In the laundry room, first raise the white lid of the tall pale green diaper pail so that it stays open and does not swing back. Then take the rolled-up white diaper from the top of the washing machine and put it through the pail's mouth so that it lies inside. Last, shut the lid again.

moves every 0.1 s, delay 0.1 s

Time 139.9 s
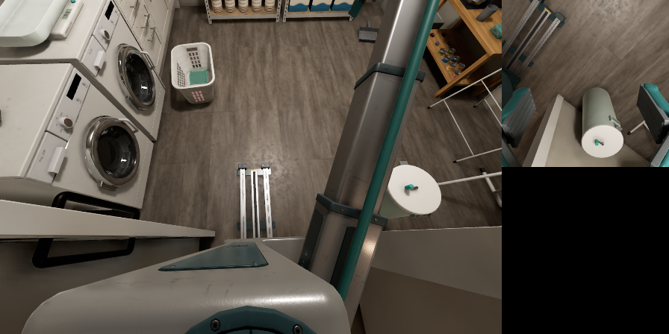C569 R579582410490599512572499570096e577535382 E588569

hold
E493499
E474495
E446490
E414484
E385479
E360474
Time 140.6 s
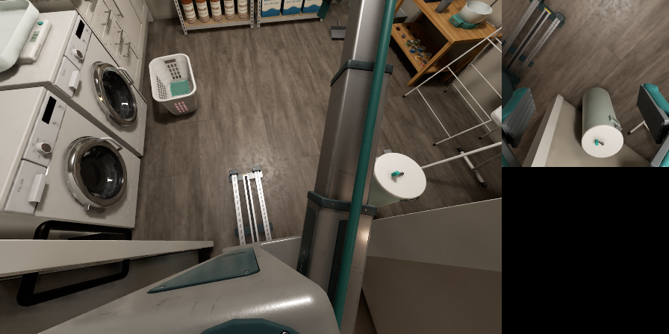C567 R548582422488599510559499581096e552536394 E578567

E343471
E333469
E332469
E339471
E354474
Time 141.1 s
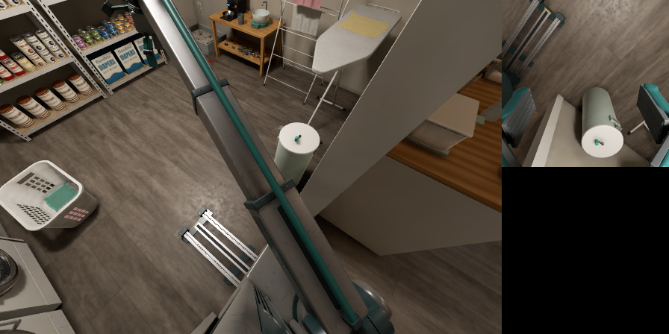C558 R402584405485599498484499599096e424537387 E533559

E377478
E406483
E440489
hold
hold
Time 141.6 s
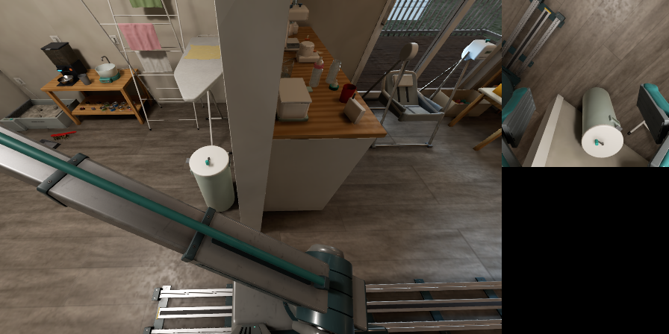C552 R320585318489599490429499571096e349539317 E497552

hold
hold
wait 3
B500502499
B500508497
B500517495
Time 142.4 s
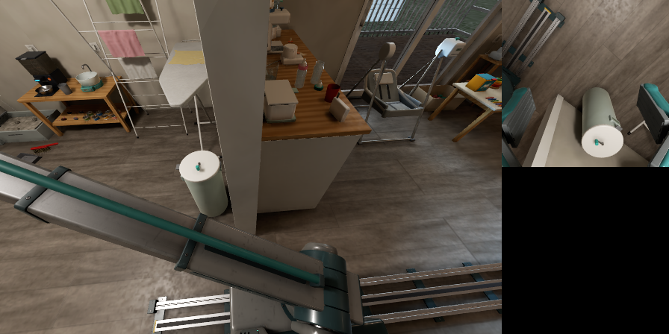C551 R317585310489599489426499567096e345539311 E494552

B500526492
B500533489
B500540487
B499547485
B498553483
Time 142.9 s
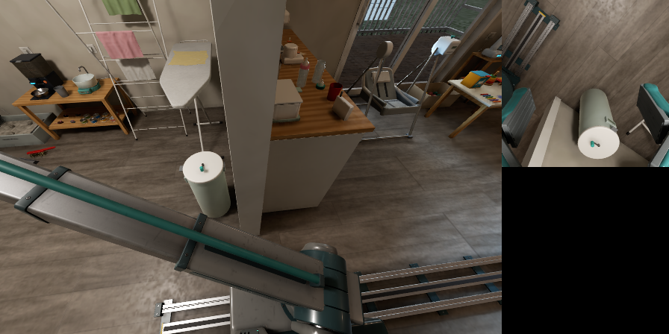C551 R317585310489599489426499567096e345539310 E494552

B498559481
B497564480
B496568478
B495571477
B493573476
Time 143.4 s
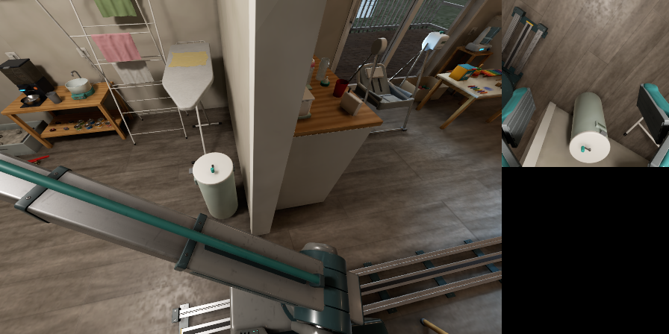C551 R317586310489599489426499567096e345539311 E494552

B491574476
B490574476
B490574476
B489572476
B487570477
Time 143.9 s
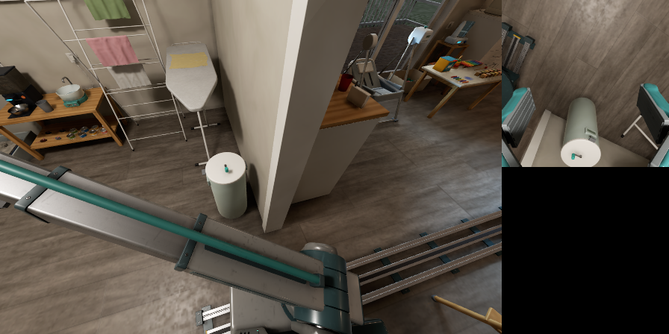C551 R317586310489599489426499567096e345539311 E494552

B486566478
B486562480
B487557481
B487552483
B488546485
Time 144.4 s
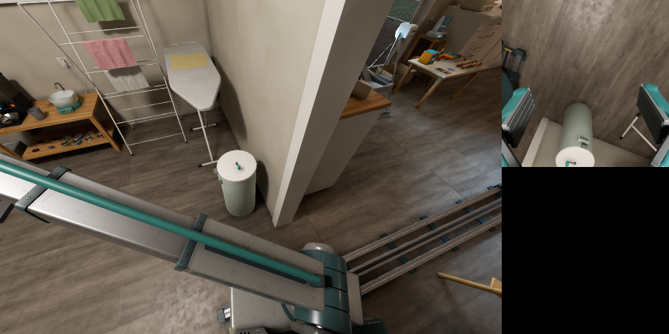C551 R317586310489599489426499567096e345539311 E494552

B489539487
B491531489
B493523492
B495516495
B497509497
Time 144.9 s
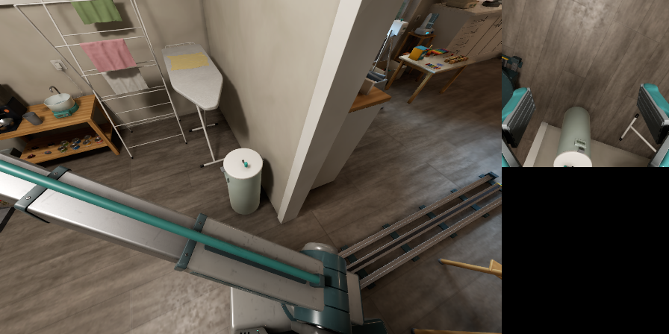C551 R317586310489599489426499567096e345539311 E494552

hold
hold
hold
hold
R501502501
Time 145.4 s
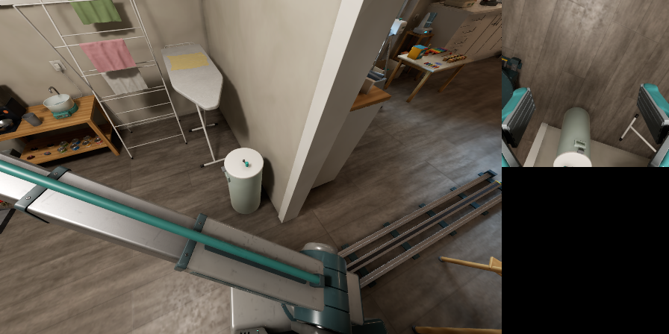C551 R317585310489599489426499567096e345539311 E494552

R506507507501498500500
R513516515502496499500
R521527526504492499500
R528535533505490498500
R534541538506488497500
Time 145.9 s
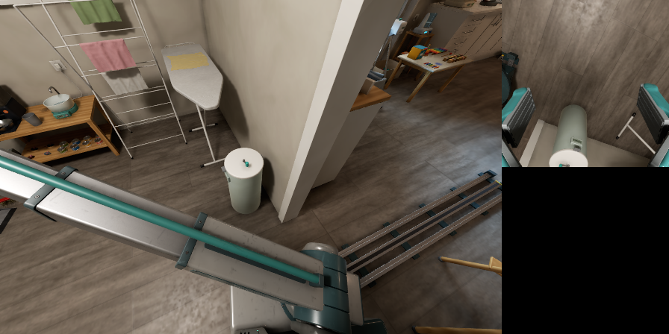C551 R320590314490599491424498564096e348543313 E494552

R536543540507487497497
R537545541507486496500
R537544541507485496500
R538544541507485495497
R538544540506484494497
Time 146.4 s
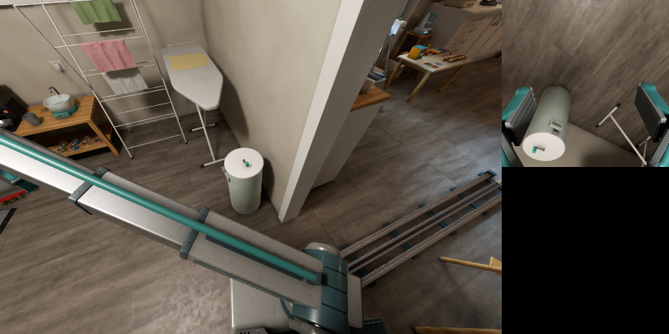C551 R335607330496600498413497549093e360559323 E494552

R539544540506484493500
R539544540505483493500
R539544540505483492500
R539544540505482491500
R539543540504481490500
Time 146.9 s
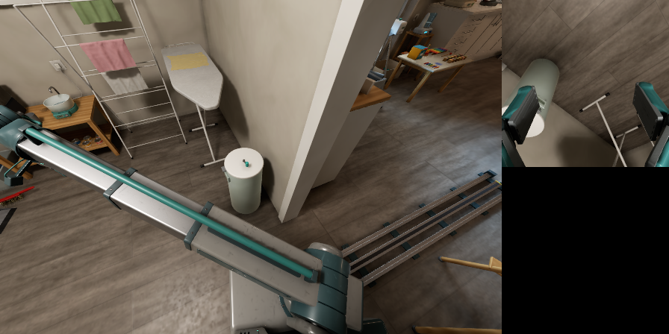C551 R351626347504600506404503527090e371576333 E494552

R539543539504480490497
R540543540503480489500
R540543539502479488500
R540543540501479487495
R540543540500478487497
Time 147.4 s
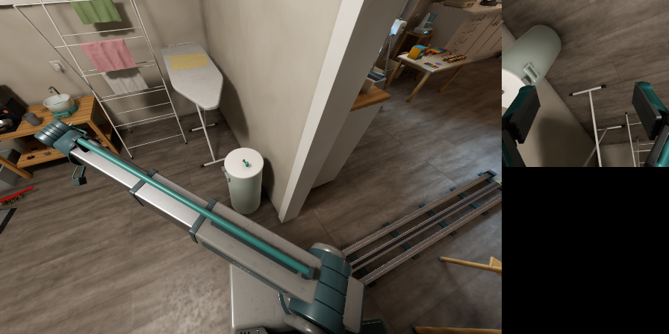C551 R368644363516598513401517499087e381593343 E494552

R540543540499477486500
R539543540499477485500
R539543540498476484500
R539543540496476484497
R539542541495475483500
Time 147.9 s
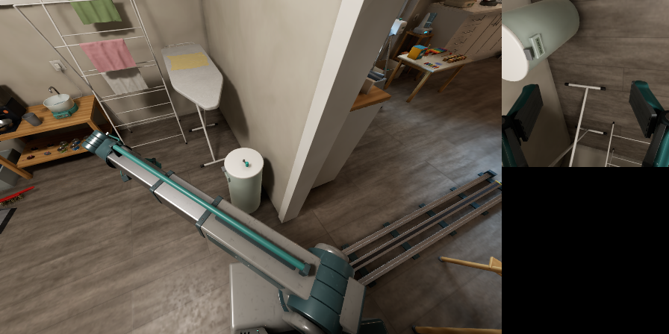C551 R385662379530593519412535468084e389611354 E494552

R539542541493475482500
R539542541492475481500
R538542541491475481496
R539543541490475480500
R538543541488475480500
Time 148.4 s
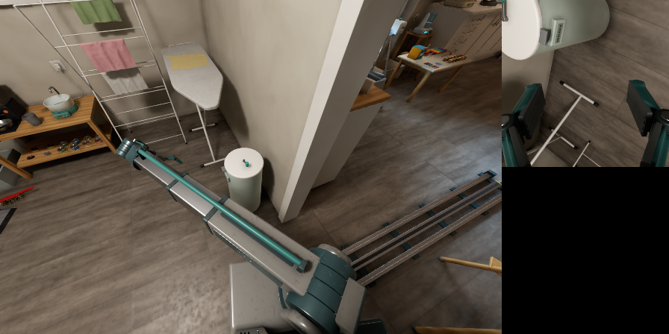C551 R402680396546586523440549436077e395630367 E494552

R539543541487475479500
R538542541485475479497
R539542541484475478500
R538542541483475478500
R539541541481476478500
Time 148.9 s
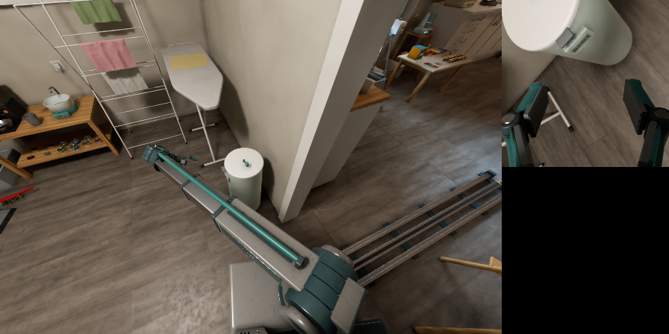C551 R418698412560575526482545412074e402651381 E494552

R539541540480476478497
R539540539479477478500
R537538537480479479500
R532531531482483482500
R525523524486487486500
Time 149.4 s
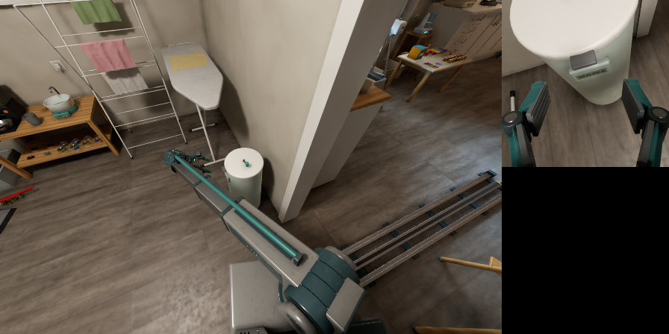C551 R435715429573563529524516404071e410672395 E494552

R515514514491492492500
hold
hold
hold
hold
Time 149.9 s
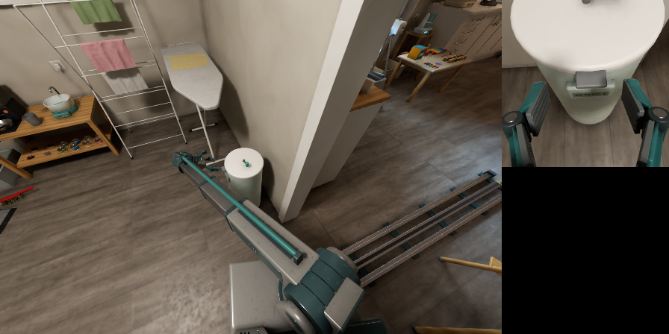C551 R441721435576557529536500407071e413681400 E494552

R504508500
R509517500500499500500
R515527502
R519531503
R519528505
R518521505
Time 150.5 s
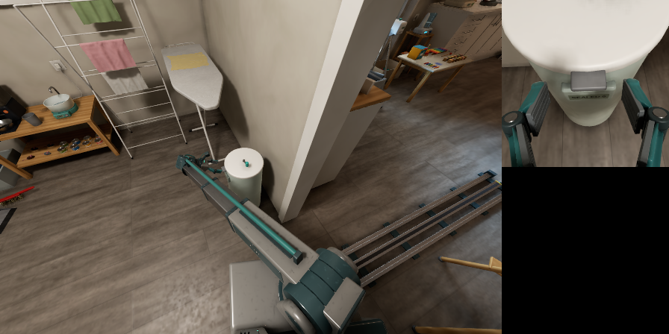C551 R445728435576557530537500407071e417687400 E494552

R512512504
hold
R502501501
R500500500500499500467
R500500500
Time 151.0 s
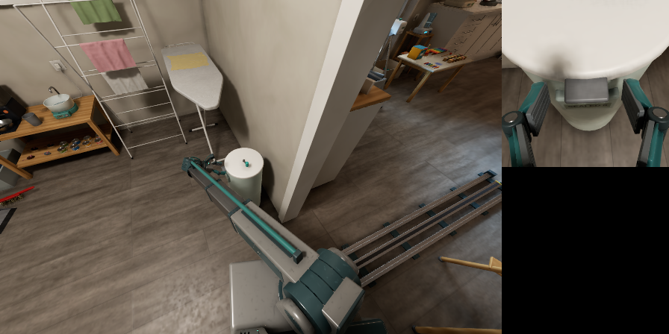C551 R450733436576557530537500407071e421692401 E494552

hold
hold
hold
hold
hold
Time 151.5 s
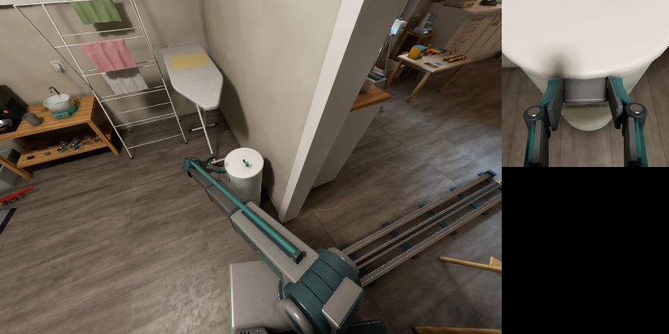C551 R450733436576557531537500407044e421692401 E494552

hold
R500500501500500500493
R500500501500500500504
hold
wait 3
R501489501500501501500
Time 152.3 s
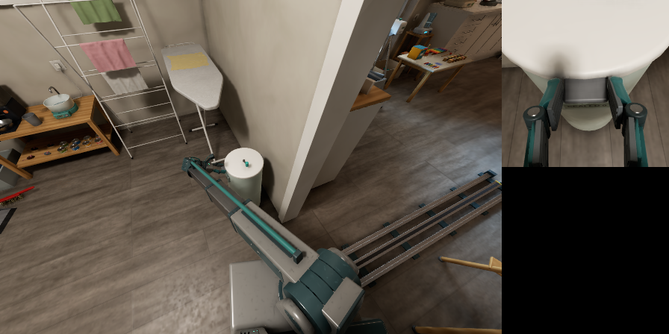C551 R450733436576557531537500407044e421692401 E494552

R502476502
R505458503500501501500
R509446505500500501500
R514439507500500502500
R519436509
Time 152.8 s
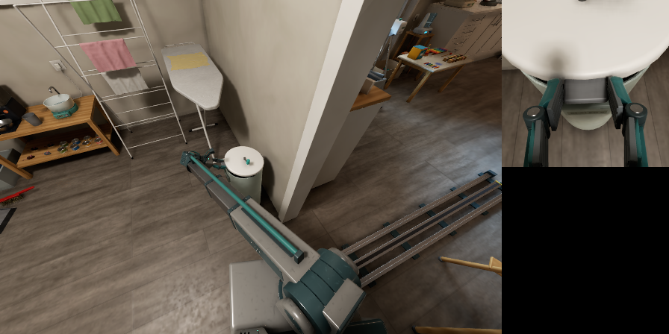C551 R452720437575559529537499407044e423681402 E494552

R524436511500500502500
R529438513500500502500
R534440515
R538443517500500502500
R542447519
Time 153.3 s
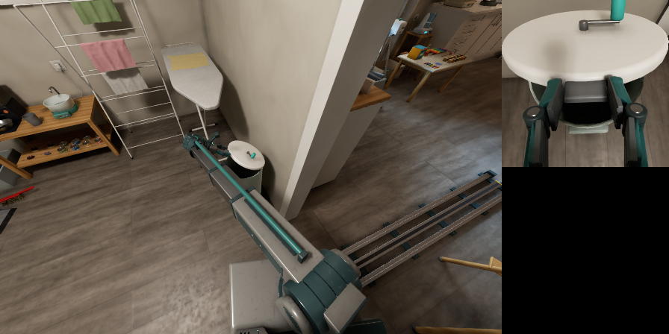C551 R462695441573562528536499407044e433657405 E494552

R545450520500500502500
R549455521
R552459523500500502500
R555464524500500502500
R557468525500500502500
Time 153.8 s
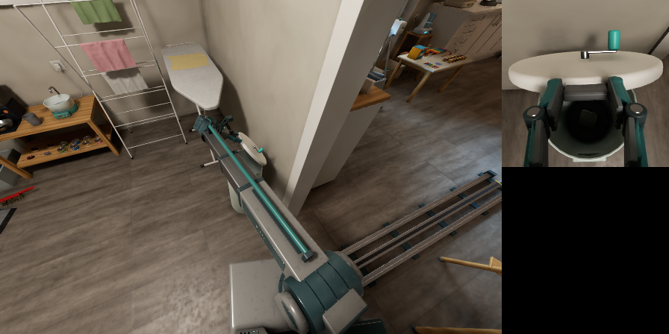C551 R480675449571565527536499407044e450638411 E494552

R560473526500499502500
R561478527501499502500
R560484526500500502500
R557490525500500502500
R549494522
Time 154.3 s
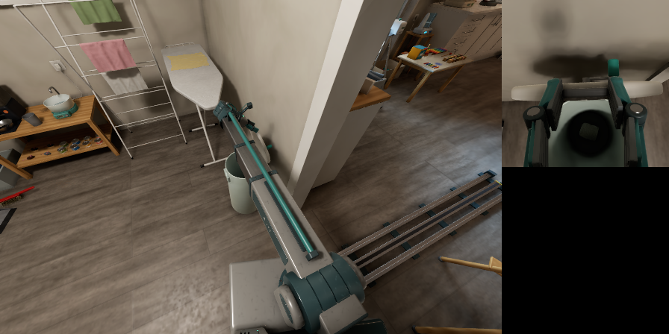C551 R505665459569568527537499407044e472626419 E494552

R541498518
R532500514501500501500
R526501512
R517501508501500501500
hold
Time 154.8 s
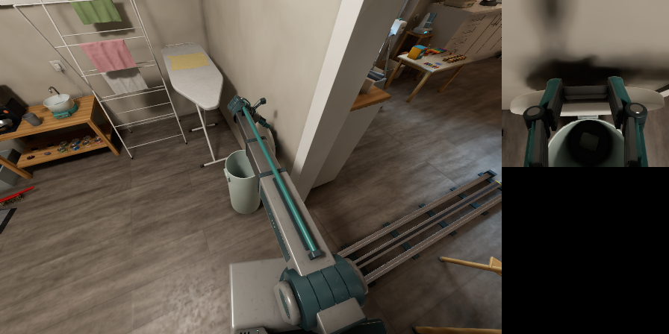C551 R520664465568569526536499407044e487624425 E494552

R503501502
hold
hold
R500501501501500501526
hold
hold
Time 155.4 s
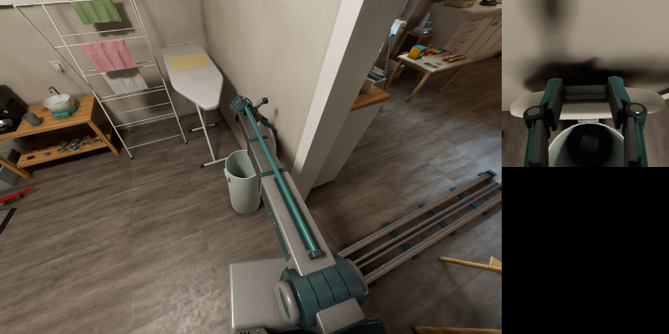C551 R521664465567569526536500407044e489624426 E494552

hold
hold
hold
R497495498500500499510
R491487496
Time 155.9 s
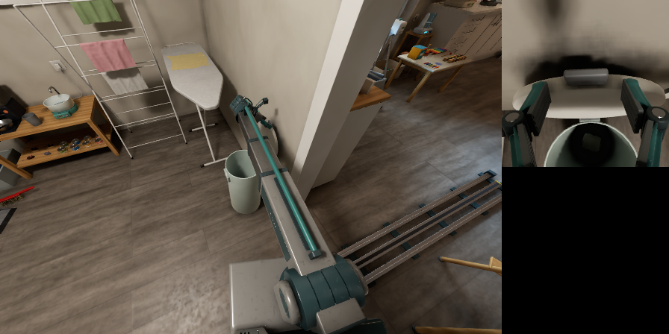C551 R521664465567569527536501407070e490624426 E494552

R481477491500499499523
R470469487500497500500
R461466482501495499514
R453467479501493498500
R448471476502491497500
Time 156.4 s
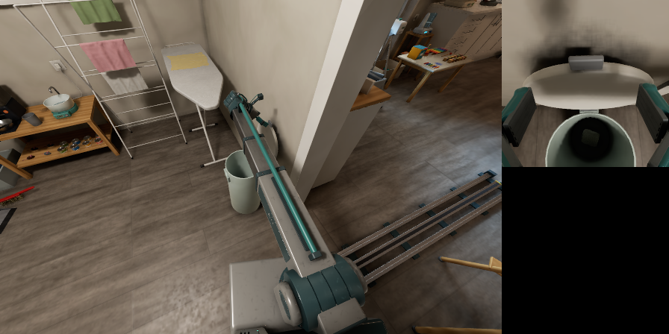C551 R513655462567569529539501408096e482617422 E494552

R445475475502489497500
R445477474503487497500
R444479474502487497500
R444479474502487497500
R444479474502487497500
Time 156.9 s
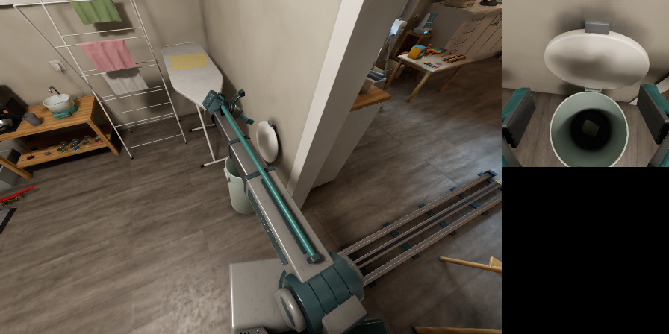C551 R490644452564565541553501415096e465609406 E494552

R444479474503487497500
R444479474503487497500
R444479474503487497500
R446480475502487497500
R453483478502489497500
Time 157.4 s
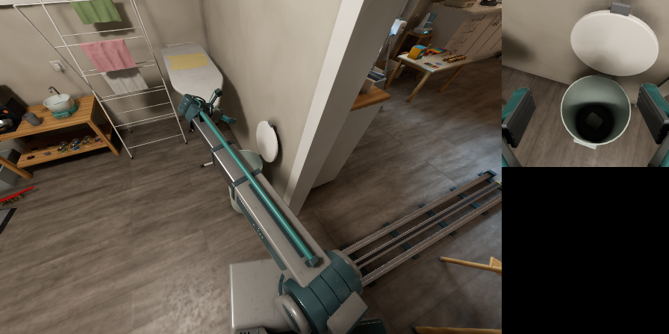C551 R467635442558560555568501426096e447604390 E494552

R462486483502491498500
R475490489501494499500
R487495494
hold
hold
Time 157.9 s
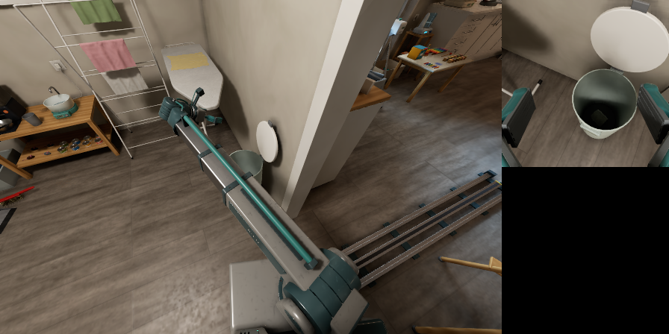C551 R452630435553558563576501435096e437600380 E494552

R500500500
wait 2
B500500502
B500500506
B500500511
B500500516
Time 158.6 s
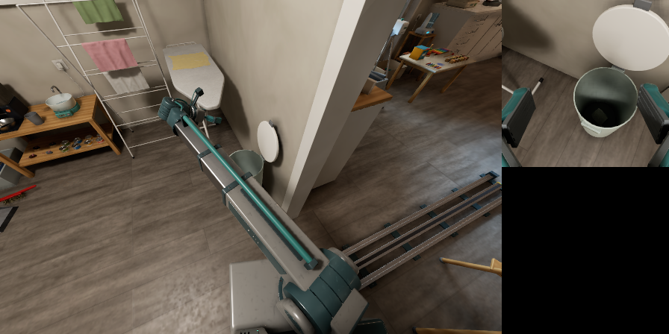C551 R452630435552558563576501435096e438600381 E494552

B500500520
B500500525
B500500529
B500500534
B500500538
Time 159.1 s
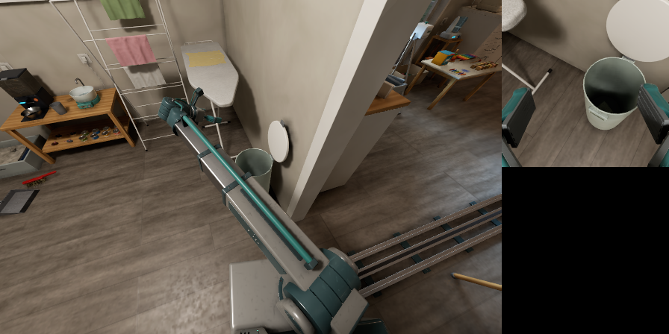C551 R452630435553558563576501435096e439600381 E494552

B500500543
B500500547
B500500550
B500500554
B500500558
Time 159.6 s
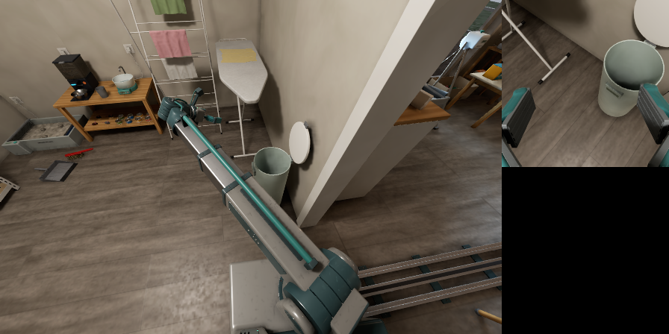C551 R452630435553558563576501435096e440600382 E494552

B500500562
B500500565
B500500568
B500500571
B500500574
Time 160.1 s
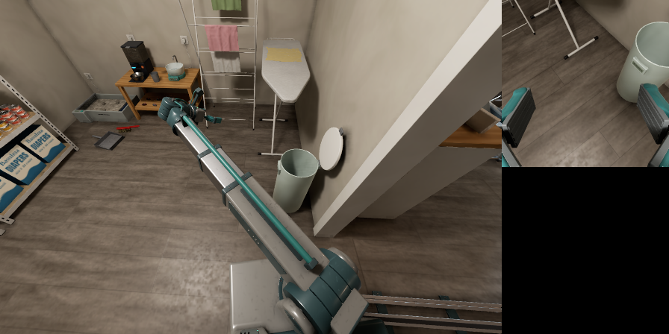C551 R452630435553558563576501435096e441600383 E494552

B500499577
B500499580
B500500582
B500501584
B500500585
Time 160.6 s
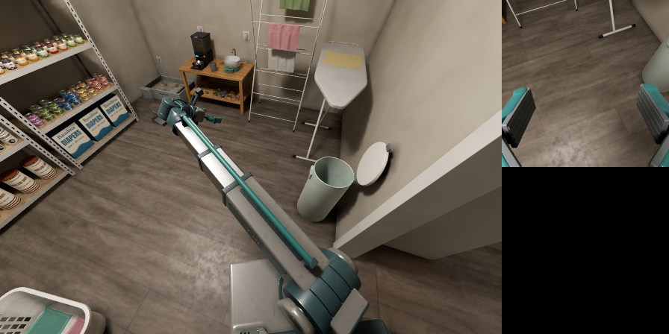C551 R452630435553558563576501435096e441600383 E494552

B500500587
B500500588
B500500590
B500500591
B500500592
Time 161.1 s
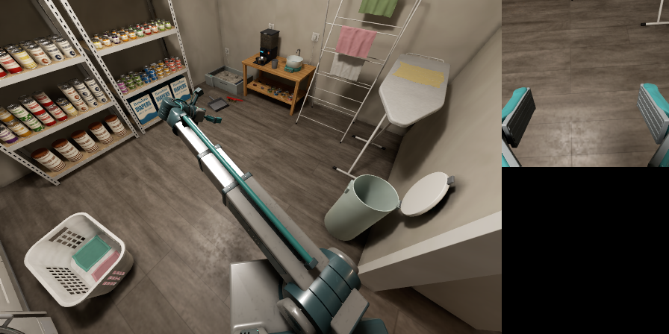C551 R452630435553558562576500435096e441600383 E494552

B500500592
B500500592
B500500592
B500500591
B500500591
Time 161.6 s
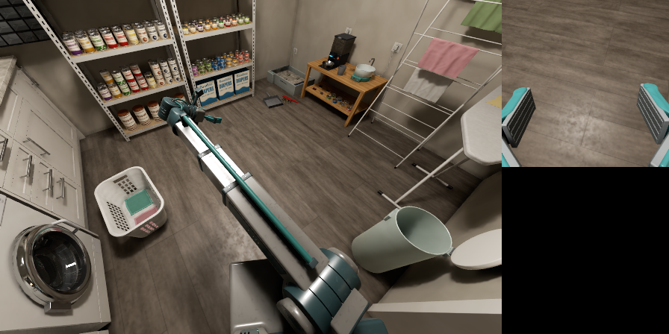C551 R452630435553558562576500435096e441600383 E494552

B500500590
B500500590
B500500588
B500500587
B500500585
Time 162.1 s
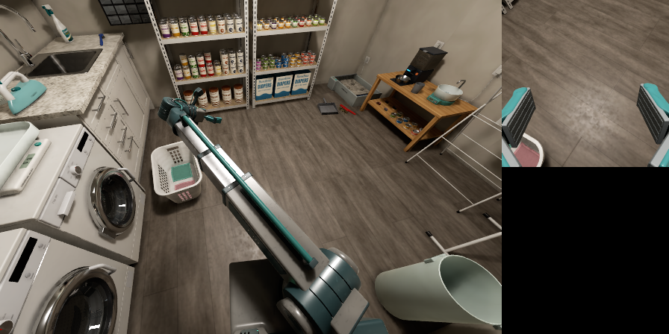C551 R452630435553558563576500435096e441600383 E494552

B500500583
B500500581
B500500579
B500500576
B500500573
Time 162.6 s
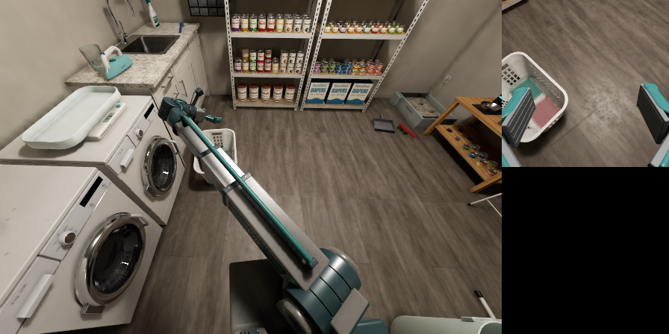C551 R452630435553558563576501435096e441600383 E494552

B500500570
B500500568
B500500565
B500500561
B500500557
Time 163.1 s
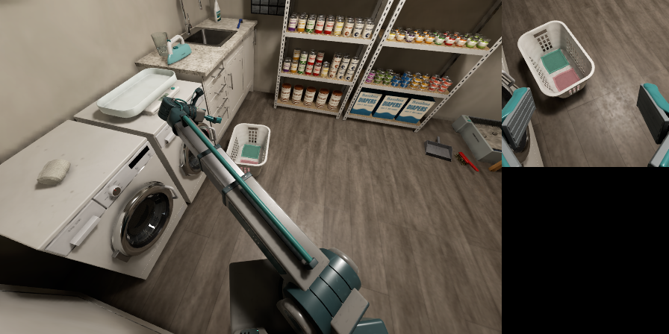C551 R452630435553558563576501435096e440600382 E494552

B500500553
B500500549
B500500545
B500500541
B500500537
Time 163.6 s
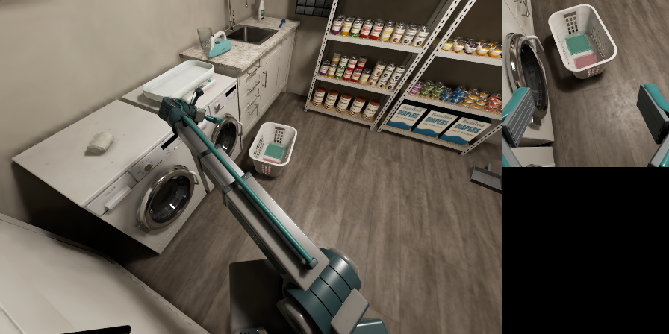C551 R452630435553558563576501435096e439600382 E494552

B500500533
B500500528
B500500523
B500500519
B500500515
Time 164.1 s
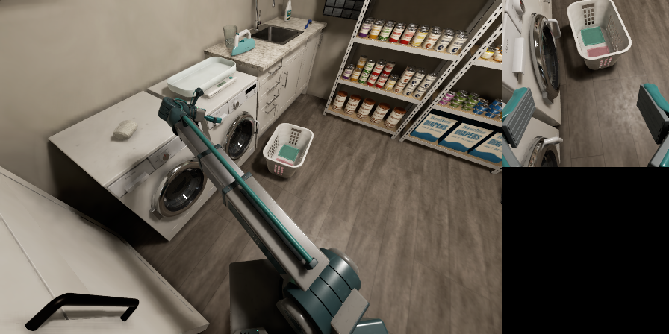C551 R452630435553558563576501435096e438600381 E494552

B500500510
hold
hold
hold
hold
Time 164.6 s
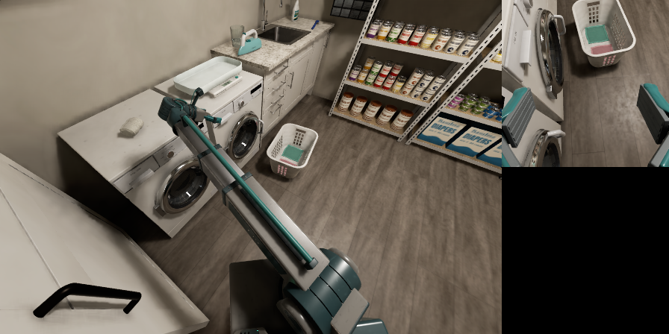C551 R452630435552558563576501435096e437600380 E494552

R498500500
R489500500500498500500
R476500500500496501500
R459501501501494501500
R446501501501492502500
R436501501501491502500
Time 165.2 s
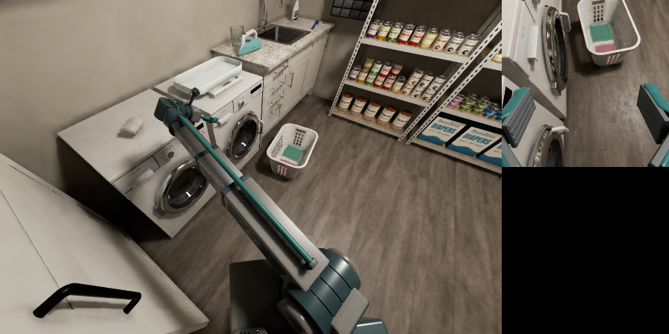C551 R445630435550558564578501438096e433600380 E494552

R433501501501490502500
R431501501501490502500
R431502501501489502500
R430502501501489502500
R431502501501489502500
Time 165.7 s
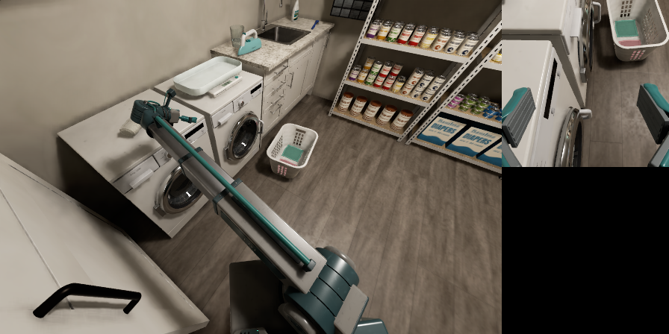C551 R418630436539558571586504449096e413600378 E494552

R431501501501490502500
R431501500500490502500
R431501501500490503500
R431501501501489503500
R431501501501489503500
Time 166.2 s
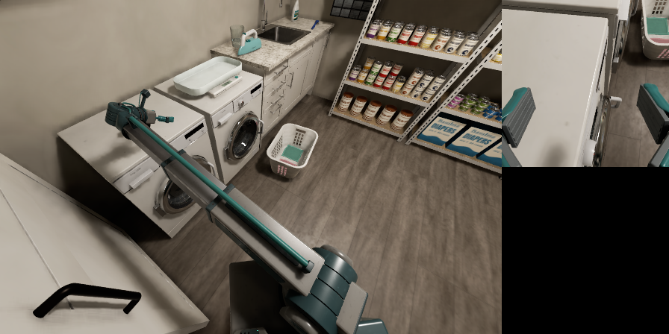C551 R389631437527558577592507462096e393601378 E494552

R431501500501489502500
R431501500501490502500
R431501501501490502500
R433501501501490502500
R437501501501490502500
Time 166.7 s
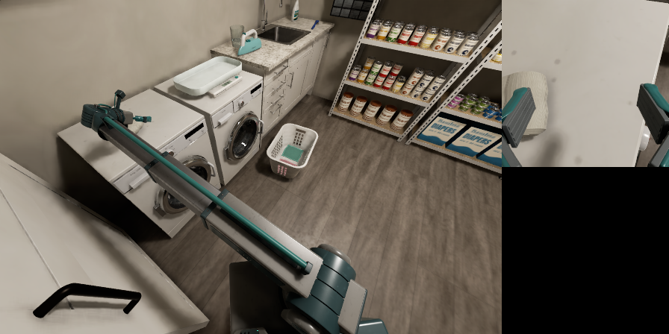C551 R361631438513558581597510476096e373601378 E494552

R447501500501491502500
R459501500
R476500500500496501500
R489500500
hold
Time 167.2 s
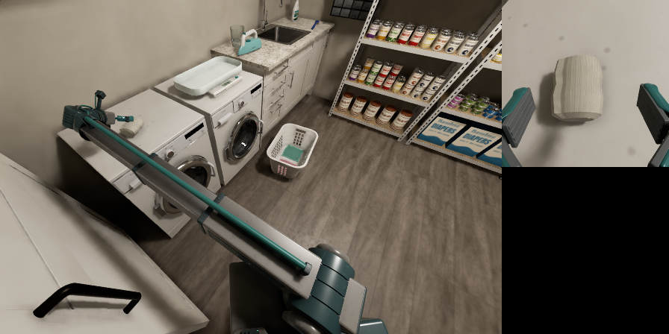C551 R340632439504557582598513487096e359602378 E494552

hold
hold
R499508507500501500500
R497516515500502500500
R495527526500504500500
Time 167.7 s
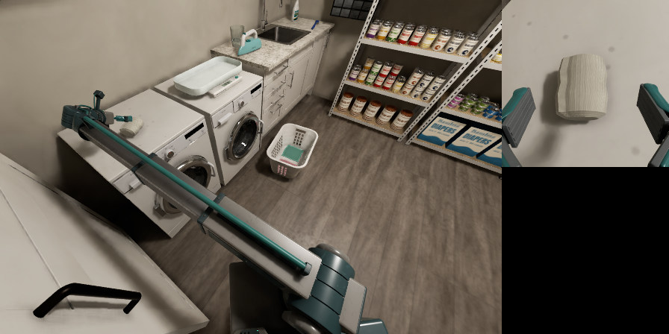C551 R339632439503557582598513488096e358602379 E494552

R494535532500504500500
R494539531500504500500
R494540526500503500500
R494539517
R495535510
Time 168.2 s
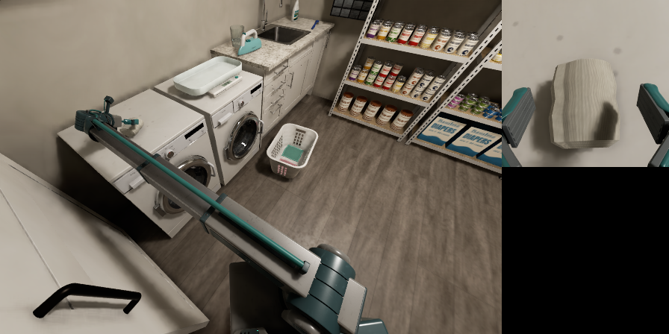C551 R337645451507557582598513483096e354614389 E494552

R497532505
R497526503
R498517502
R499509501
hold
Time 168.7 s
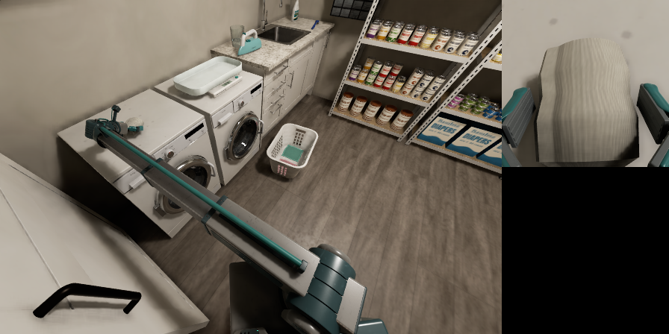C551 R336658454508557582598513482096e352625392 E494552

R500500500500500501462
hold
hold
hold
hold
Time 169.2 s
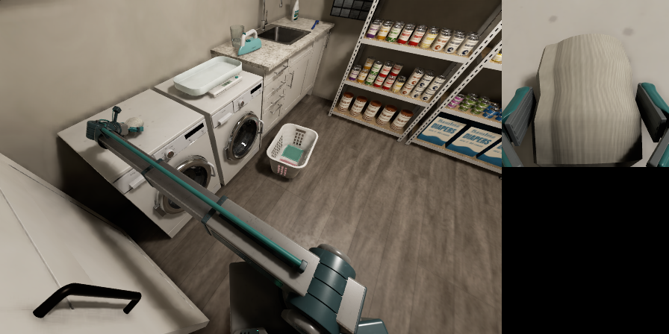C551 R336659454507557582597514482089e352626392 E494552

hold
hold
hold
hold
R500502501500500499495
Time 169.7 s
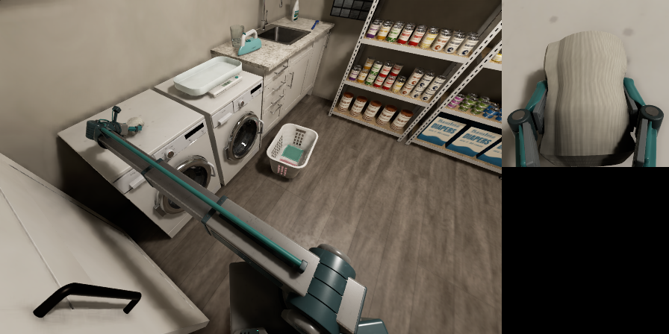C551 R335658454507557582597514482063e352626392 E494552

hold
hold
hold
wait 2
R504490498
R508478495
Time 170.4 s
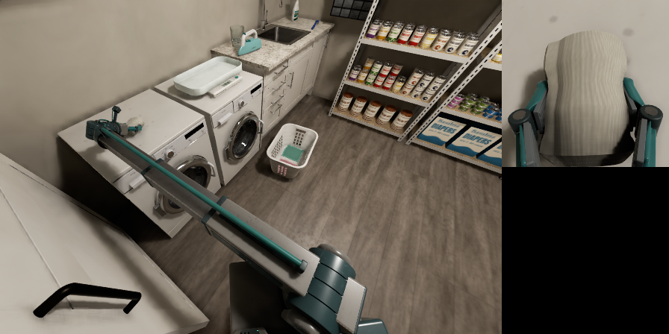C551 R335658454507557582598513482062e352626392 E494552

R516462489500501500500
R525454483500502500500
R538456477500504499500
R549465473499505498500
R558476471499507497500
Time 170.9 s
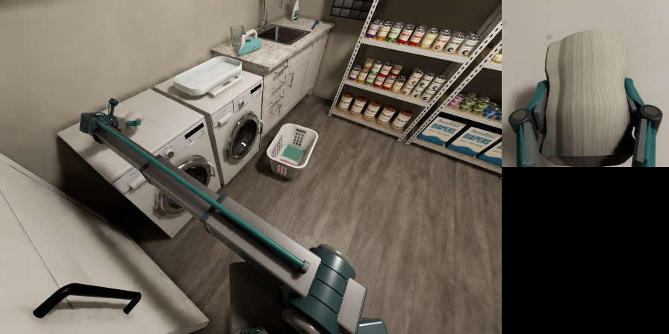C551 R343645449509557582597513480061e358613387 E494552

R562484471499508497500
R564489471499508496500
R565490471499508496500
R565490470499508496500
R565491470499509496500
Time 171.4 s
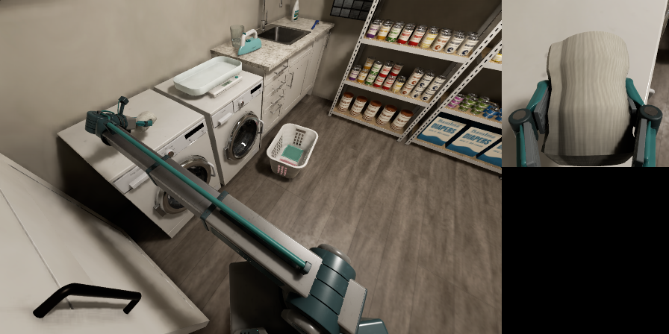C551 R368637436519558579595508471061e377606376 E494552

R565491470499509497500
R564492471499509497500
R563491471499508497500
R560491473499508496500
R550492477499506497500
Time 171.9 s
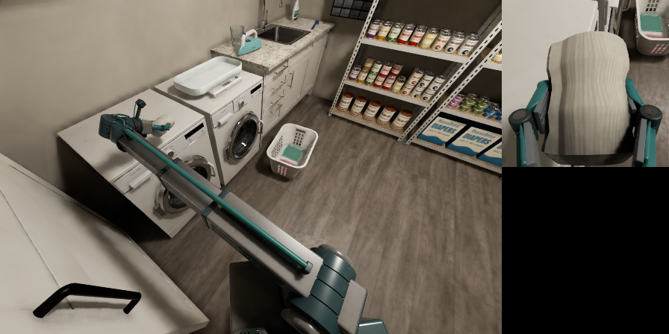C551 R394633423531558575591504460061e396603365 E494552

R538495483499505497500
R523497490
R510499495500502499500
hold
hold
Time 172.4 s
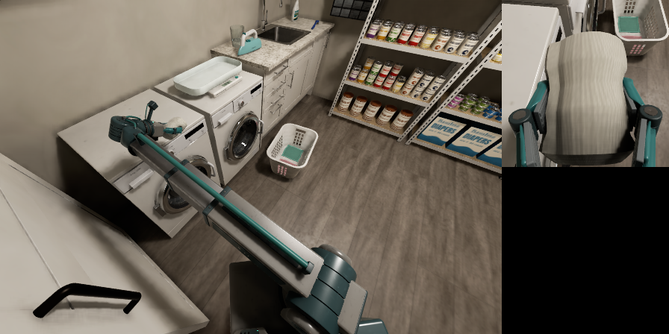C551 R409631416538557573589500454061e407602359 E494552

R500500500
hold
B500500499
B500500496
B500500492
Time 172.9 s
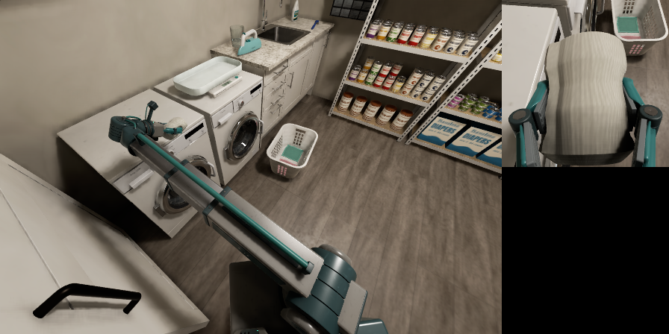C551 R409631416538557573588500453061e407602359 E494552

B500500487
B500500483
B500500478
B500500474
B500500470
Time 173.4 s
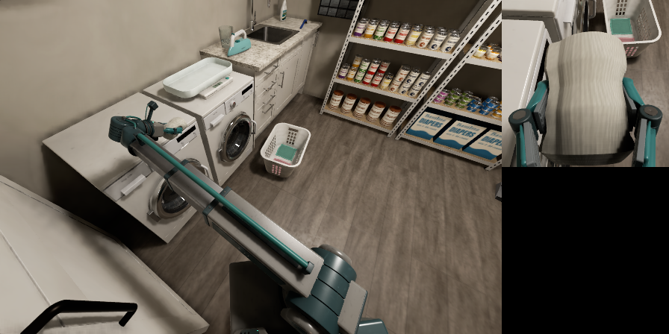C551 R409631416538557573588500453061e406602358 E494552

B500500466
B500500461
B500500457
B500500453
B500500449
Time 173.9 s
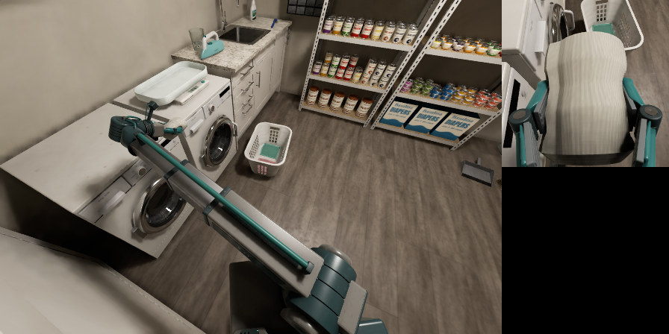C551 R409631416538557573588500453061e405602357 E494552

B500500446
B500500442
B500500439
B500500435
B500500432
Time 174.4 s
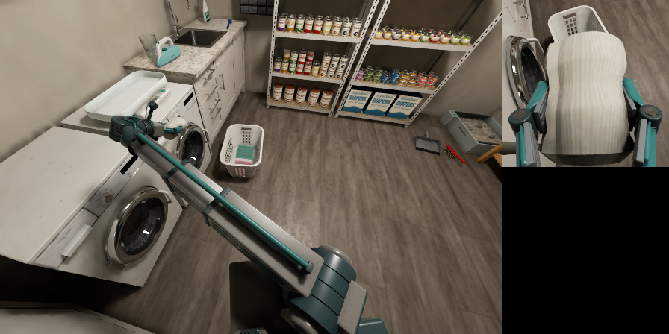C551 R409631416538557573588500453061e405602356 E494552

B500500429
B500500427
B500500424
B500500421
B500500419
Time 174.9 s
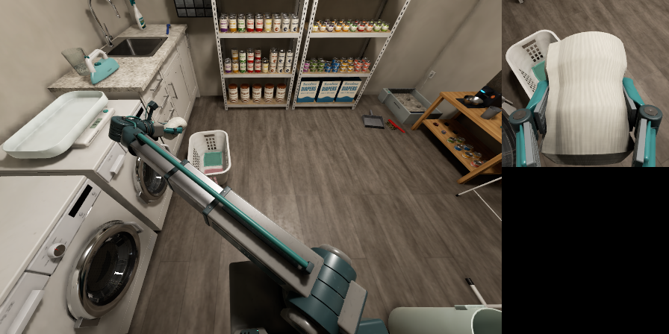C551 R409631416538557573588500453061e404602356 E494552

B500500417
B500500415
B500500413
B500500412
B500500411
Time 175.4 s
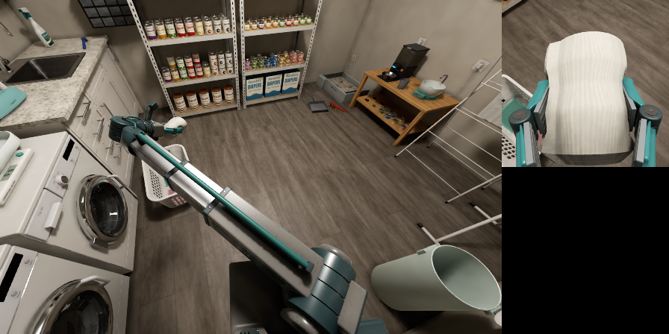C551 R409631416538557573588500453061e404602355 E494552

B500500410
B500500409
B500500408
B500500408
B500500408
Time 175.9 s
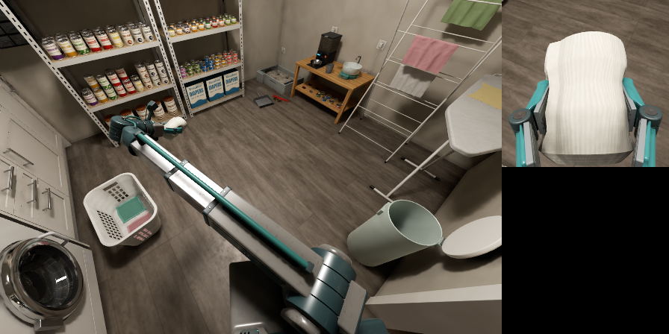C551 R409631416538557573588500453061e403602355 E494552

B500500408
B500500408
B500500408
B500500409
B500500410
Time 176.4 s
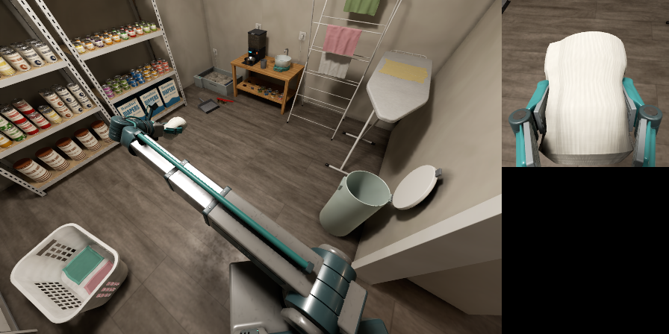C551 R409631416538557573588500453061e403602355 E494552

B500500412
B500500413
B500500415
B500500416
B500500418
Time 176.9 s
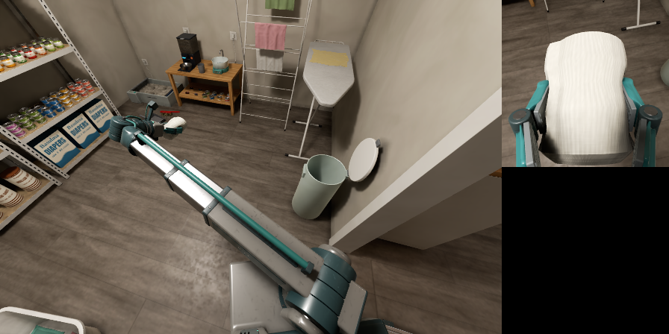C551 R409631416538557573588500453061e404602355 E494552

B500500420
B500500423
B500500425
B500500428
B500500431
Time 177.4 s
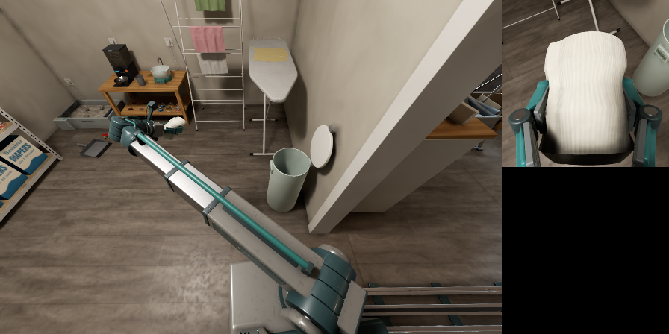C551 R409631416538557573589500453061e404602356 E494552

B500500434
B500500437
B500500441
B500500444
B500500448
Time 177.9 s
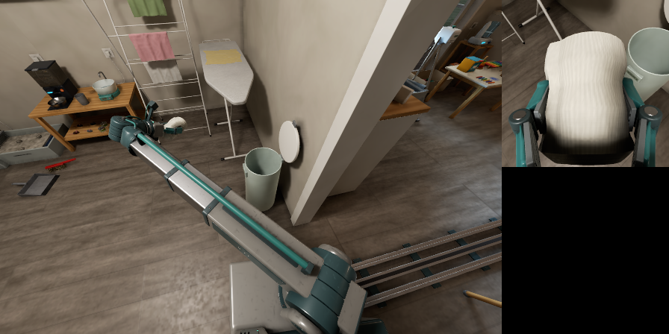C551 R409631416538557573589500453061e405602357 E494552

B500500452
B500500456
B500500459
B500500463
B500500468
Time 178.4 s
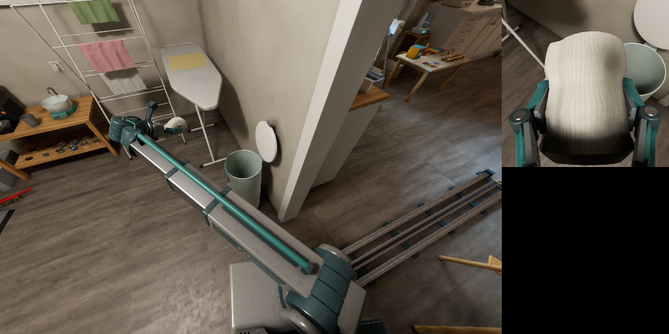C551 R409631416538557573589500453061e406602357 E494552

B500500473
B500500477
B500500481
B500500485
B500500489
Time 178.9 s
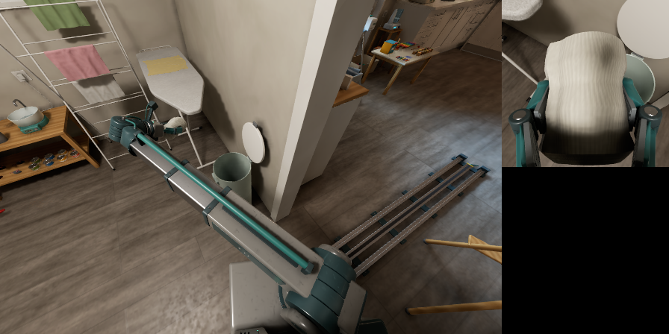C551 R409631416538557573589500453061e406602358 E494552

hold
B500500498
hold
hold
R507509504498502502500
R514519508496505504500
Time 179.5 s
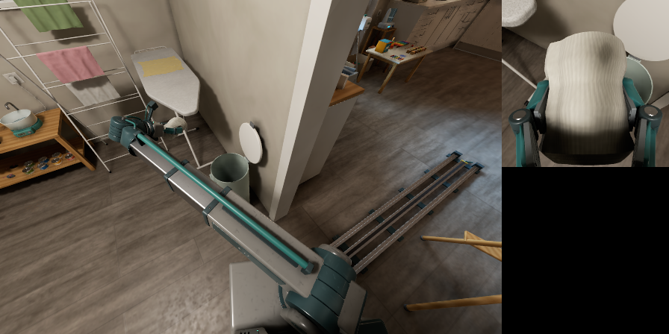C551 R409631416538557573588500453061e407602359 E494552

R525533514493508507500
R532543518490510509500
R537549520488511510500
R540552522488512511500
R541553522488513511500
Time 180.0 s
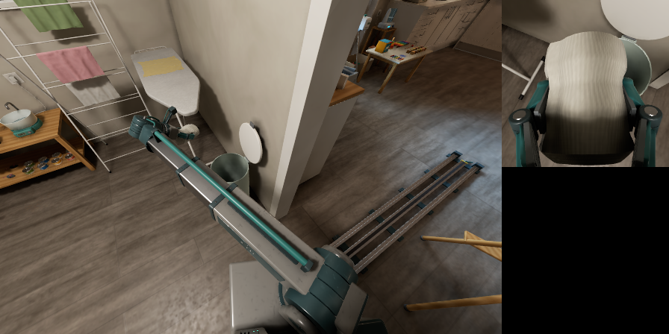C551 R420646422539569561582504443061e415608369 E494552

R541553522488513512500
R540552522487513512500
R540553522487513512500
R539553522488513511500
R539553522488512511500
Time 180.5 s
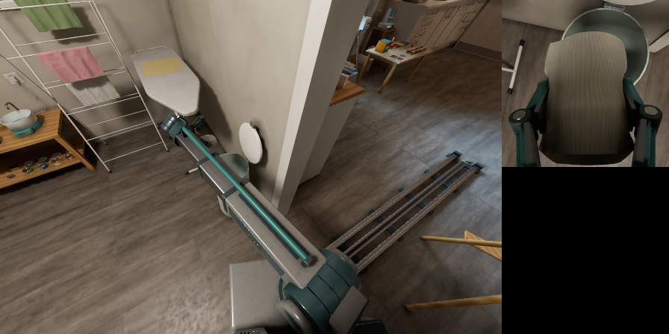C551 R437668431536584540569505428061e431619386 E494552

R537553521489511511500
R534555519489511510500
R531557517491510509500
R527558515492509507500
R523559513493507506500
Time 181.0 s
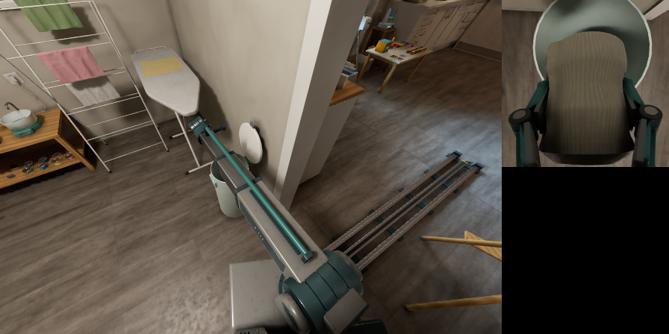C551 R452691439527594521556503417061e448634403 E494552

R520560511494506505500
R516561508495505505500
R513561506
R508560504498502503500
R506560504499501501500
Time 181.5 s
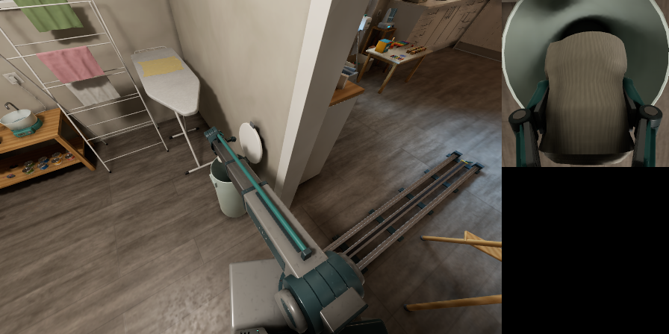C551 R460717442522597513549500413061e458655413 E494552

R503560502
R502560501
R501560500
R501559501
R501559501
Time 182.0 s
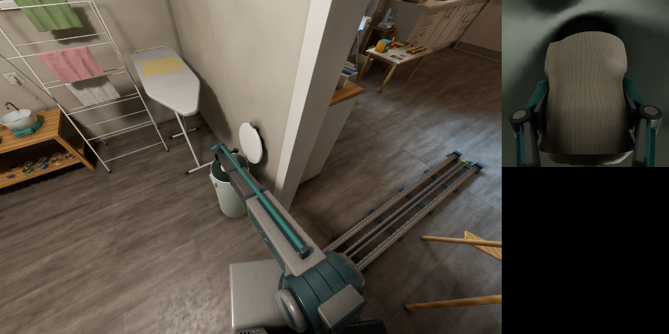C551 R461742443521597512548500413061e459677415 E494552

R501559501
R501559501
R501558501
R502550500
R501539500
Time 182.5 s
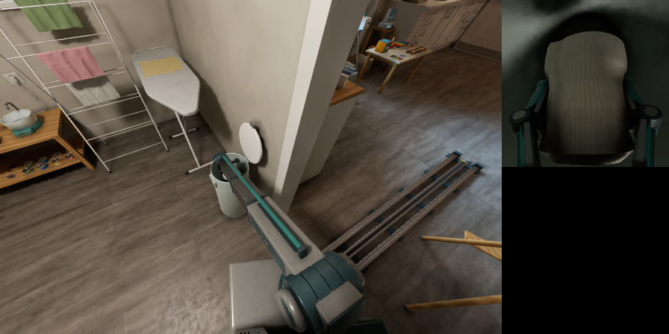C551 R462766444522597512549500413061e459699416 E494552

R501523500
hold
R500503500
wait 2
R500500500500500500535
hold
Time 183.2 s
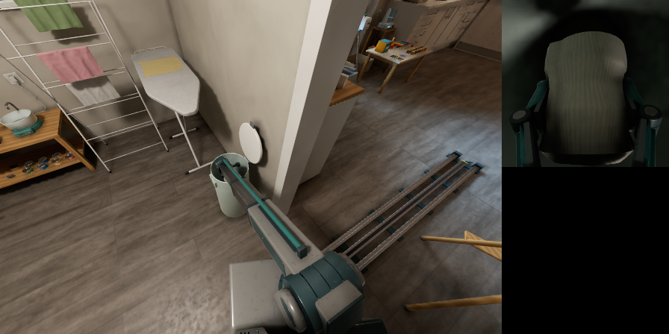C551 R462774444521597512548500413061e459708417 E494552

hold
hold
hold
hold
hold
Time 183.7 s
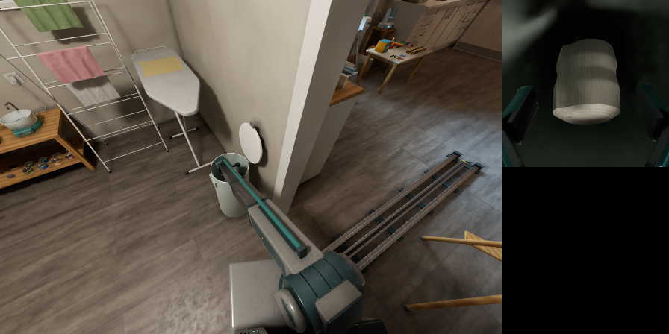C551 R462774444521597512548500413096e459708417 E494552

hold
R500494500
R499483500
R499467499
R498452499
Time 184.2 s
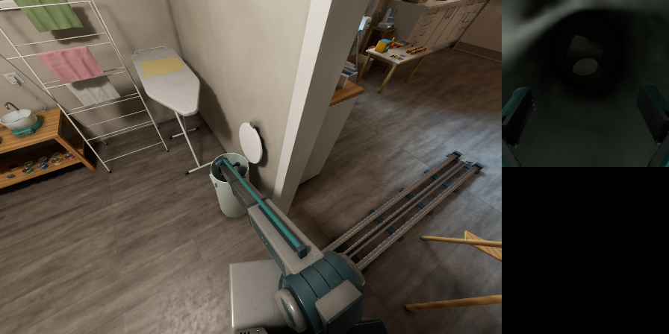C551 R462773444521597512548500413096e459707416 E494552

R498441498
R498435499
R498433499
R498432499
R499432500
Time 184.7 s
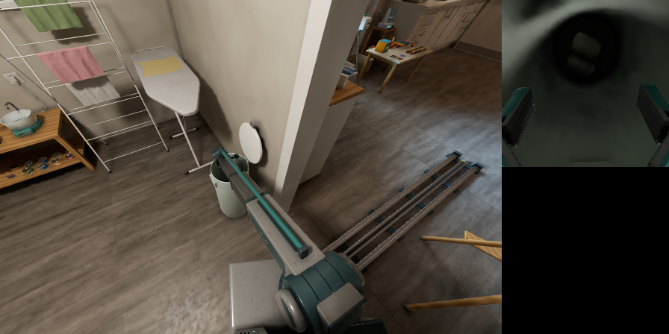C551 R461749443521597512548500413096e459686415 E494552

R502432501501500499500
R505433503502500497497
R509433505503500495500
R513434507504500492493
R518435510505501490500
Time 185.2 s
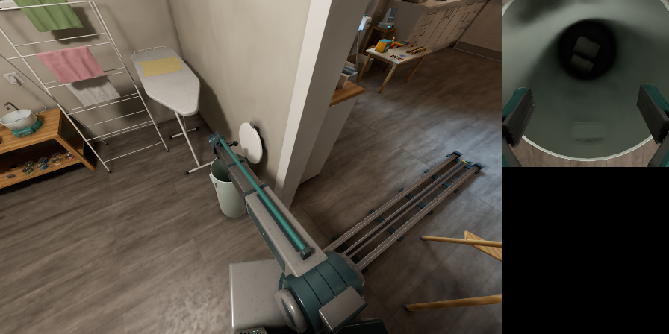C551 R462721444524596514549500413096e459661414 E494552

R522436513506501488495
R525437515507500487500
R527438516508500486495
R528438516508500486500
R528438517509500486495
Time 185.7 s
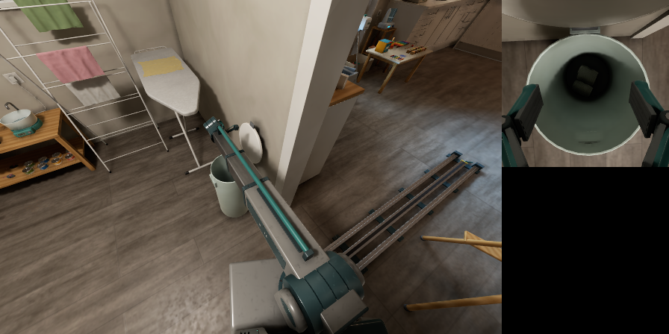C551 R471694449539590521548500412081e460641414 E494552

R528439516508500486500
R527440516508500486496
R527441516508500486500
R524448514507500487500
R519457511506500490500
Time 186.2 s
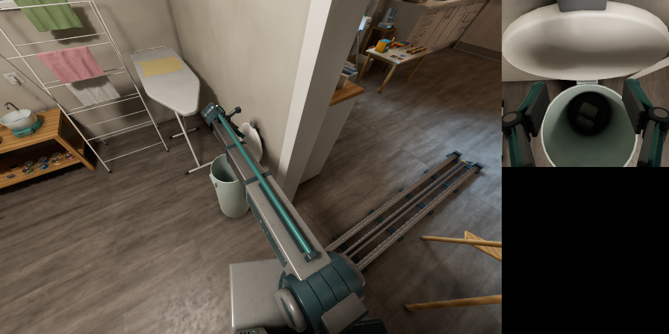C551 R482669455555578530548500412072e461625415 E494552

R513472507504500493500
R507484504
R503494502501500498497
hold
hold
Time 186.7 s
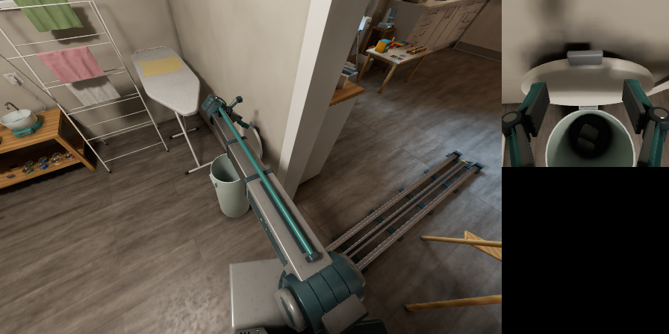C551 R488657458562570534548500412072e463618416 E494552

hold
hold
hold
R507504504
R514508508
R522514513501500499500
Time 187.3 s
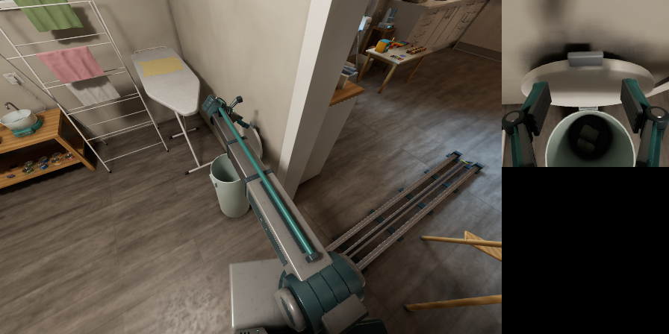C551 R489658459563570534548500412069e463618416 E494552

R524517514
R522518513
R518516510
R511511506
R505505503
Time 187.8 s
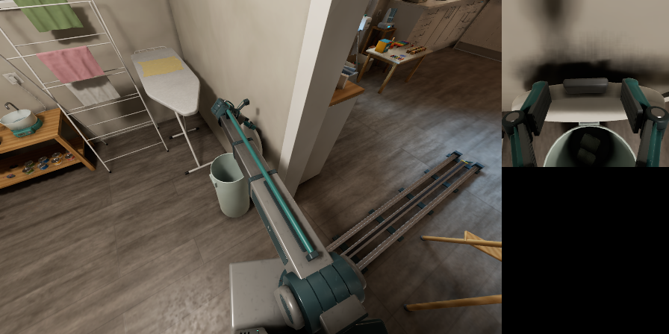C551 R497664463563569535548500412069e470624420 E494552

hold
R500500500500500500469
R500500500
hold
hold
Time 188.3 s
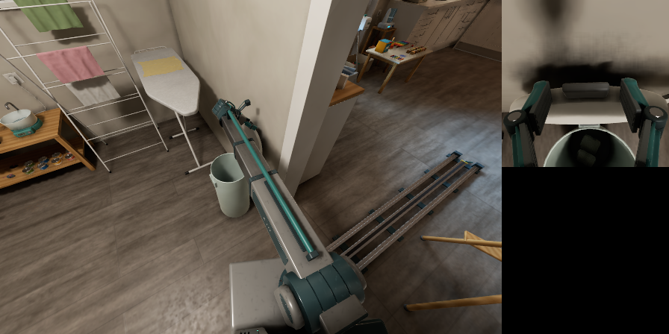C551 R498665464563569535548500412063e471625421 E494552

hold
hold
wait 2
R489498495500500500493
R477497488500499500504
R460498478
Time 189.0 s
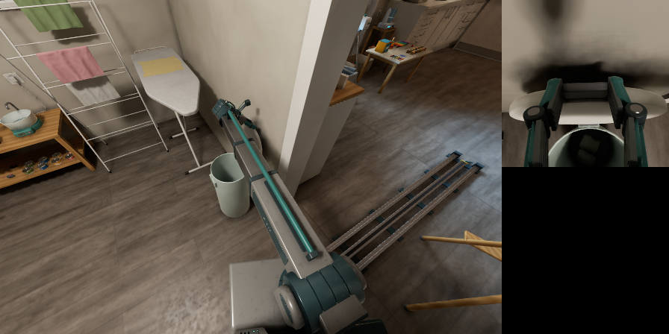C551 R498665463563569535548500412044e471625420 E494552

R448500471501499499500
R441505466501499498500
R438511464502499498500
R438517464501500498500
R439522465501500498500
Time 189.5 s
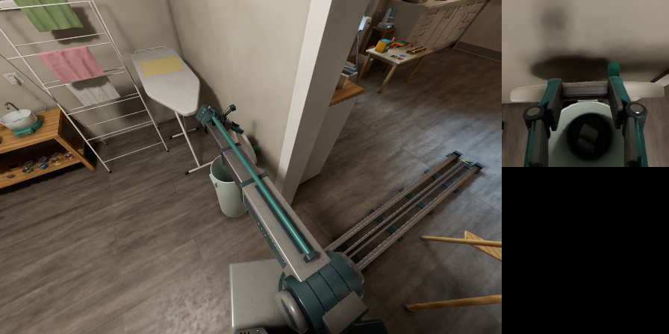C551 R478666453565567536548500412044e453627410 E494552

R441529466501500498500
R444534468
R447539469501500499500
R449544471501500498500
R453549473501500498500
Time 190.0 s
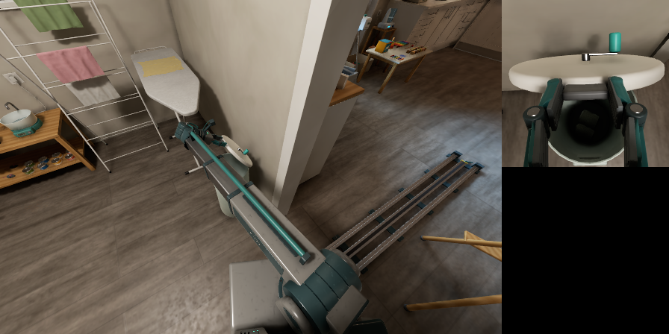C551 R454678439567564537548500413044e431639398 E494552

R457554475501500498500
R461558478501500498500
R465561480
R470564483501500498500
R475565486
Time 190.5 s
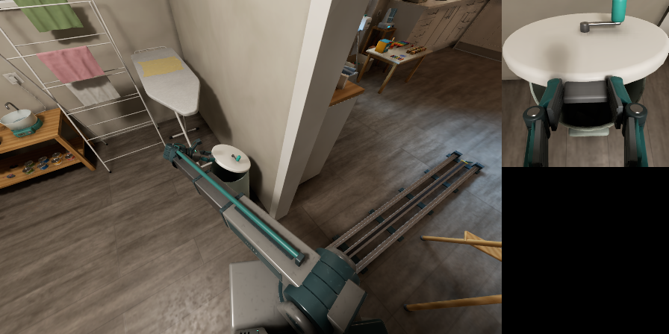C551 R436700430570561539548500413044e413660390 E494552

R481561490501500499500
R487554493501500499500
R491543496
R494534498
R496528499500501500500
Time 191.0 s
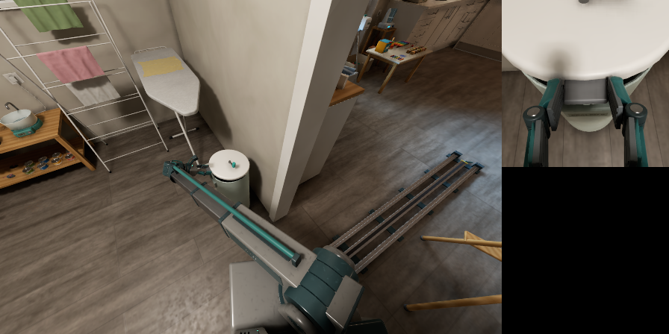C551 R429724425571558540549500413044e405683386 E494552

R498523499
R499516500
R499508500500500500500
hold
hold
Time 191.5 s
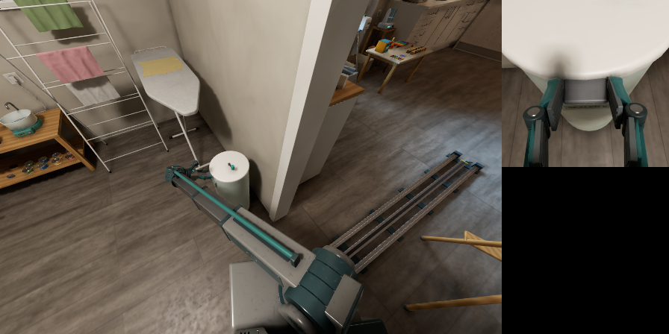C551 R428733425572557540548500412044e404691386 E494552

hold
hold
R500499500500500500526
hold
hold
hold
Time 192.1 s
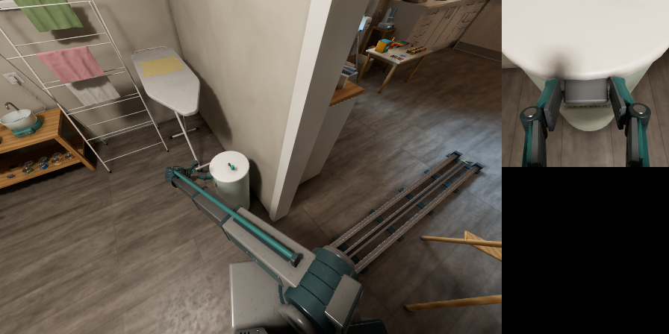C551 R428733425572557540548500413053e404692386 E494552

R500500500
hold
R496497498500500500509
R489490494
R480480488500500500514
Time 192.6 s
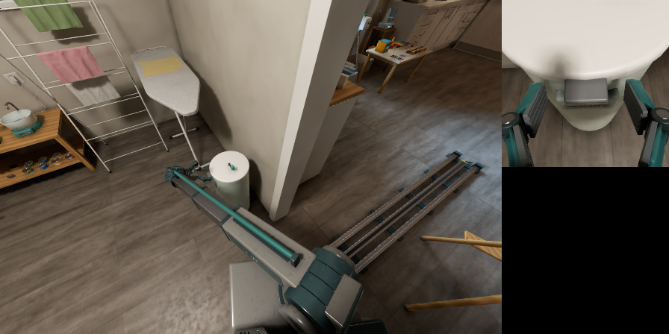C551 R427733425572557540548500412079e403691386 E494552

R472468484
R469459482500500500510
R469452482
R474454485500500500503
R480462488
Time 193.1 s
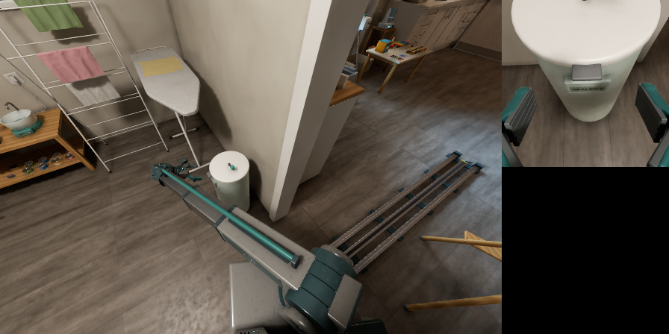C551 R416718418572557540548500413095e394680381 E494552

R487474492
R493486496
hold
hold
hold
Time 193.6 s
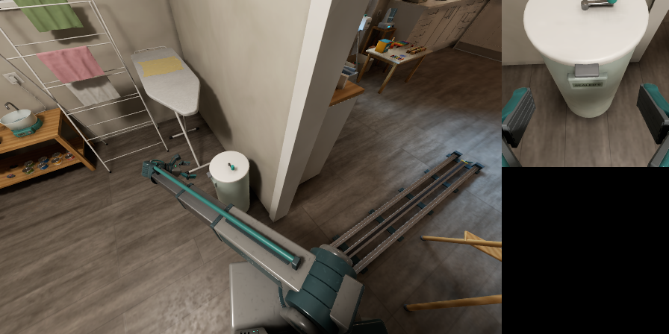C551 R411709416572557540548500413096e389670378 E494552

hold
hold
hold
hold
hold
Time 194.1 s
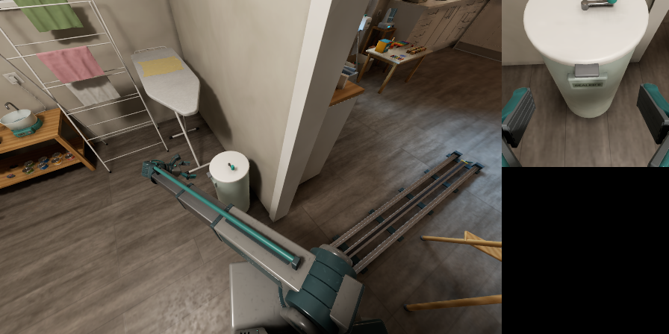C551 R411709416572557540548500413096e389670378 E494552

hold
hold
hold
hold
hold
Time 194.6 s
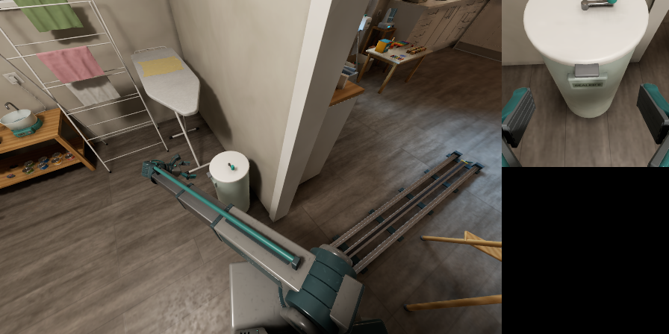C551 R411709416572557540548500413096e389670378 E494552

done
